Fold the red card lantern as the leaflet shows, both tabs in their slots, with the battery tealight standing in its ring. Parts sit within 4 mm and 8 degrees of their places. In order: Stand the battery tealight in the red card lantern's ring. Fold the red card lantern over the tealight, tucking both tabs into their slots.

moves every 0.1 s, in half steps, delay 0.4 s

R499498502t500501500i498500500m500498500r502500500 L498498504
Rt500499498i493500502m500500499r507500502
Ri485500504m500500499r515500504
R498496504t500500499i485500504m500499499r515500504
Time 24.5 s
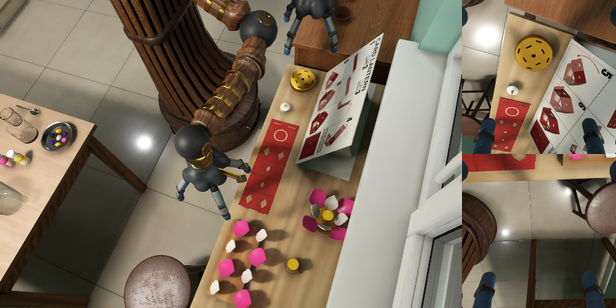C565 R457745336501600500407501463195t500390679i609500679m500609679r391500679e496690432 L540739470500600496574503567195t500610679i610500679m500390679r390500679e556689575

Rt500503501i485500504m500497500r515500504
Rt500504501i485500503m500496500r515500503
Rt500504500i485500502m500495500r515500502
Rt500505500i485500501m500495500r515500501
Rt500507501i485500501m500495501r515500501
Rt500507501i485500500m500495500r515500500
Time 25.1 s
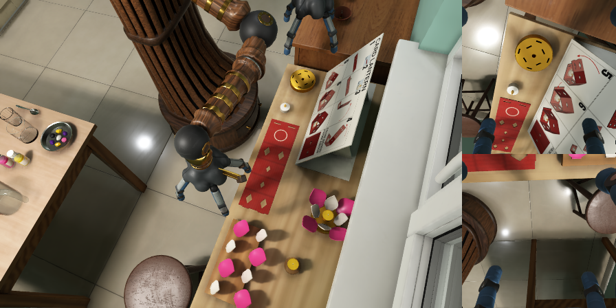C565 R457745336501600500407500463195t500391678i593500683m500607678r407500683e496689432 L540739470500600496574503567195t500610679i610500679m500390679r390500679e556688575

Ri485500500r515500500
Ri489500499m500498500r515500499
Ri492500499r515500499
Rt500499500i495500498r515500498
Rt500498500i495500498r514500497
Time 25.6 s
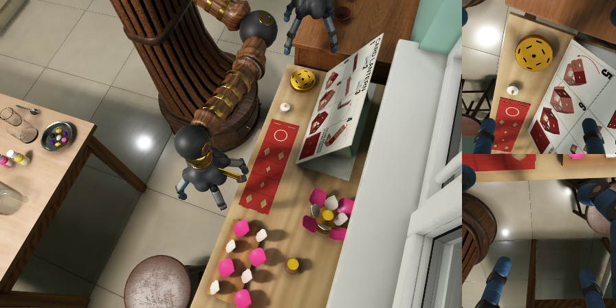C565 R457745336501600500407500463179t500400679i570500686m500599679r430500686e496689432 L540739470500600496574503567195t500610679i610500679m500390679r390500679e556689575

Rt500497500i496500498r514500497
R498496505i495500498r514500496
Ri495500498r514500496
R498496504i495500498r514500495
Ri496500498r513500495
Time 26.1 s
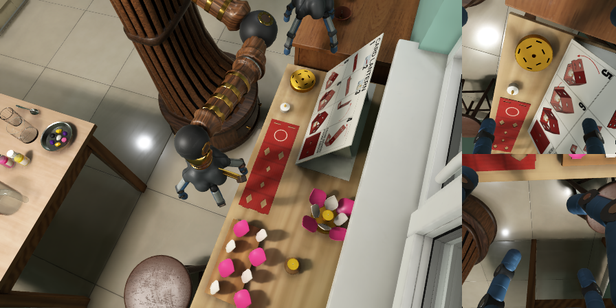C565 R457745336501600500407500463176t500401679i557500684m500597679r452500683e496689432 L540739470500600496574503567195t500610679i610500679m500390679r390500679e556689575

Ri496500498r513500494
Rr513500493 Lt500502498i499500499m500501499r501500499
Rr512500493 Lt500484505i485500504m500515504r515500504
Rr512500493 Lt500477507
Rr512500492 Lt500477507i485500504m500515504r515500504
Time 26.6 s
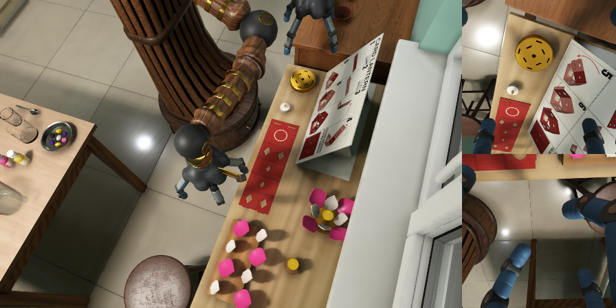C565 R457744337501600500407500463179t500399679i550500680m500597679r473500677e496689432 L540739471500600496574503567195t500610679i610500679m500390679r390500679e556689575

Rr511500492 Lt500477504i485500503m500515503r515500503
Rr511500492 Lt500472501i485500503m500515503r515500503
Rr510500491 Lt500470499i485500502m500515502r515500502
Rr510500491 Lt500470496i485500501m500515501r515500501
Rr510500490 Lt500471493i485500501m500515501r515500501
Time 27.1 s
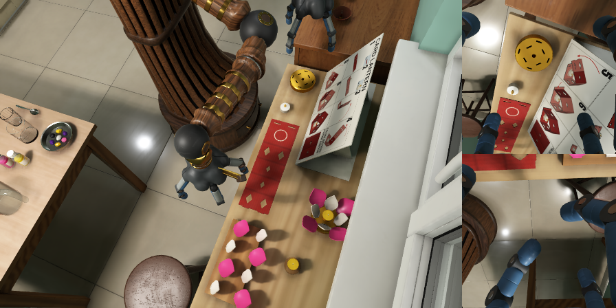C565 R457744337501600500407500463179t500399679i547500679m500597679r492500667e496689432 L540739470500600496574503567165t500589685i596500682m500404682r404500682e556689575

Rr509500490 Lt500472491i485500500m500515500r515500500
Rr509500490 Lt500473488i485500499m500515499r515500499
Rr508500490 Lt500477489i485500499m500515499r515500499
Rr508500489 Lt500481490i486500499m500515498r514500499
Rr507500489 Lt500484492i488500499m500515498r512500499
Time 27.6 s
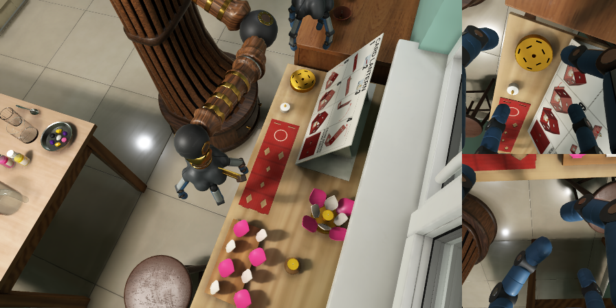C565 R457744337501600500407500463179t500399679i547500679m500597679r507500653e496689432 L540739470500600496574503567098t500544683i573500685m500427685r427500685e556689575

Rr507500489 Lt500485492i488500499m500514497r512500499
Rr506500489 L498498504t500486492i489500499m500514497r511500499
Rr505500489 Lt500484486i489500499m500514496r511500499
Rr503500491 L498498504t500484484i489500498m500514495r511500498
Rr502500493 L498498504t500484485i489500498m500513495r511500498
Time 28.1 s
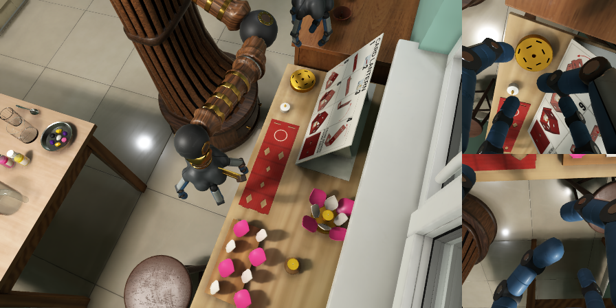C565 R457744337501600500407500463179t500399679i547500679m500597679r520500637e496689432 L540739470500600496574503567039t500508667i552500684m500450684r448500684e556689575

Rr501500494 Lt500486484i489500497m500513494r511500497
Rr500500495 Lt500487483i490500497m500513494r510500497
Rr499500495 Lt500488483i490500497m500512493r510500497 B500497500
Rr499500496 Lt500492487m500512493 B501489500
Rr499500496 Lt500496490m500511493 B501478500
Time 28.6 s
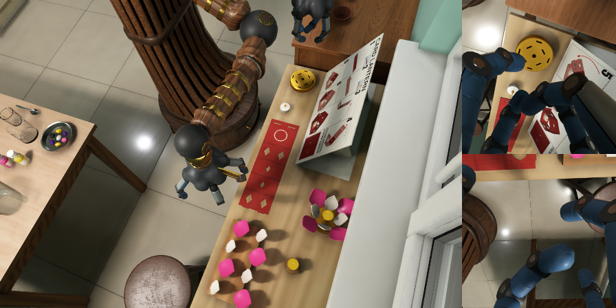C565 R457744337501600500407500463179t500399679i547500679m500597679r527500622e496689432 L540739471500600496574503567000t500483647i535500682m500471677r465500682e556689575

Lm500510495 B502468500
Lt500499498m500509495 B503459500
Lm500508496 B503451500
Lm500508495 B503446500
Lm500508495 B503444501
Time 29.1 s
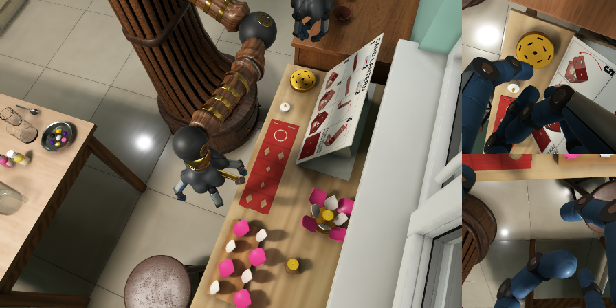C565 R456744333500600499407500463179t500399679i547500679m500597679r526500615e494689428 L539739467500600495574504567000t500466624i523500679m500489668r477500679e554689571

Lt500500501m500508495 B504444501
Lm500508495 B503445500
Lt500500499m500508495 B503449500
Lm500508495 B503455500
Lm500508495 B502462500
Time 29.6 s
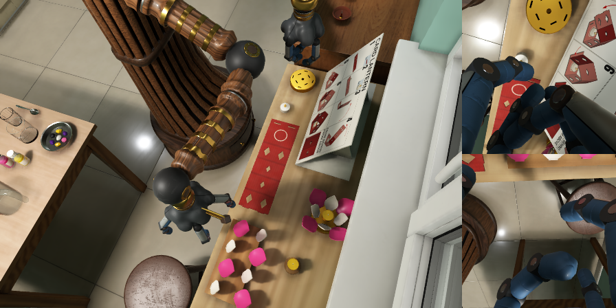C565 R446745307501600500407500463179t500399679i547500679m500597679r526500613e485690403 L529739441500600496574503567000t500466621i522500678m500496664r478500678e545689546

Lm500508495 B501471500
Lt500499501m500508495 B501481500
Lm500508495
Lt500499502m500508495
hold
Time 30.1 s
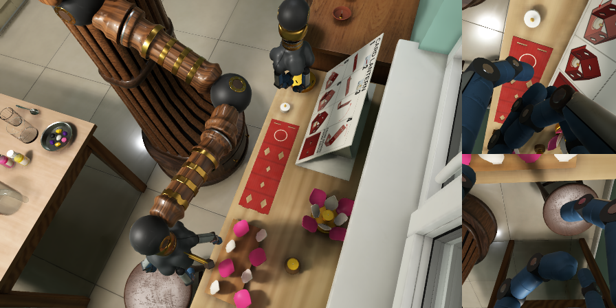C565 R437745282501600500407501463179t500399679i547500679m500597679r526500613e476689378 L519739417500600496574503567000t500467620i522500678m500499662r478500678e536689521

hold
Lt500499499
hold
hold
Lt500499500m500508494
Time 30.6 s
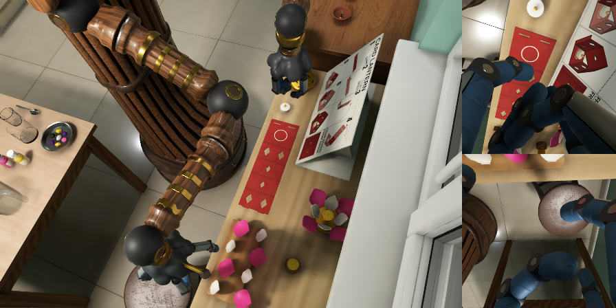C565 R436744279500600500407500463179t500399679i547500679m500597679r526500613e474689374 L518739413500600496574503567000t500467620i522500678m500500662r478500678e534689517

Lt500498501m500508494
Lt500498502
R502496501 L500498504500498500500m500508495
R526486492489502504500 L507498510497486501500t500499503e510482513
R555474480478504510500 L515500520497472503500e513478530
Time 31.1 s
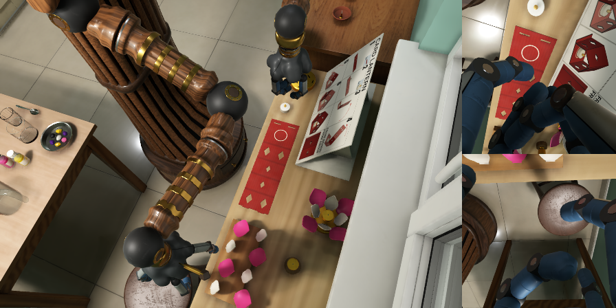C565 R435745278501600500407501463179t500399679i547500679m500597679r526500613e474689373 L518739412500600496574503567000t500468619i522500678m500501661r478500678e534689517

R572468481469504515500 L523500528494464504500t500499499e504498537
R571470483465506515500 L523500528493464506500
R561476485464508512500 L521500527496464505500
R551482488462508512500 L518500523496464505500t500499500
R543484491460508511500 L517500521496464505500t500498501m500508494
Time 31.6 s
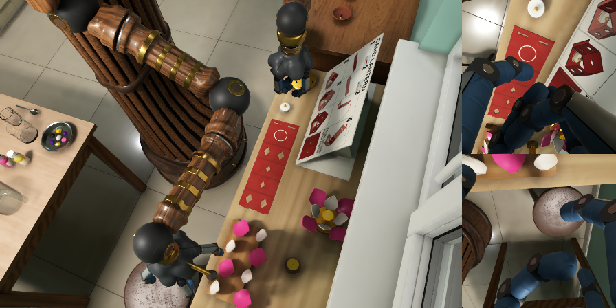C565 R441742275497600493407495465179t500399679i547500679m500597679r526500613e476690378 L520739414500600495567504574000t500467620i522500678m500501661r478500678e536686520

R540486494461508509500 L518500523498464505500t500498502
R537488495462506507500 L520500524498464505500t500498503m500508494
R535490496461504505500 L521500522497464507500e491516526
R532490497460502502500 L519500521497464507500e491516525
R529490498461502500500 L516502523497464507500t500499500e490518522
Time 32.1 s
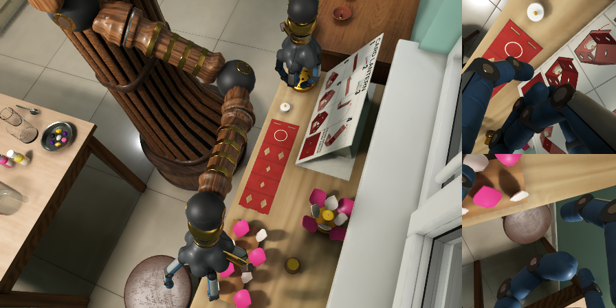C565 R457736270483591461406473478179t500399679i547500679m500597679r526500613e478698397 L526740420498599489537511592000t500467619i522500678m500502661r478500678e533692530

R527492499461500500500 L516500523497464507500m500508495
R524494500460498497500 L519498521499464508500
R522496499460496496500 L518500519499464508500t500499501m500508495
R521496498461494494500 L516502518499464508500
R516498498461492494500 L515500520499464508500t500499502m500508494
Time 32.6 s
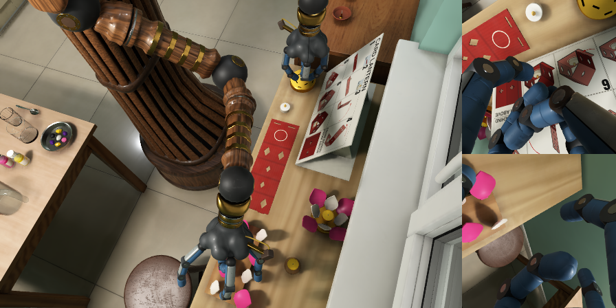C565 R466733267477571433407464494179t500399679i547500679m500597679r526500613e471712413 L531740426495599485503515599000t500467619i522500678m500501661r478500678e531697537

R512498499462490492500 L515500520499464508500t500498503
R509500500464488493500 L515500520500464509500
R506500501465486491500 L516500518500464509500t500499503
R504500502465484491500 L516500518500466511500t500499500e491510511
R504500502465484491500 L514502517500466511500m500508495e498496519
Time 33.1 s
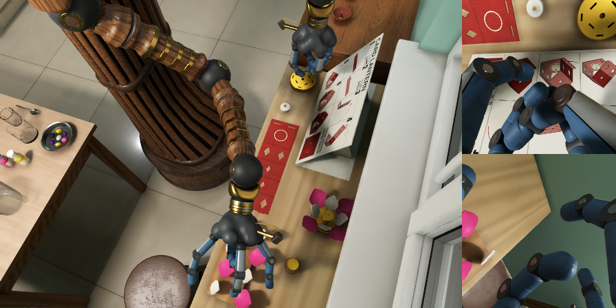C565 R473730266482542411406467504179t500399679i547500679m500597679r526500613e455729424 L536740431493598481468515593000t500467618i522500678m500502661r478500678e527703542

R501502503466482492500 L514500517500464511500e507482525
R503504503468478493500 L514500517500464511500t500499501e502490521
R502504505470474493500 L514500517500466511500t500499502m500508494
R502502505474472495500 L513498515501466512500
R502502505478468495500 L512500516501466513500t500499503
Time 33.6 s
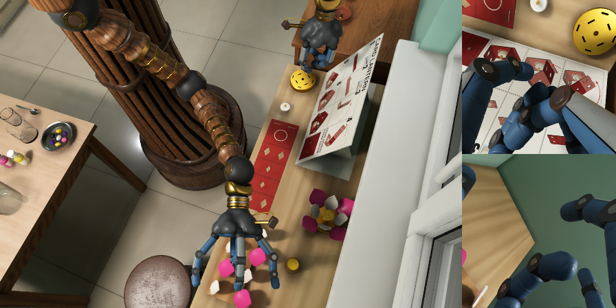C565 R476729265496511401403476501179t500399679i547500679m500597679r526500613e432744426 L541741436490597478437511577000t500467619i522500678m500502661r478500678e524706547

R504502506480466496500 L512500516501466513500
R504502506483464499500 L514500517501466513500
R505502509488462501500 L513500515501466513500t500499500
R506502511495462502500 L513500515503466512500e494508504
R506502511497462503500e418494453 L511500514503466512500e497504503
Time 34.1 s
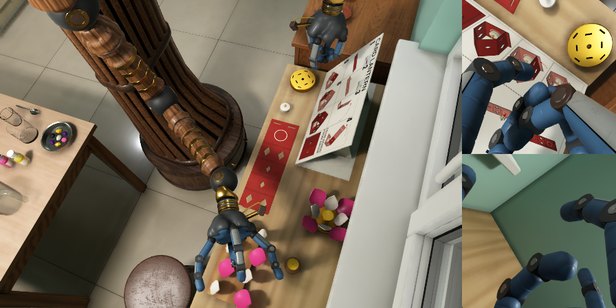C565 R478729267520485403404480483179t500399679i547500679m500597679r526500613e403753419 L545741440487596475415502552000t500467618i522500678m500502660r478500678e522707551

R506504516500462504500 L511500514502466514500t500499501m500508495
R506506520504462506500 L511500514502468514500t500499502
R508506526508464508500 L509500515502468514500t500499503m500508495e502492514
R510508531510464511500 L509500515502468514500e508482521
R514512543514464513500e463488484 L513500515502466516500e503492512
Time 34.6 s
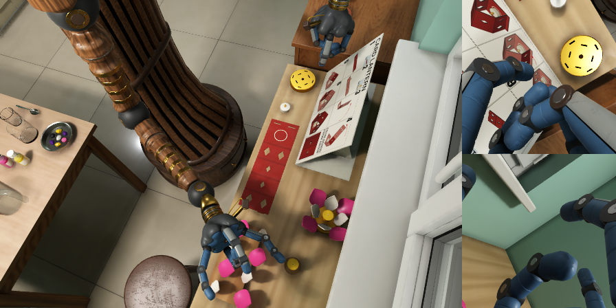C565 R482730269552477417415477453179t500399679i547500679m500597679r526500613e378754407 L549741444483595472403490522000t500467618i522500678m500502660r478500678e519711552

R515514550516466514500e484498502 L511500514502466516500e497504503
R519516561517470516500e503506517 L510500513503468517500t500499500
R520520568520472520500 L508500512503468517500
R522524578523476521500 L508500512503468517500
R526528586524478524500 L508500512503468517500t500499501m500508494
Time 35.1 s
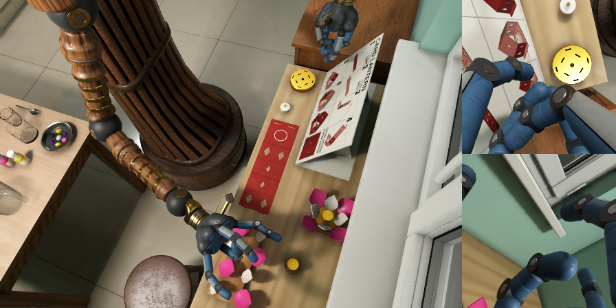C565 R486734277578489438437476426179t500399679i547500679m500597679r526500613e358749395 L552742447479593468404475490000t500467619i522500678m500502661r478500678e519710556

R528530591524482524500e512504516 L507500510503468517500t500498502m500508494
R529532594524486526500e513504515 L507498510503468517500t500498503
R527536597525490528500e518506514 L505500509505468519500m500508494
R524540598524494530500e522508514 L504500506505470519500
R523544597523496532500e525508513 L504498506505470518500m500508494
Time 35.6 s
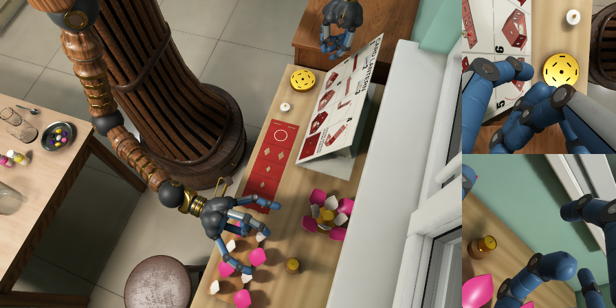C565 R493742297590515459461484409179t500399679i547500679m500597679r526500613e359750401 L555742450475590464417461461000t500468618i522500678m500503660r478500678e516713556

R520544594521500531500 L502498505505470518500t500499500
R513530565514500522500 L501500503503480512500
R504510526
L497498501t500499501
L496498500500500500500t500499502
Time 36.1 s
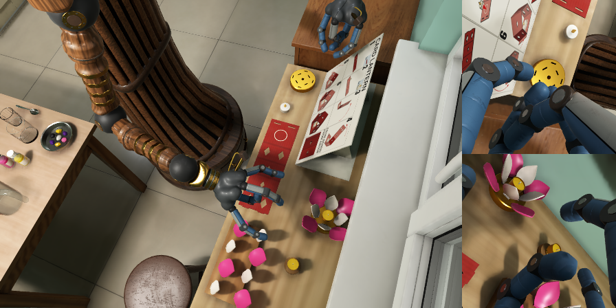C565 R500755323585546472471496404179t500399679i547500679m500597679r526500613e361751404 L557742452470587460440451437000t500467619i522500678m500502660r478500678e515715555

Lt500498503
Lt500498504
hold
hold
R498500499 L498498499t500500501m500508495
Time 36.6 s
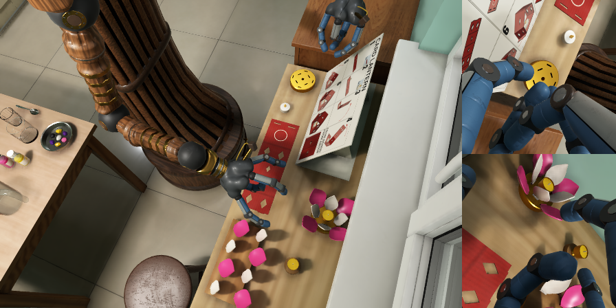C565 R502759332580555475471500404179t500399679i547500679m500597679r526500613e363752405 L557742452469586459449448431000t500467618i522500678m500503660r478500678e514716555

hold
L498498499
Lt500499501m500508494
Lt500498502m500508494
R499504508503500503500 Lt500498503
R500520530506502511500 Lt500498504
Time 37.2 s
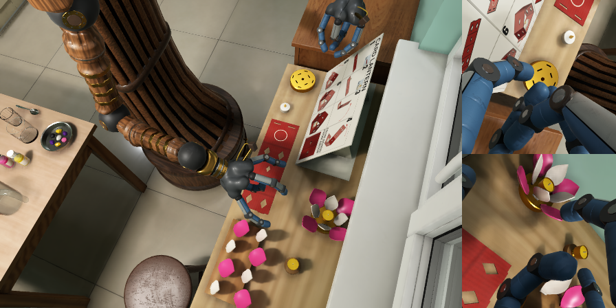C565 R502759331580555476471500404179t500399679i547500679m500597679r526500613e364752405 L557742452469586459449448431000t500467618i522500678m500503660r478500678e514716555

R503536554509504519500
R502550569512506527500
R499558576512506532500 Lt500500501m500508494
R495564576510508533500e527504503
R493566565507506529500e523504502
R493562541504504521500e516502503
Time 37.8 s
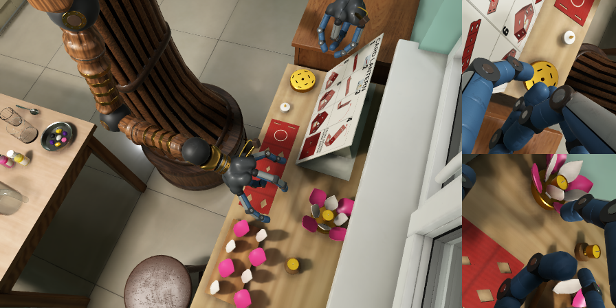C565 R502764338575562477470501405179t500399679i547500679m500597679r526500613e365752406 L557742452469586459449448431000t500467619i522500678m500502660r478500678e514716555

R494550519503502512500e510502502 Lt500499502m500508494
R496536509 Lt500498503m500508495
R497524503 Lt500498504
R498516499
R498510499
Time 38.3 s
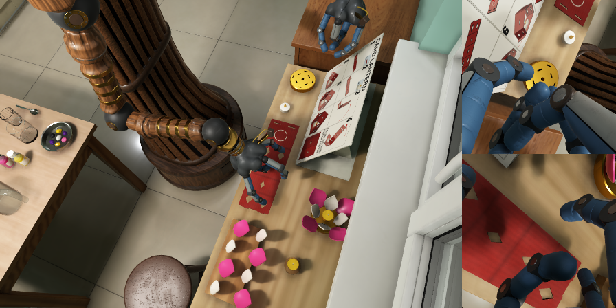C565 R501782355555580478464500407179t500399679i547500679m500597679r526500613e368753407 L557742452469586459449448431000t500467618i522500678m500503659r478500678e514716555

R498508499 Lt500499501
R493506501500502500500
R485504504500506500500
R476502505500510500500m497500500
R472502505500512500500t500496499m495499500 Lt500499502
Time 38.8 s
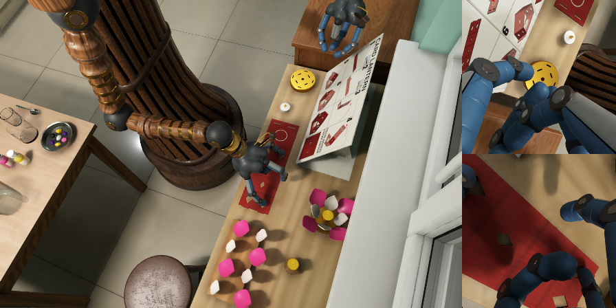C565 R501789356553582479463500407179t500399679i547500679m500597679r526500613e367753406 L557742452469586459449448431000t500467619i522500678m500502661r478500678e514716555

R473502506500514500500t500494499m493499500 Lt500499503
R474502504502514501500t500492498m492499500 Lt500499504
R475502507503516499500t500493499m491500501
R473502506503516499500t500499500
R475502507502514501500t500507502m491499501 Lt500499501
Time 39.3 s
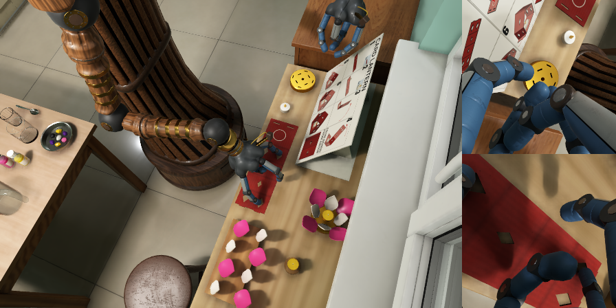C565 R497789357552582475457500409180t500398679i547500679m502597679r526500613e362752406 L557742452469586459449448431000t500467618i522500678m500503661r478500678e514716555

R480504506503514499500t500512502m492499500 Lt500499500
R485502504503512499500t500511501m494498499e493498497
R493498506504506500500t500503500m495498499 Lt500499501
R499494506t500497499m498499499 Lt500499502
R503484508m501498500 Lt500498503
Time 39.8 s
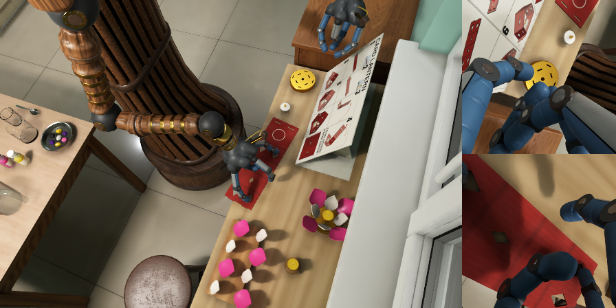C565 R490789358548582468446499416186t500392678i547500679m499598679r526500613e357751406 L557742452469586459449448431000t500467618i522500678m500503661r478500678e514716555

R504474506t500498500m506498500 Lt500498504m500508494
R503466503m505500501
R499466502
R497480501t500501500m500501500 Lt500499501
hold
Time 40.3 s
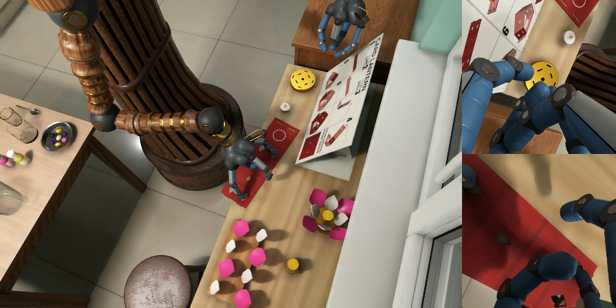C565 R489788360547582467442500419179t500398678i547500679m496597678r526500613e356751405 L557742452469586459449448431000t500467618i522500678m500503660r478500678e514716555

hold
hold
Rt500519502m500486502 Lt500499502
Rt500526504 Lt500499503
Rt500526503m500485502 Lt500499504
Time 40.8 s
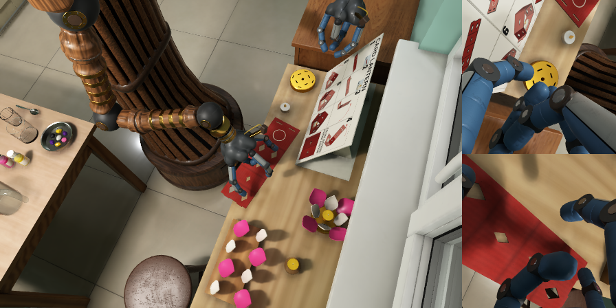C565 R490782360547582467442500419178t500399679i547500679m500597679r526500613e359751406 L557742452469586459449448431000t500467618i522500678m500503660r478500678e514716555

Rt500526500m500485501
Rt500524499m500485501
Rt500522498m500486500 Lt500499501
Rt500518498m500486500 Lt500499500
Rt500517498m500487500 Lt500499501
Rm500488500
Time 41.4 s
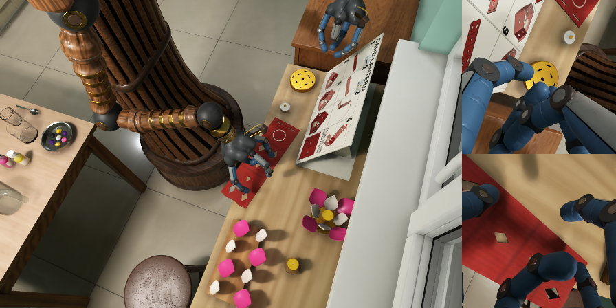C565 R490782360547582467442500419130t500430682i547500679m500580681r526500613e359751406 L557742452469586459449448431000t500467618i522500678m500503660r478500678e514716555

Rm500489499 Lt500499502
Rm500489499 Lt500498503
Rm500489499 Lt500498504
R498494499m500490499
R499468502m500490499
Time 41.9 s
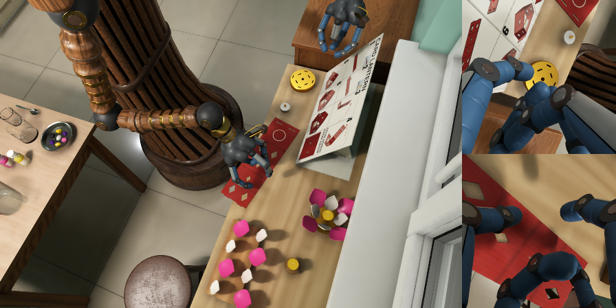C565 R490782360547582467442500419078t500461679i547500679m500559681r526500613e359751406 L557742452469586459449448431000t500467618i522500678m500503660r478500678e514716555

R500444509m500491499 Lt500499501
R512446538e531506503 Lm500508494
R522466569
R529484592499502502500 Lm500508494
R531496597 Lt500499502
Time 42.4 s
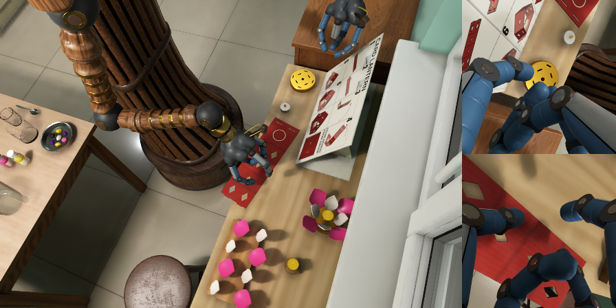C565 R490779360547582467442500419061t500463679i547500679m500543680r526500613e360751407 L557742452469586459449448431000t500467618i522500678m500502661r478500678e514716555

R532502600 Lt500499503
R531504599 Lt500499504
R531504599502500501500
R531504597502502501500
R531502597 Lt500499501
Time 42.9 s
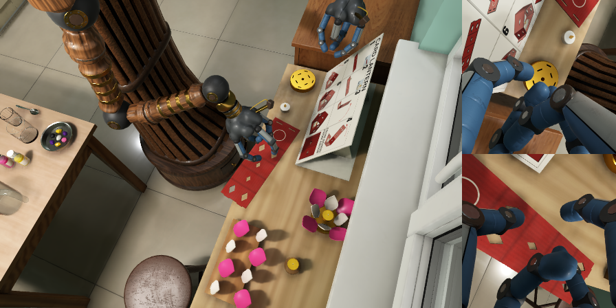C565 R496771379546582466441500419055t500463679i547500679m500537679r526500613e367753409 L557742452469586459449448431000t500467618i522500678m500503660r478500678e514716555

R531502599
R531502599502500501500
R530502594
R525502581 Lt500499502
R518502563 Lt500499503
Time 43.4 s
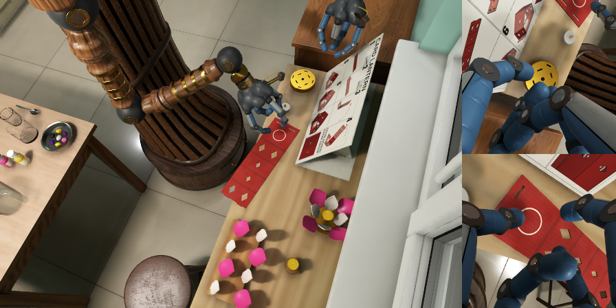C565 R506772405545582466440500420055t500463679i547500679m500537679r526500613e379755415 L557742452469586459449448431000t500467618i522500678m500503660r478500678e514716555

R507500534 Lt500499504
hold
hold
Lt500499501
hold
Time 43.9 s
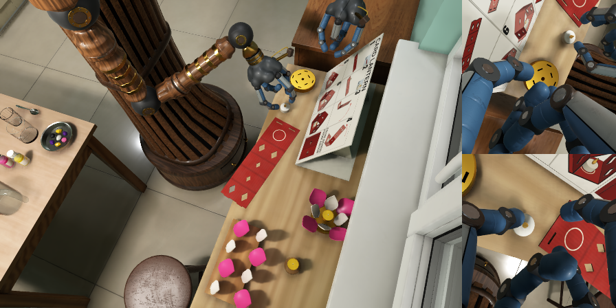C565 R514773429545583466440500420055t500463679i547500679m500537679r526500613e390755422 L557742452469586459449448431000t500467618i522500678m500503660r478500678e514716555

hold
hold
R497500497 Lt500499502
Lt500499503
Lt500499504
R498498499
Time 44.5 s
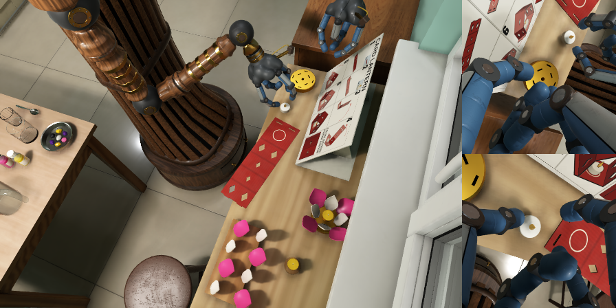C565 R514773430545583466440500420055t500463679i547500679m500537679r526500613e391755423 L557742452469586459449448431000t500467618i522500678m500503660r478500678e514716555

hold
R498504499500502500500 Lt500499501
R501518498
R502528495
R503534493
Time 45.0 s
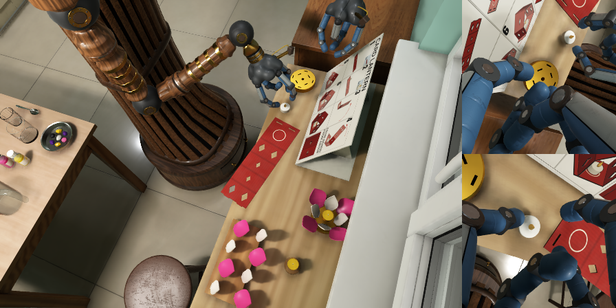C565 R514773430545583467440500420055t500463679i547500679m500537679r526500613e391755422 L557742452469586459449448431000t500467618i522500678m500503660r478500678e514716555

R502540495 Lt500499502
R504540495 Lt500499503
R503536497 Lt500499504
R503528497
R501518498
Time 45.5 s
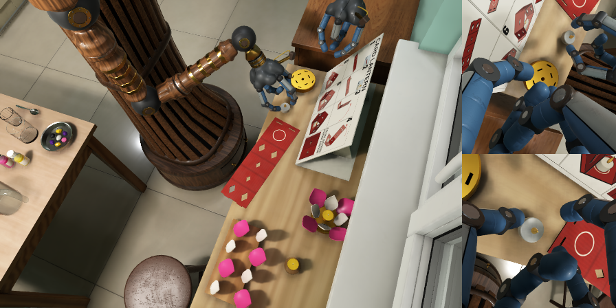C565 R515780429544583466439500421055t500463679i547500679m500537679r526500613e390755422 L557742452469586459449448431000t500467618i522500678m500503660r478500678e514716555

R499506497 Lt500499501
hold
hold
hold
Rt500503502m500497501 Lt500499502
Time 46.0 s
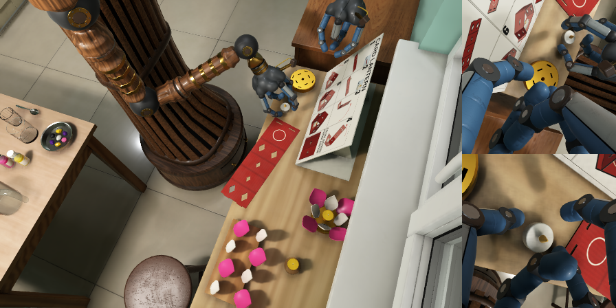C565 R516788428544583466439500420055t500463679i547500679m500537679r526500613e388755421 L557742452469586459449448431000t500467618i522500678m500503660r478500678e514716555

Lt500499503
Rt500504501 Lt500499504
Rt500508498m500497500
Rm500496500
Lt500499501
Rm500496500
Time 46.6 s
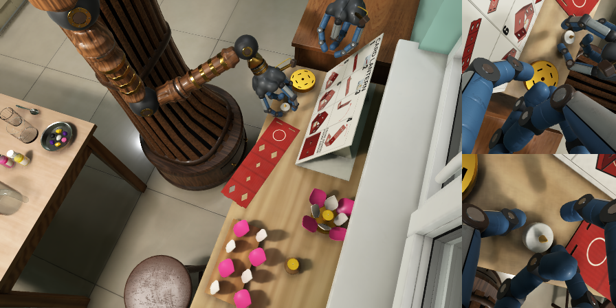C565 R516788428544583466439500420050t500465681i547500679m500535680r526500613e388755421 L557742452469586459449448431000t500467618i522500678m500503660r478500678e514716555

Rm500495499
hold
Lt500499502
Lt500499503
Rm499498499 Lt500499504
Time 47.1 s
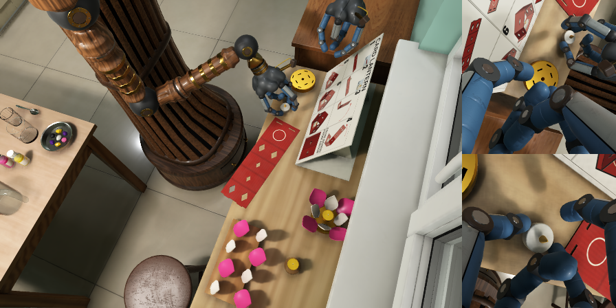C565 R516788428544583466439500420038t500473679i547500679m500530680r526500613e388755421 L557742452469586459449448431000t500467618i522500678m500503660r478500678e514716555

R498494499t500501500
R498468499t500502499m499497498
R497440497t500503499 Lt500499501
R492422479t500503498
R487424455500498500500t500503498m501498499
R481450428500496500500
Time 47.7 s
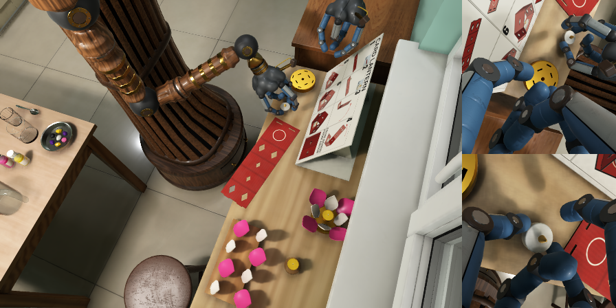C565 R516787428544583466440500420036t500472679i547500679m500528679r526500613e388755421 L557742452469586459449448431000t500467618i522500678m500503660r478500678e514716555

R477484409499496502500 Lt500499502
R477516404499496502500e462500468 Lt500499503
R479538414500496500500e456500465 Lt500499504
R484548438
R487548459500498500500
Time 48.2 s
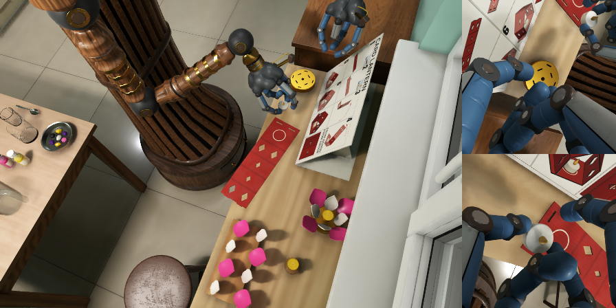C565 R513771417545583467441500419034t500474678i547500679m500528679r526500613e389755421 L557742452469586459449448431000t500467618i522500678m500503660r478500678e514716555

R492530483 Lt500499501
hold
R497500501
hold
R498500499 Lt500499502
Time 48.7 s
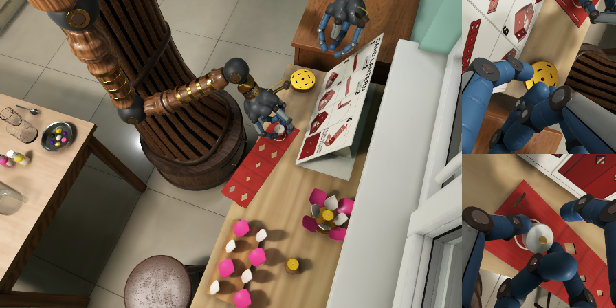C565 R509781399545584469444500417034t500474678i547500679m500528679r526500613e378755414 L557742452469586459449448431000t500467618i522500678m500503660r478500678e514716555

R498506499 Lt500499503
R500514500499500497500 Lt500499504
R498520499
R497520501
R498518499 Lt500499501
R498514499
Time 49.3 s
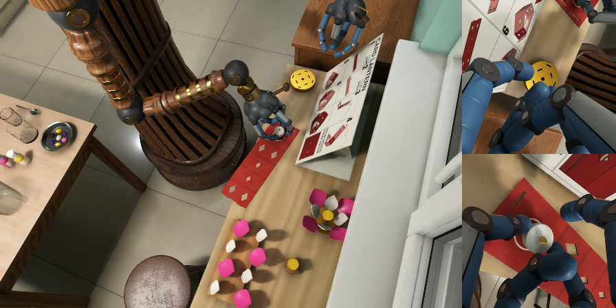C565 R509783399546583469444500417034t500474678i547500679m500528679r526500613e377754413 L557742452469586459449448431000t500467617i522500678m500503660r478500678e514716555

hold
R498500499
Lt500499502
R498500499 Lt500499503
Rt500496499m500503500 Lt500499504
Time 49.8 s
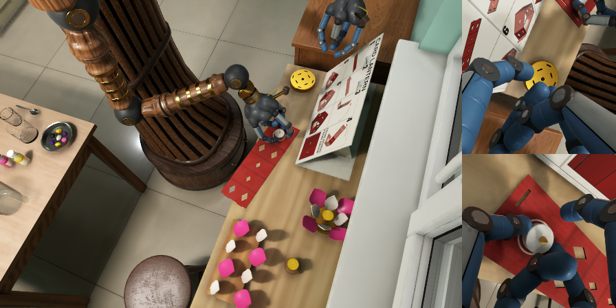C565 R509788399546583469444500417034t500474678i547500679m501528679r526500613e375754412 L557742452469586459449448431000t500467618i522500678m500503660r478500678e514716555

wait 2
Rt500495500m500503500 Lt500499501
Rt500493501
Rm500503500
Rt500496502m500504500
Lt500499502
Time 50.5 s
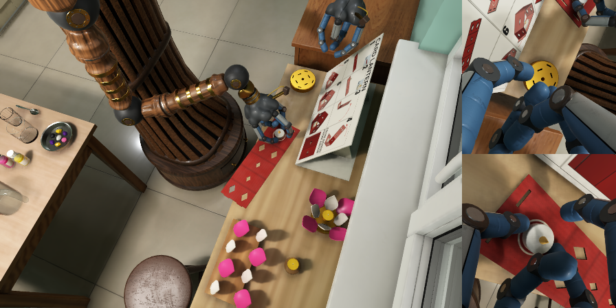C565 R509788399546583469444500417040t500471677i547500679m501530679r526500613e375754412 L557742452469586459449448431000t500467618i522500678m500503660r478500678e514716555

Rm499504501 Lt500499503
Lt500499504
Rm500501500
Rm500502500
Rm499503500 Lt500499501
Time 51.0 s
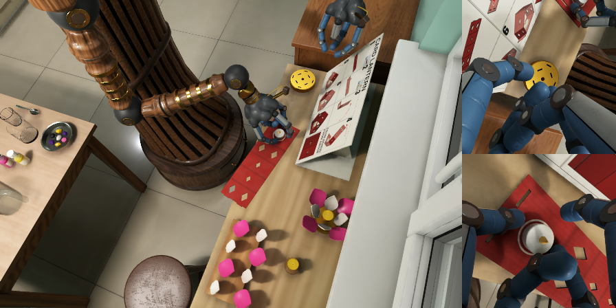C565 R509788399546583469444500417052t500463678i547500679m501535679r526500613e375754412 L557742452469586459449448431000t500467618i522500678m500503660r478500678e514716555

R497494501t500503500i496500500m500497500r486500530 L495500496
R494468504i491500500r441500565 L484514482
R488440503498500499500i487500500 L472528466
R471432496492502499500t500504499i495500498m500495498r457500533 L461540450t500499502e487520479
R453440488485502500500t500501500i494500500m500499500r481500509 L455546443501498498500t500499503e485522476
R438464477476502500500i497500500 L452548441t500499504e482524470
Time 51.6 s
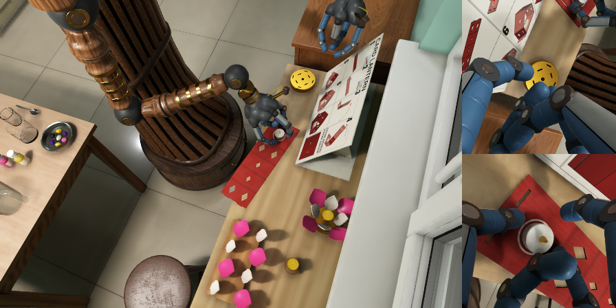C565 R509788399546583469444500417054t500464679i546500679m500538679r524500619e375754412 L557742452469586459449448431000t500467618i522500678m500503660r478500678e514716555

R428488466468502499500t500498501e434486456 L452548440e481524468
R421502461464502497500t500499500m500501500e425482447 L454550440e481524468
R421504461462504496500e425478447 L454550440498498499500t500499501e481524468
R421506461461504498500e430474450 L453548442
R423506462463502499500e434470451 L455548443
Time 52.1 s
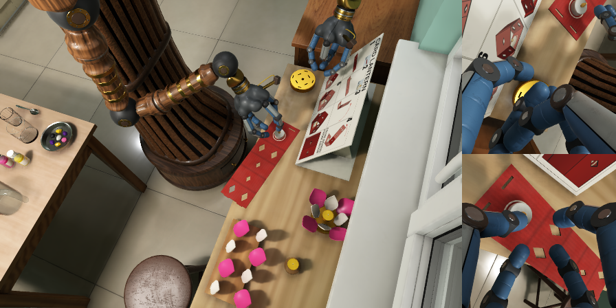C565 R500773397547579460443492418046t500467679i535500679m500533679r468500678e370753410 L547753439469586459449449431000t500467618i522500678m500503660r478500678e510722549

R424508460463502499500e440468454 L455550443500498500500
R426512461464504497500e447468457 L453550442t500499502
R434520462464502497500e454470460 L453550442t500499503
R443528462464498497500e462472463 L456548446t500499504
R452536461463496495500e471474467 L464540453499498497500
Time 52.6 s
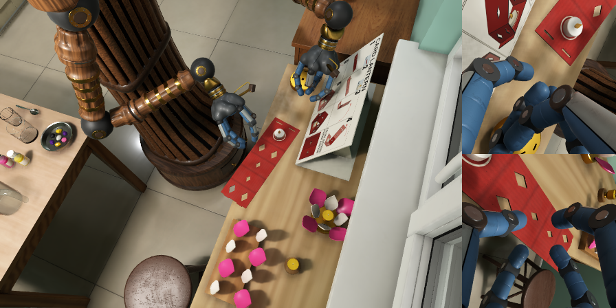C565 R479773386547559435441466427048t500466679i534500679m500534679r467500679e349747395 L535767423470586458450448431000t500467618i522500678m500503660r478500678e505728540

R460542463465494495500e481478470 L470532465
R463548464465492495500 L484524482t500499501
R466550463465490495500 L495522496
R471548461465492495500 L499518502
R478542460467492496500 L499514502
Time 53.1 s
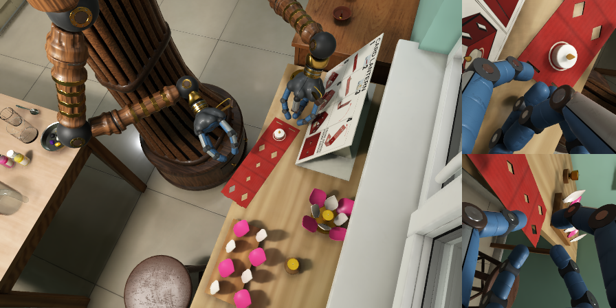C565 R462779374549533419440445442048t500466679i534500679m500534679r467500679e337738384 L523781408470586459451449430000t500467618i522500678m500503660r478500678e501732531

R492530459479494497500 L499512502t500499502
R506518457492498499500e515502487 L499510502t500499503
R519508458 L499508502t500499504
R526502461 L499508502
R523498468 L499508502i501498501r499498501
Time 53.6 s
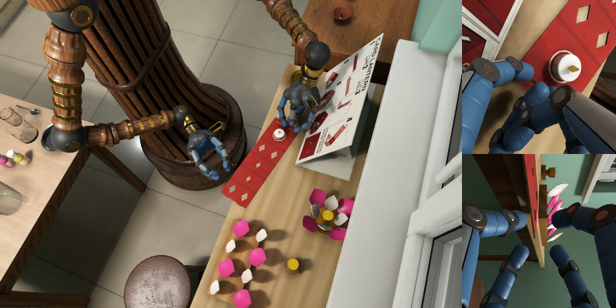C565 R454791364557503418442431458048t500466679i534500679m500534679r467500679e336735379 L521787405471586458451449430000t500467618i522500678m500503660r478500678e498733529

R517498477 L497510501t500499501i502497502r499496502
R509498489 Li502495502r499494502
Li502493502r499492502
Li503491503r498490502
hold
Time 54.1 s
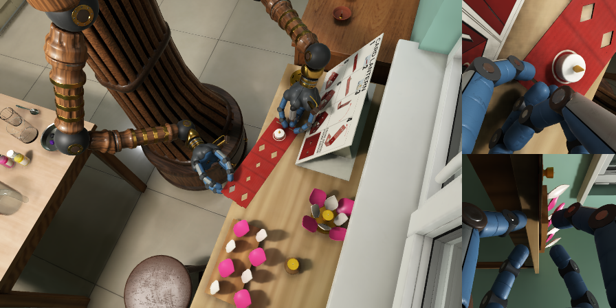C565 R459793352557499418441430460048t500466679i534500679m500534679r467500679e339736377 L522788405471586458451449430000t500467618i522502678m500503660r478502678e498734529

hold
hold
R501498503
R503498503
hold
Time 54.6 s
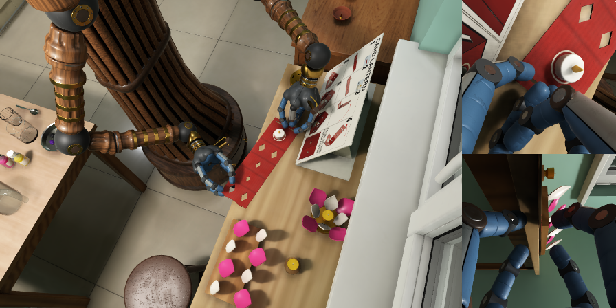C565 R460793351557500418442430460048t500466679i534500679m500534679r467500679e339736377 L521788405471586457451448430000t500467618i521500679m500503660r479501679e498734529

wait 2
R499498502t500504500i495500500m500496500r505500500
hold
Rt500504500i495500500m500496500r505500500
Rt500504500i495500500m500495500r505500500
Rt500504500i495500500r505500500
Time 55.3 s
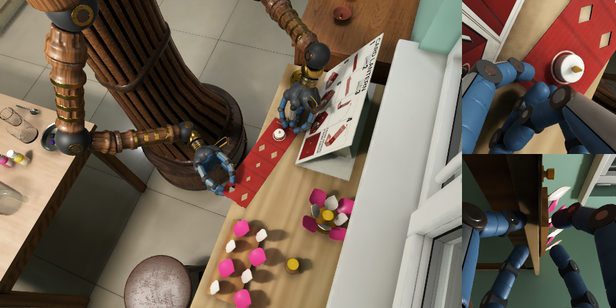C565 R460793351557500418442430459048t500466679i534500679m500534679r467500679e339736377 L521788405471585457451448430000t500467618i521500679m500503660r478500679e498734529

Rt500504500i495500500m500495500r505500500
Rt500504500i494500500m500495500r506500500
Rt500504500i494500500m500495500r506500500
Rt500504500i494500500m500495500r506500500
Rt500504500i494500499m500495500r506500499
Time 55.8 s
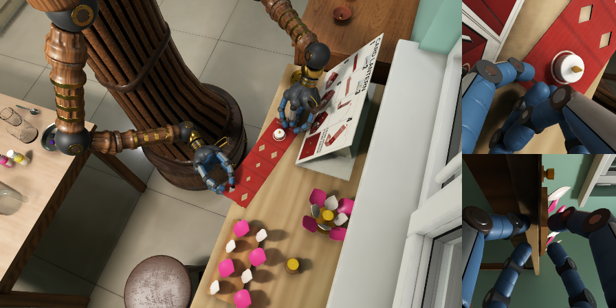C565 R460793351557500418442430459035t500473679i527500679m500528679r474500679e339736377 L521788405471585457451448430000t500467618i521500679m500503660r478500679e498734529

Rt500504500i494500499m500495500r506500499
Rt500505500i494500500m500495500r506500500
Rt500505500i495500500m500494500r505500500
Rt500505500i500500499m500494500r505500500
Rt500505500i501500499m500494499r501500499
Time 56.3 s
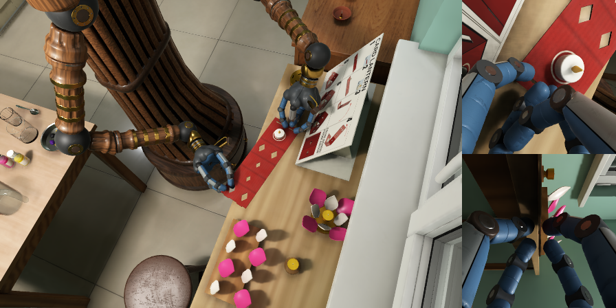C565 R460793351557500418442430459022t500479679i519500679m500521679r482500679e339736377 L521788405471585457451448430000t500467618i521500679m500503660r478500679e498734529

Rt500505500m500499499
Rt500501500i499500500m499497499r503500499
Rt500508494i486500492m499484491r516500491
Rt500516489i474499484m499471482r528500482
Rt500523484i468499477m499465474r535500474
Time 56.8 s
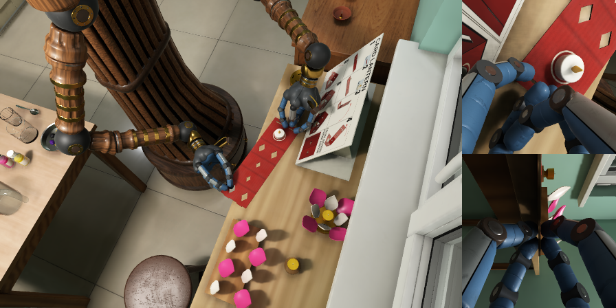C565 R460793351557500418442430459009t500486679i516500679m501515680r487500680e339736377 L521788405471585457451448430000t500467618i521500679m500503660r478500679e498734529

R501492503497500503500t500521485r534501475
R500480504490500507500i471499479
R502464505482500512500m498468476r532501476
R503450508475500517500
R504440511471500520500e497490483
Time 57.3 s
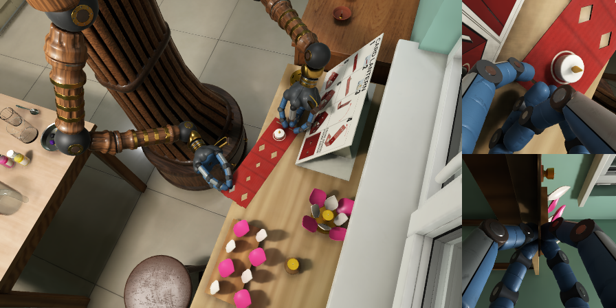C565 R460793351557500418442430460003t500489678i512501677m501511678r490499678e339736377 L521788405471585457451448430000t500467617i521500679m500503660r478500679e498734529

R507438514470498519500
R511438516469498521500
R512440518469500521500
R514442522468500519500
R515442524468500519500
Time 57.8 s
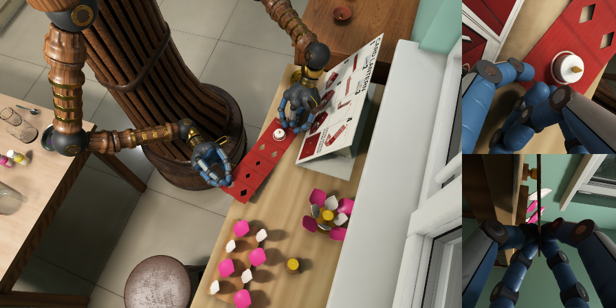C565 R461783352557493418451417473003t500489677i512501677m501511678r490499678e338734375 L521788405471585457451448430000t500467618i521500680m500503660r478500679e498734529

R516446527469500521500e506496487
R518448530469498521500
R521450531470498519500
R522452534470500519500
R523454537470500519500t500521485i472498480m497468476r532502476
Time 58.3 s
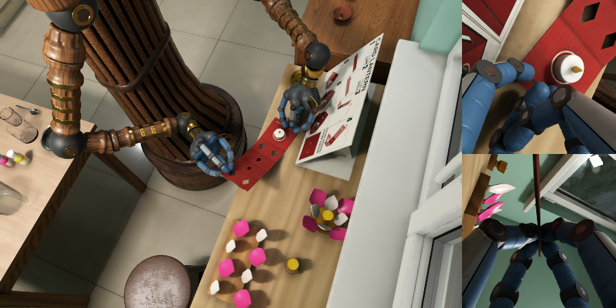C565 R464766356560482422469405499003t500489677i512501677m501511678r490499678e337733373 L521788405471585457451448430000t500467617i521500680m500503660r478500679e498734529

R524458539470498519500
R526460540470498519500e514504493
R528464541470500519500e518504495
R530466546469500521500e518508499
R533466549471498522500
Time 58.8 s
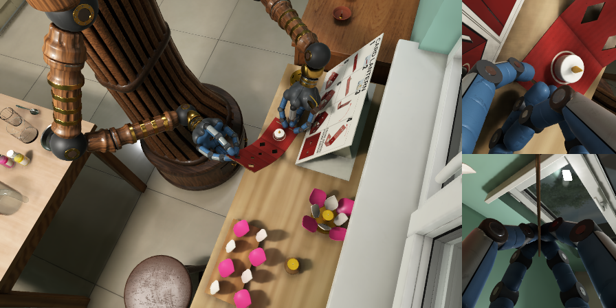C565 R470753365565473428489404526003t500489677i512501677m501511678r490499678e339733371 L521788405471585457451448430000t500467618i521500680m500503660r478500679e498734529

R536470553471498520500
R537474556470500519500
R538478558469500521500t499522485m496468476
R538482558471498522500
R538488558471498520500e528514510
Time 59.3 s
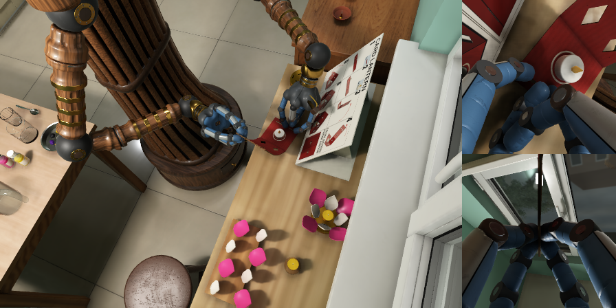C565 R479743377571468437508415552003t500489677i512501677m501511678r490499678e343735370 L521788405471585457451448430000t500467617i521500680m500503660r479500679e498734529

R540492559470498519500
R540498559469498521500
R540502559471498522500
R538506558471500520500
R538512558471500520500
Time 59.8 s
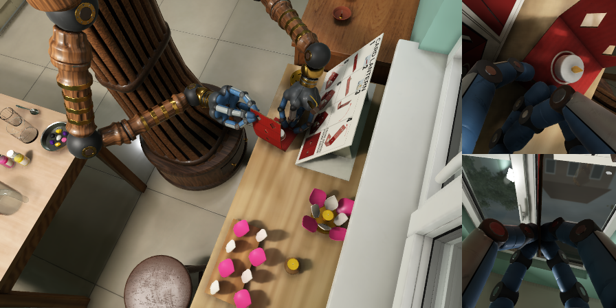C565 R489737392577466446523436573003t500489677i512501677m501511678r490499678e350739375 L521788405471585457451448430000t500467618i521500680m500503660r479500679e498734529

R534514552474498519500e525514518
R527514543477498516500
R515514526484498511500t499522484i473497481m495468476r532503477
R502516505
R492518492499500502500
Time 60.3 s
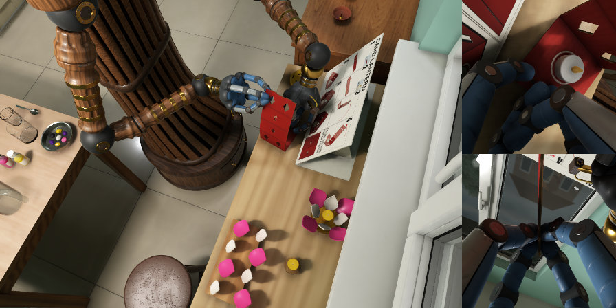C565 R501738408584468455533464587003t500489677i512501677m501511678r490499678e357744382 L521788405471585457451448430000t500467618i521500680m500503660r478500679e498734529

R490522489
R492520492
hold
hold
hold
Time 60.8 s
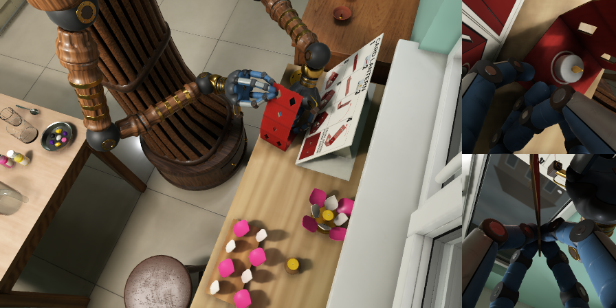C565 R505742413586470459535478591003t500489677i511501677m501511678r490500678e360746383 L521788405471585457451448430000t500467618i521500680m500503660r479500679e498734529

R490496489495500507500
R480494476486500511500
R470496463478500514500
R466498454474500519500
R463504451471500520500t499523484i474497482m494468476e451456443
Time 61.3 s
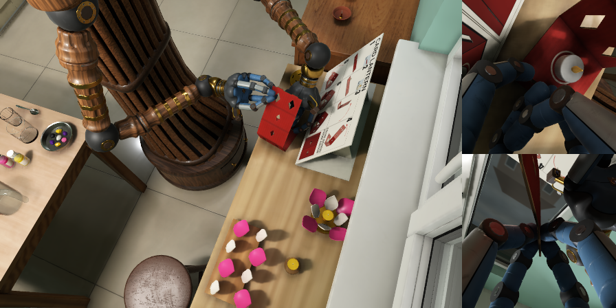C565 R504745412587471459535478591003t500489677i511501677m501511678r490500678e359746383 L521788405471585457451448430000t500467618i521500680m500503660r479500679e498734529

R465510452471500520500e458456446
R478518471471500522500
R491524491469500521500
R499526502469500521500t500520486i473495481r533505476
R499528502469500521500
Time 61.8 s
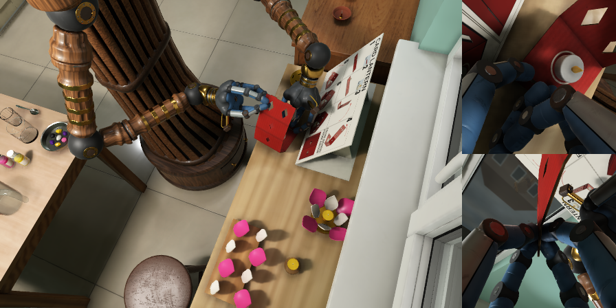C565 R497744403591477465537503593002t500489677i512501677m500511678r490499678e349738372 L521788405471585457451448430000t500467617i521500680m500503660r479500679e498734529

R499530502471500522500i474495482
R497532501471500522500t500521486
R498532499469500521500e498496495
R498532499469500521500e500498496
R496534498471500522500e498498499
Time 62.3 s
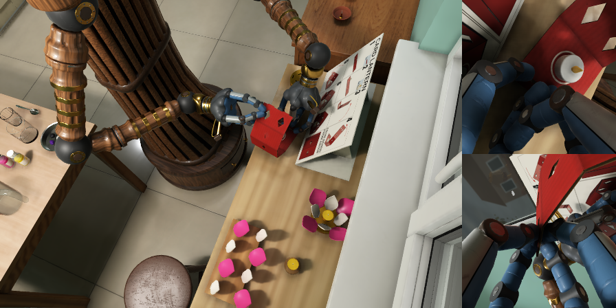C565 R495750400595486471532536587002t500489677i511501677m500511678r490499678e343733367 L521788405470585457451448430000t500467618i521500680m500503660r479500679e498734529

R496534498471500520500e497498501
R496530498474500519500
R496524498477502516500
R496514498477500516500t500521485i474494482r533506476
R498504499477500516500
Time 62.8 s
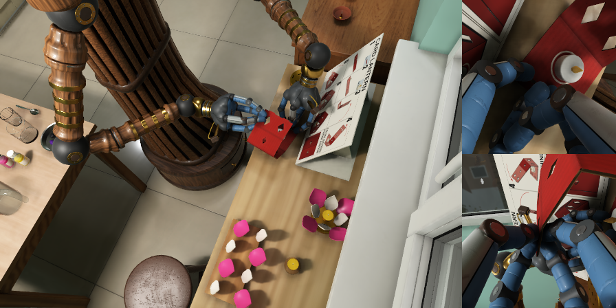C565 R495760399596497473522565573002t500489677i512501677m500511678r490499678e342732366 L521788405471585457451448430000t500467617i521500680m500503660r479500679e498734529

R498500499475500517500t500520486r533506475e501498494
R498498499471500520500i474493482
R496498498471500522500
R496498498471502520500
R496498498470500519500r533507475
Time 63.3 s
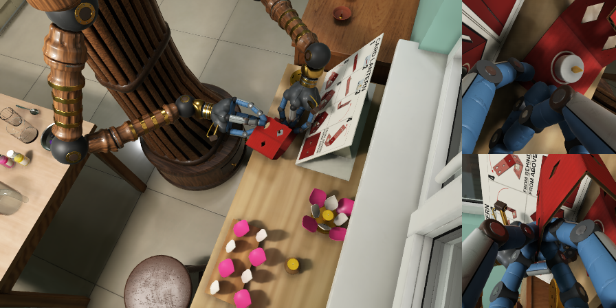C565 R494766399596507473510582556002t500490677i512502677m500511678r490499678e341731367 L521788405471585457451448430000t500467618i521500680m500503660r479500679e498734529

R498498499469500521500e516500489
R503498508471500522500
R513496521471500520500i475492482
R519498530470502519500
R522502534470502519500
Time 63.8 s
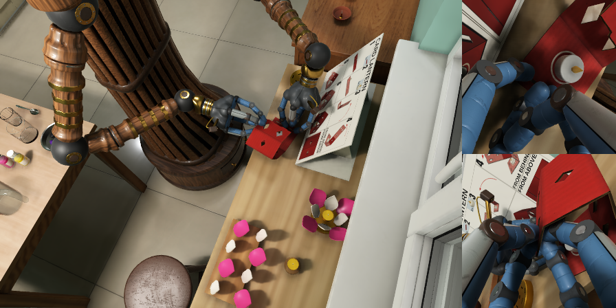C565 R494766398594517469494594533002t500490677i511502677m500511678r490499678e342731365 L521788405471585457451448430000t500467617i521500680m500503660r479500679e498734529

R520506533471500522500r533508475
R516510527471500522500i475492483
R514512524470500519500
R511514520470500519500e538522523
R510516517471500520500i475491483m494468476e537520525
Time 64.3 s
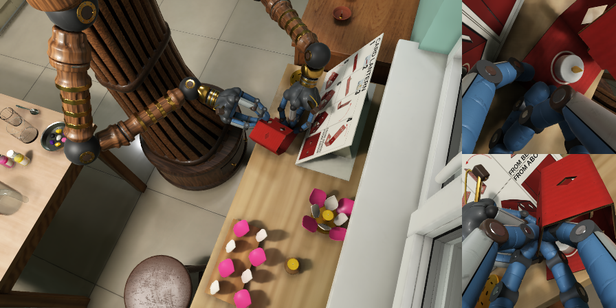C565 R497766403589525463475597507002t500489677i511501677m500511678r490499678e351736368 L521788405471585457451448430000t500467618i521500680m500503660r479500679e498734529

R510520517471500520500e535520531
R510530517471500520500e533520534
R510542517471500520500e532520536
R507542514476500515500t500521485r533509475
R505536509484500512500
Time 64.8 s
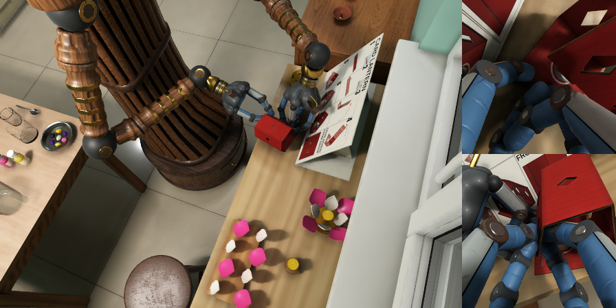C565 R501771408584531456457588481002t500489677i511501677m500511678r490499678e361743375 L521788405471585457451448430000t500467618i521500680m500503660r479500679e498734529

R500520504492500508500
R499506502
R499500502500500500500
hold
R499500502497500501500i476490483
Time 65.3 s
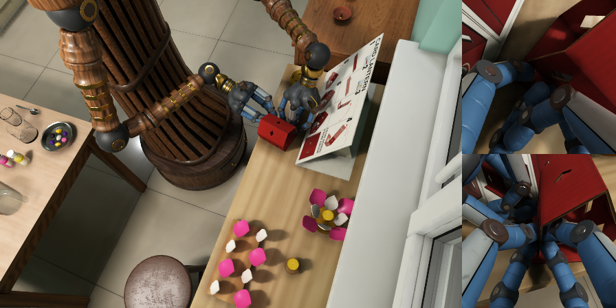C565 R504780412579533448444574462002t500489677i511501677m500511678r490499678e368747383 L521788405470585457451448430000t500467618i521500680m500503660r479500679e498734529

R499506502490500507500
R501512503484500512500
R500512504484500512500
R500508504489500506500
R499506502495500502500
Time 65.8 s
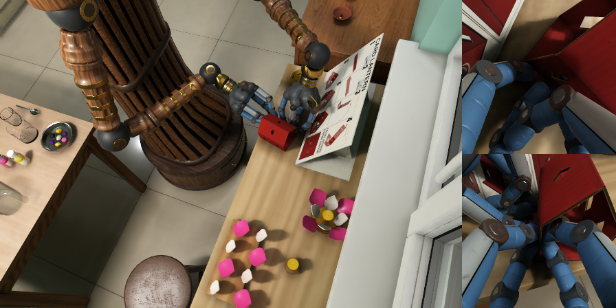C565 R504781412578533447443572461002t500489677i511501677m500511678r490499678e368748384 L521788405470585457451448430000t500467618i521500680m500503660r479500679e498734529

R499506502t500522484r533510475
L497508501
L499502502503502499500
Ri476489484m493469477 L501498503t500499504i502501498r499501499
L502494505t500499501i505503499r496503499
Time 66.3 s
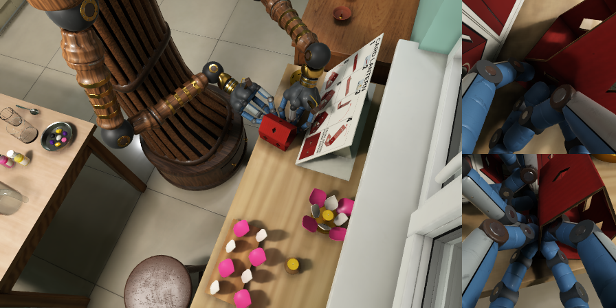C565 R504784412576533444438563454002t500489677i511501677m500511678r490499678e371749387 L521788405470585457451448430000t500467617i521500680m500503660r479500679e498734529

L507490514i506505500r494505500
L509488519i502502500r498502500
L507492514t500499502i498499500m500508495r501499500
Lr503498500
Lt500499503m500508494
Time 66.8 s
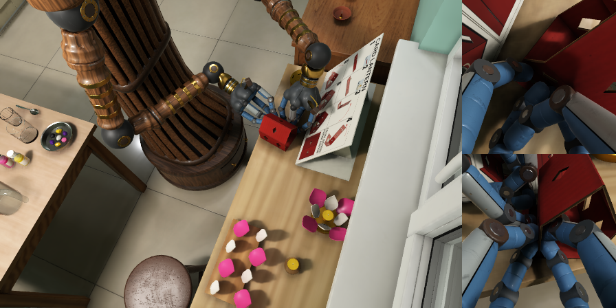C565 R504784412576533444438563454002t500489677i511501677m500511678r490499678e371749387 L522787405470586458450449430000t500467618i523500678m500503660r478499679e498734529

Rt500523483i477489484 Lt500498504i498499500
L497502501
L499508502
L499512502m500508494
L499512502t500500502m500508495e504498502
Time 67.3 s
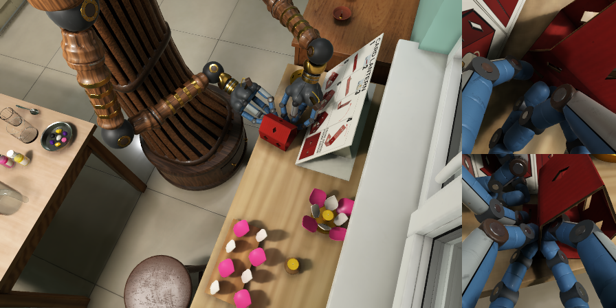C565 R504784412576533444438563454002t500489677i511501677m500511678r490499678e371749387 L523786408470586458450449430000t500467617i523500679m500503660r477500679e498733530

L499510502t500500501
R499500502i477488484m492469477r532511475 L499506502
R501498503 Li501498501m500508494r501497500
R504498506 Lt500499503i502497501m500508494r501495500
R505498509 Li503496501r502493500
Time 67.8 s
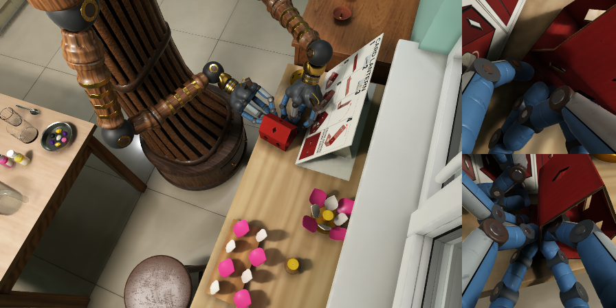C565 R504784413576533444438563454002t500490677i511501677m500511678r490499678e371749387 L523788408470586458450449430000t500467618i522500679m500502660r477501679e498734530

R504500511 Lt500498504i503495501r502492499
R506500511t499524483i478488485r532511476 L497506501500500500500i504494501r502491499
R506502511
R505502509
R503502508
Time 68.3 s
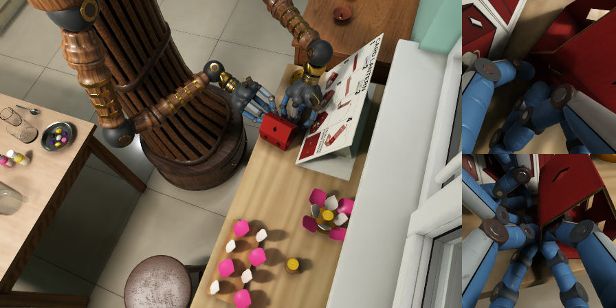C565 R505784414575533444437563454002t500490677i511501677m500511678r490499678e371749388 L523788408470586458450449430000t500467617i522501679m500504660r478501679e498734531

R503502508t499524482i478487485
R501502503 Lt500500501i501503502r494509503
R496502498 Lt500499502i500504502r491510504
R493502495 Lt500499503i500504502r488510505
R492502492 L495504498t500499504i502501502r487510505
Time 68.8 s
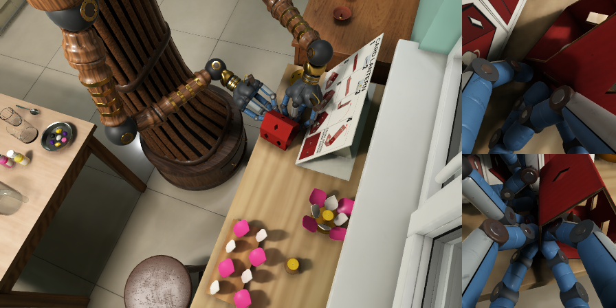C565 R506784416575533443437563454002t500490677i512501677m501511678r490500678e373750391 L523788408470586458450448430000t500467618i522499678m501502661r481495677e498734531

R495504496 Li504497502r487507505
R498504499 Lt500499504i506493502r489501504
R499504502t499524482i479487486m492470478r532512476
R500506500t499525481
L494500499
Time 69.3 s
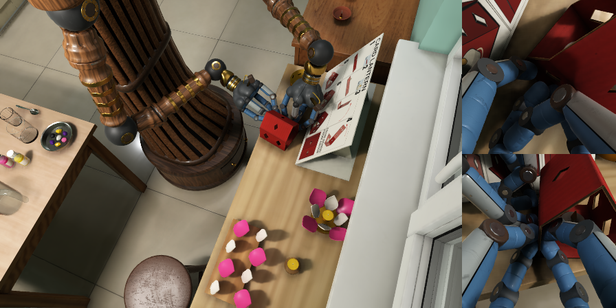C565 R506784416575533444438563454002t500490677i511501677m500511678r490500678e372750390 L524788408470586458450449430000t500467618i520504679m501503660r477504679e498734531

R500504500 L494496499
R500502500 L496492500
R500500500 L498488504t500499503i497504498r511494496
L500486504t500499504i497503498r513492495
R498498499 L502488505r513493494
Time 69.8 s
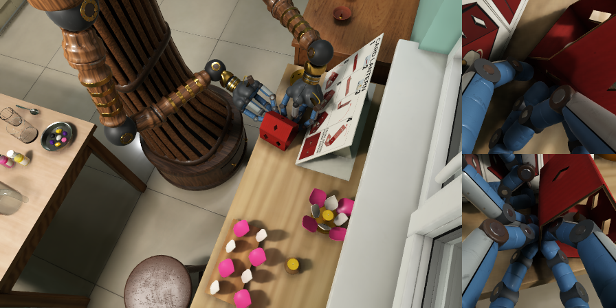C565 R506785415576533443438563454002t500490677i512501677m501511678r490500678e372750390 L524788408470586458450449430000t500467618i523499679m501503660r473504680e498733531

Lr503500499
Lt500499501r498504501
Lr496504502
hold
R499498502t499525481i479486486m491470478r531512476
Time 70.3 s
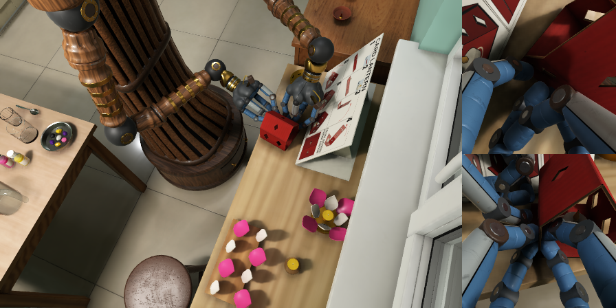C565 R506785415575534444438563454002t500490677i512501677m501511678r490500678e372750390 L524786409470586458450449430000t500467618i522500679m501503660r481496677e499733531

Lt500499502
R498500499t499525481 Lt500499503
R496502498t499525481 Lt500499504
Rt499525480i480486486
R498502499t499525480
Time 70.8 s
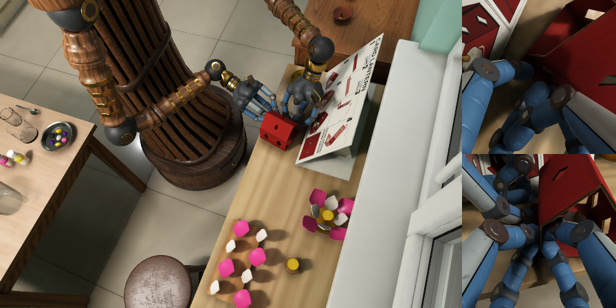C565 R506784415575534444437563454002t500490677i512501677m501511678r490500678e372750390 L524785409470586458450449430000t500467618i522500679m501503660r479500678e499733531

Rt499525480 Lt500499501
Rt499525481i480486487r531513477
Rt499525481
Rt499514491i490496494m496484490r517504490
Rt500500499i499500500m500499500r501500500 Lt500499502
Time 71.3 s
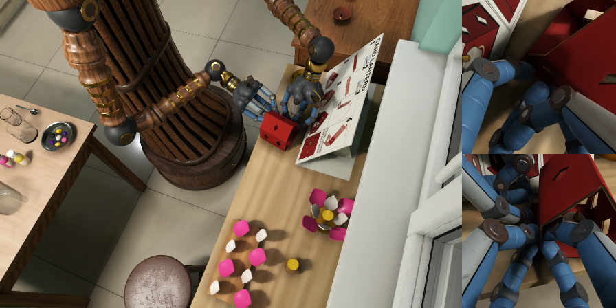C565 R506785415576533444438563454002t500490676i512501677m501511678r490500678e372750390 L524785409470586458450449430000t500467618i522500679m501503660r478500678e499733531

Rt500499500i501500500m500501500r499500500 Lt500499503
Rt500499500i501499500m500501500r499501500 Lt500498504
Rt500499499i501499499m499501499r498501499
Rt500499499i502499499m499502499r498501499
Rt500493500i509499500m499509499r489501499 Lt500499501
Rt500493501i511498501m499511500r488502500 Lm499508494
Rt500493502i508498502m500508501r489501501
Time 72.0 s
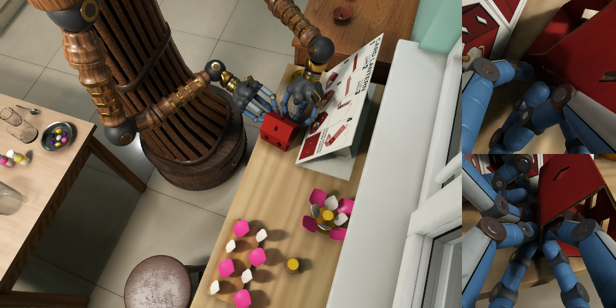C565 R506785415576533444438563454007t500487678i514502678m501514679r488499679e372750390 L524785409470586458450449430000t500467618i522500679m501503660r478500678e499733531

Ri502499501m500503501r489502502
Rr489503503 Lt500499502
Rm500499500r488503504 L499498502t500499503
Rr487504505 Lt500499504
Rr487504505
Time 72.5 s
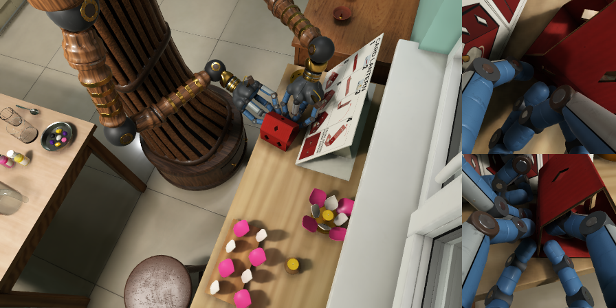C565 R506784415575534444437563454024t500479678i524500678m500523678r483498676e372750390 L524785409470586458450449430000t500467618i522500679m500503660r478500678e499733531

Rr487504505
R492502508 L502490505t500499501
R483498514r487505504e505500498 L509472515
R473492521r489505504e504498495 L515452524
R467488525r492505503e502498496 L519442530
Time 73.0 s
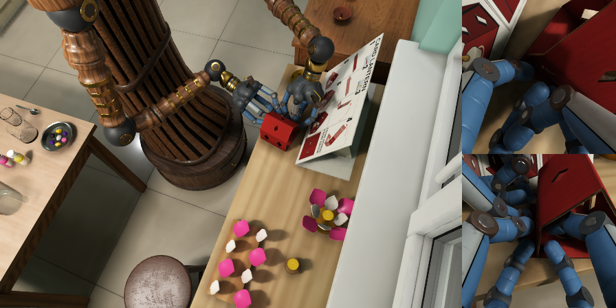C565 R506784415576534444437563454026t500478679i523500678m500523679r480498677e372750390 L524785409470586458450449430000t500467618i522500679m500503660r478500678e499733531

R459476528r495504502e496496494 L520438533t500499502
R444456532501502498500r499503501e492494488 L522436534t500499503
R434442534503502497500r507498498e489494484 L518442530t500499504
R432438535505500498500r509497497e489494484 L515454524
R440442532503500497500r508497497e493496490 L511468516
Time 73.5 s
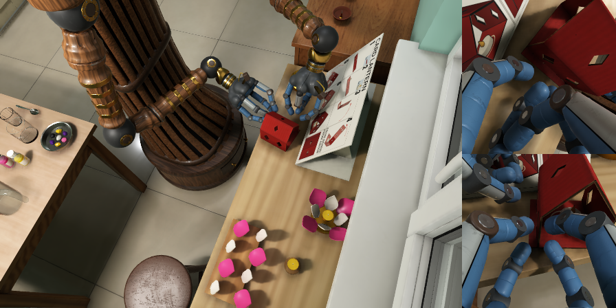C565 R501783418576534444437563454026t500478679i523500678m500523679r470501681e371749388 L527777414471586458450449430000t500467618i522500679m500503660r478500678e501732535

R449450526503502497500e492498499 Lt500499501
R466466518e488500508
hold
R497496503
Lt500499502
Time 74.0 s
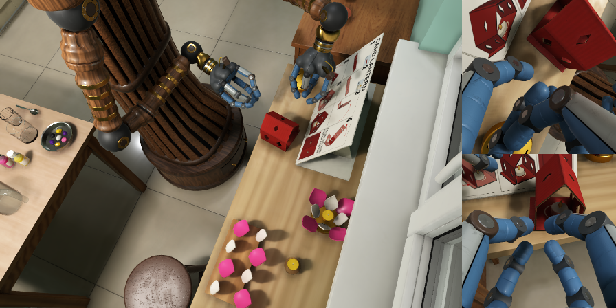C565 R485769427576534445439566456026t500478679i523500678m500523679r475501679e369747384 L533763421471586458450449430000t500467618i522500679m500503660r478500678e505728539

Lt500499503
Rm500506500 Lt500499504
L497498501
Rm500514505
Rm500514505 Lt500499501
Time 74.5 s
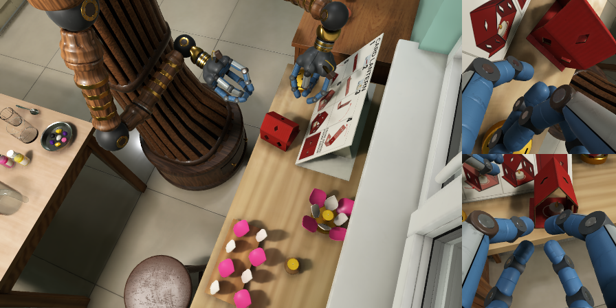C565 R481764430576534445439566457026t500478679i523500678m500523679r477500679e367747385 L533763421470586458450449430000t500467617i522500679m500503660r478500678e505728539

Rm500514504
Rm500514503
Rm500515503
Rm500515502 Lt500499502
Rm500515502 Lt500499503
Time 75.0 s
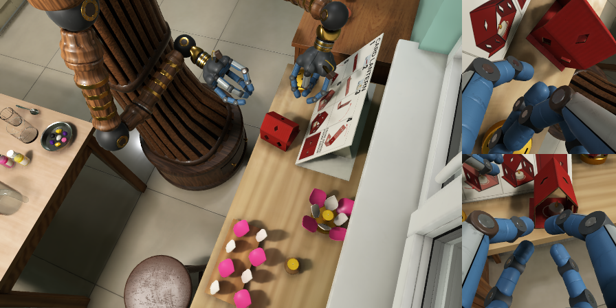C565 R481764430576534445439566457040t500478679i523500678m500537683r477500679e367747385 L533763421470586458450449430000t500467618i522500679m500503660r478500678e505728539

Rm500515501 Lt500499504
Rm500515501
Rm500515500
Rm500515499 Lt500499501
Rm500515499
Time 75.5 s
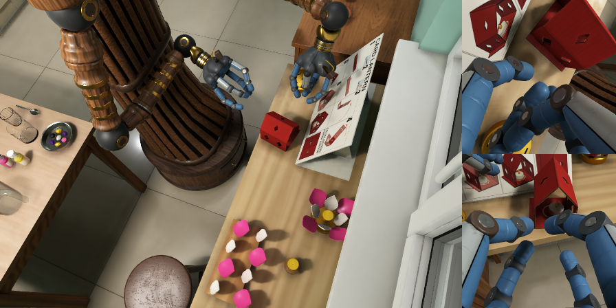C565 R481764430576534445439566457062t500478679i523500678m500559687r477500679e367747385 L533763421470586458450449430000t500467617i522500679m500503660r478500678e505728539

Rm500515498
R496500498m500515497
Rm500515497 Lt500499502
Rm500515496 Lt500499503
Rm500514496 Lt500499504
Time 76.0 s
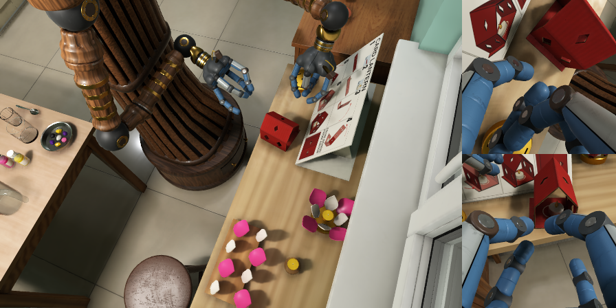C565 R481764430576534445439566457084t500478679i523500678m500582687r477500679e367747385 L533763421470586458450449430000t500467618i522500679m500503660r478500678e505728539

Rm500512496
Rm500511495
R506502501496496500500m500510495 Lt500499501
R515506500491492500500m500509495
R521510498489488500500m500506497
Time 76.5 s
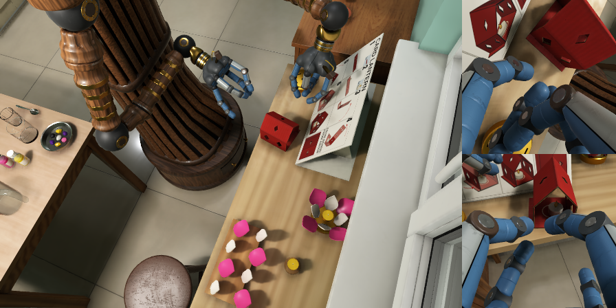C565 R481765429576534445439566457106t500478679i523500678m500604681r477500679e367747384 L533763421470586458450449430000t500467618i522500679m500503660r478500678e505728539

R525510498487486501500
R526510496487484501500 Lt500499502
R525510498487484501500 Lt500499503
R525510498487484501500 Lt500499504
R526512496487484501500
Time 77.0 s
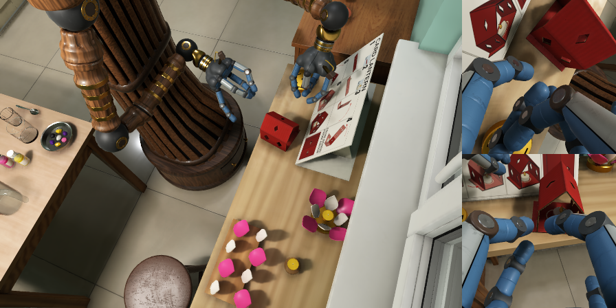C565 R485766429579531448442563449119t500478679i523500678m500617675r477500679e367747383 L533763421470586458450449430000t500467618i522500679m500503660r478500678e505728539

R526512496487484501500
R527510499487486501500e497498492 Lt500499501
R527510499487486501500e487500501
R525508498487486501500e488498497
R521508498488486501500
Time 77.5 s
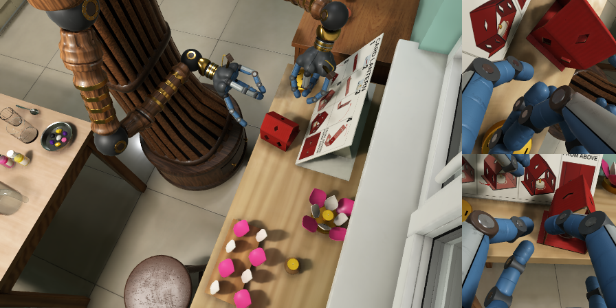C565 R493769428586526456449554433120t500478679i523500678m500617675r477500679e368745379 L533763421470586458450449430000t500467618i522500679m500503660r478500678e505728539

R514508498493490501500 Lt500499502
R507504499496494500500 Lt500499503
Lt500499504
hold
hold
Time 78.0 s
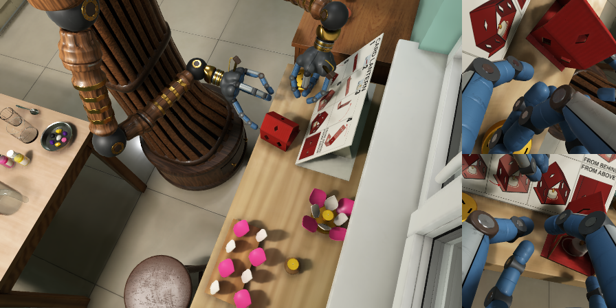C565 R500772428591522464458545421120t500478679i523500678m500617675r477500679e367745378 L533763421470586458450449430000t500467618i522500679m500503660r478500678e505728539

R510504491502500501500 Lt500499501
R521510481
R528512477
R528512477
R524508480 Lt500499502
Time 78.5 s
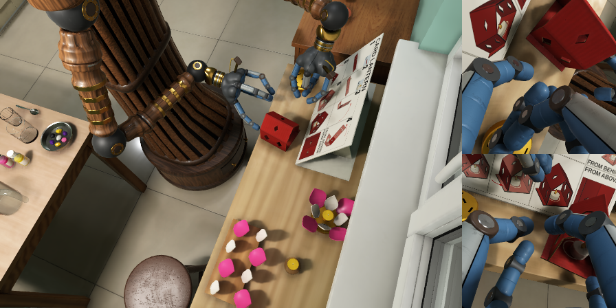C565 R501772428591522465459544420120t500478679i523500678m500617675r477500679e367745377 L533763421470586458450449430000t500467618i522500679m500503660r478500678e505728539

R519504482 Lt500499503
R515502487 Lt500499504
R513500490
R510500493
R506500496 Lt500499501
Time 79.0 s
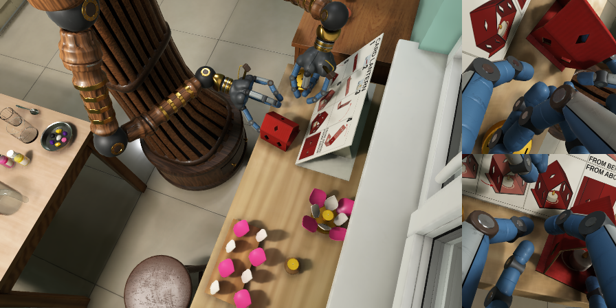C565 R509775422591522465459544420120t500478679i523500678m500617675r477500679e367745378 L533763421470586458450449430000t500467618i522500679m500503660r478500678e505728539

R503498499
R501498503
R501498507
R501498507 Lt500499502
R501498507 Lt500499503
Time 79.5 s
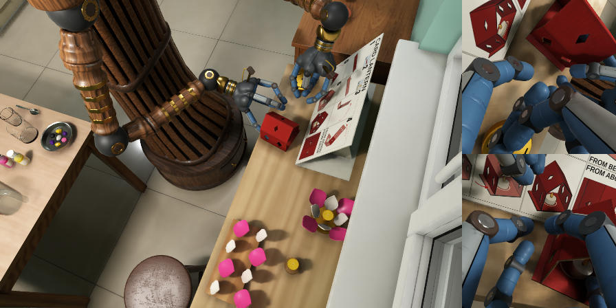C565 R512776419591522465459544420120t500478679i523500678m500617675r477500679e368745379 L533763421470586458450449430000t500467618i522500679m500503660r478500678e505728539

R502500505 Lt500499504
R500500504
R500498504
Lt500499501
hold
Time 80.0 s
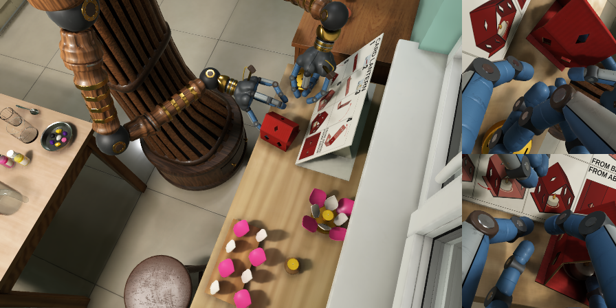C565 R513776421591522465459544420120t500478679i523500678m500617675r477500679e369746380 L533763421470586458450449430000t500467617i522500679m500503660r478500678e505728539

hold
R495500496
R491500490 Lt500499502
R495498487 Lt500499503
R500498489 Lt500499504
R504498491e505498493
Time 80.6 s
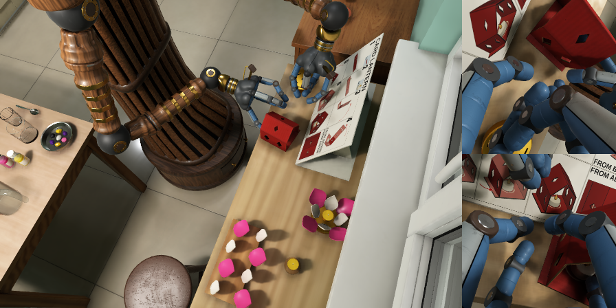C565 R513776422591522465459544420120t500478679i523500678m500617675r477500679e369746381 L533763421470586458450449430000t500467618i522500679m500503660r478500678e505728539

R507498494
R505500498 Lt500499501
R503500499
R500498500
R498498504
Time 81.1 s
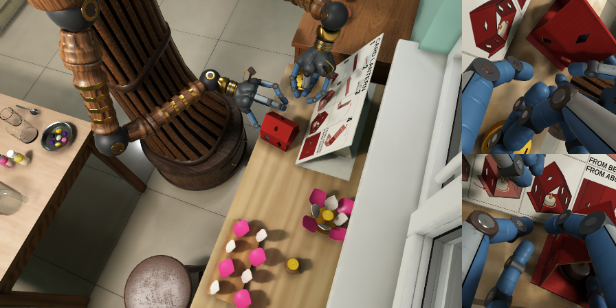C565 R513776418591522465459544420120t500478679i523500678m500617675r477500679e368745378 L533763421470586458450449430000t500467618i522500679m500503660r478500678e505728539

R498498505 Lt500499502
R499498506 Lt500499503
R499500506 Lt500499504
R499500506
R499498506
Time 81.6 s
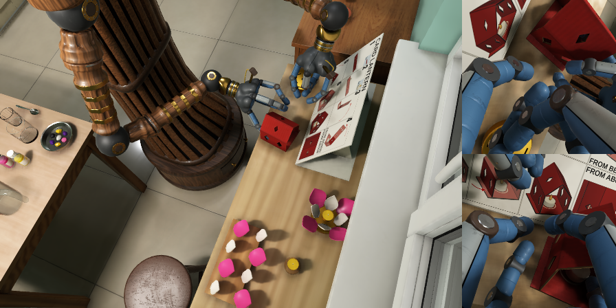C565 R514776418591522465459544420120t500478679i523500678m500617675r477500679e369746379 L533763421470586458450449430000t500467618i522500679m500503660r478500678e505728539

Lt500499501
hold
R497500501
hold
Lt500499502
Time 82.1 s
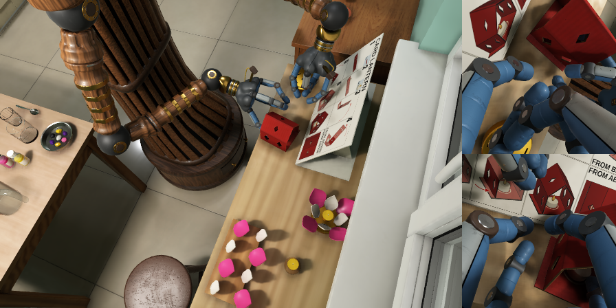C565 R514776420591522465459544420120t500478679i523500678m500617675r477500679e369746380 L533763421470586458450449430000t500467618i522500679m500503660r478500678e505728539

R497498501 Lt500499503
R493498501500498500500 Lt500499504
R488498503500496500500
R481496509
R476494515 Lt500499501
R471490520
R465486526
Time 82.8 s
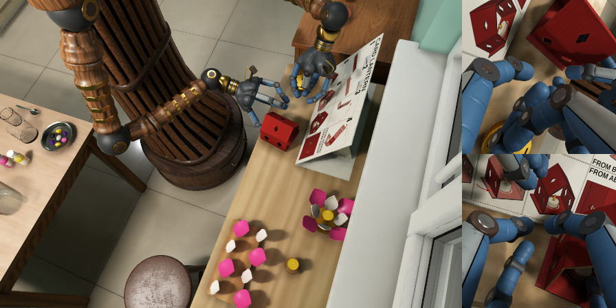C565 R514776420591522466459544420120t500478679i523500678m500617675r477500679e369746379 L533763421470586458450449430000t500467618i522500679m500503660r478500678e505728539

R452478534
R441470540e495496491 Lt500499502
R437468544e497496492 Lt500499503
R439468543e496498498 Lt500499504
R449472536e497500501
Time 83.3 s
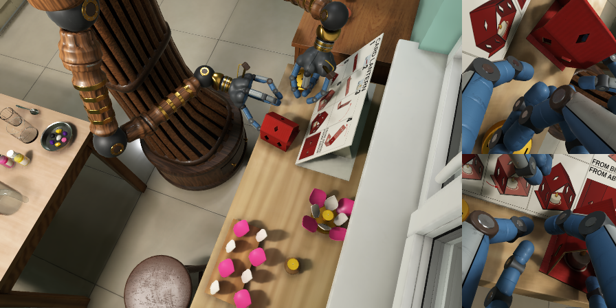C565 R507774425592522467460544420120t500478679i523500678m500617675r477500679e367745377 L533763421470586458450449430000t500467618i522500679m500503660r478500678e505728539

R461478529
R479486517 Lt500499501
R492494508
hold
hold
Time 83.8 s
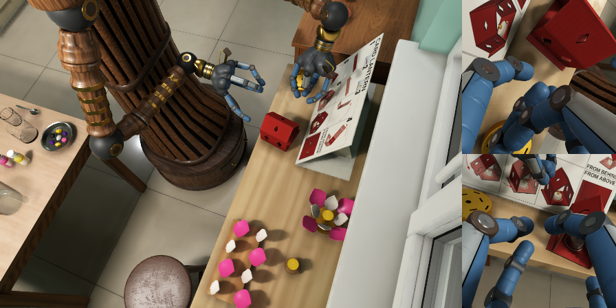C565 R491766435592523467460545420120t500478679i523500678m500617675r477500679e365744375 L533763421470586458450449430000t500467618i522500679m500503660r478500678e505728539

Lt500499502
Lt500499503
Lt500499504
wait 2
Lt500499501
hold
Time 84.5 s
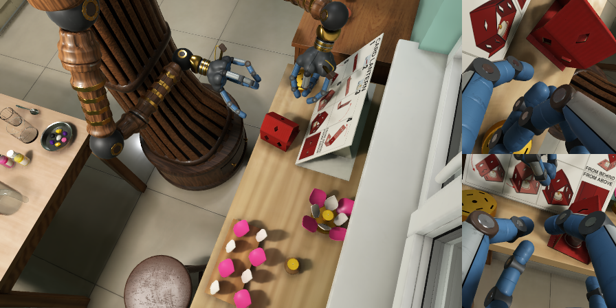C565 R489765438592522467460544420120t500478679i523500678m500617675r477500679e365744376 L533763421470586458450449430000t500467617i522500679m500503660r478500678e505728539

hold
hold
Lt500499502
Lt500499503
Lt500499504
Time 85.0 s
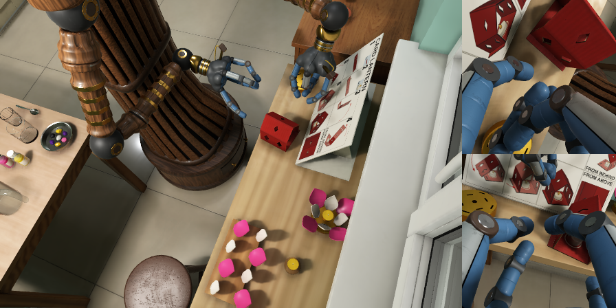C565 R489765438592522467460544420120t500478679i523500678m500617675r477500679e365744376 L533763421470586458450449430000t500467618i522500679m500503660r478500678e505728539

hold
hold
Lt500499501
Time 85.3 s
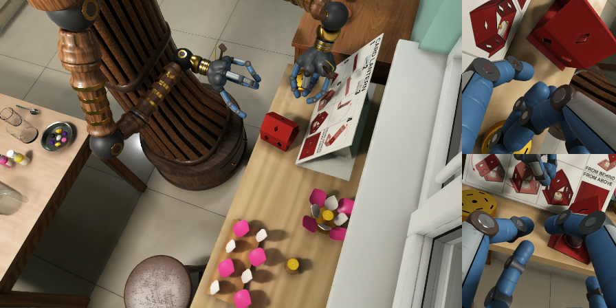C565 R489765438592522467460544420120t500478679i523500678m500617675r477500679e365744376 L533763421470586458450449430000t500467618i522500679m500503660r478500678e505728539

hold
hold
hold
Lt500499502
Lt500499503
Lt500499504
hold
hold
Lt500499501
hold
hold
hold
Lt500499502
Lt500499503
Lt500499504
hold
hold
Lt500499501
hold
hold
hold
Lt500499502
Lt500499503
Lt500499504
hold
hold
Lt500499501
hold
hold
hold
Lt500499502
Lt500499503
Lt500499504
hold
hold
Lt500499501
hold
hold
hold
Lt500499502
Lt500499503
Lt500499504
hold
hold
Lt500499501
hold
hold
hold
Lt500499502
Lt500499503
Lt500499504
hold
hold
Lt500499501
hold
hold
hold
Lt500499502
Lt500499503
Lt500499504
hold
hold
Lt500499501
hold
hold
hold
Lt500499502
Lt500499503
Lt500499504
hold
hold
Lt500499501
hold
hold
hold
Lt500499502
Lt500499503
Lt500499504
hold
hold
Lt500499501
hold
hold
hold
Lt500499502
Lt500499503
Lt500499504
hold
hold
Lt500499501
hold
hold
hold
Lt500499502
Lt500499503
Lt500499504
hold
hold
Lt500499501
hold
hold
hold
Lt500499502
Lt500499503
Lt500499504
hold
hold
Lt500499501
hold
hold
hold
Lt500499502
Lt500499503
Lt500499504
hold
hold
Lt500499501
hold
hold
hold
Lt500499502
Lt500499503
Lt500499504
hold
hold
Lt500499501
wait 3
Lt500499502
Lt500499503
Lt500499504
hold
hold
Lt500499501
done
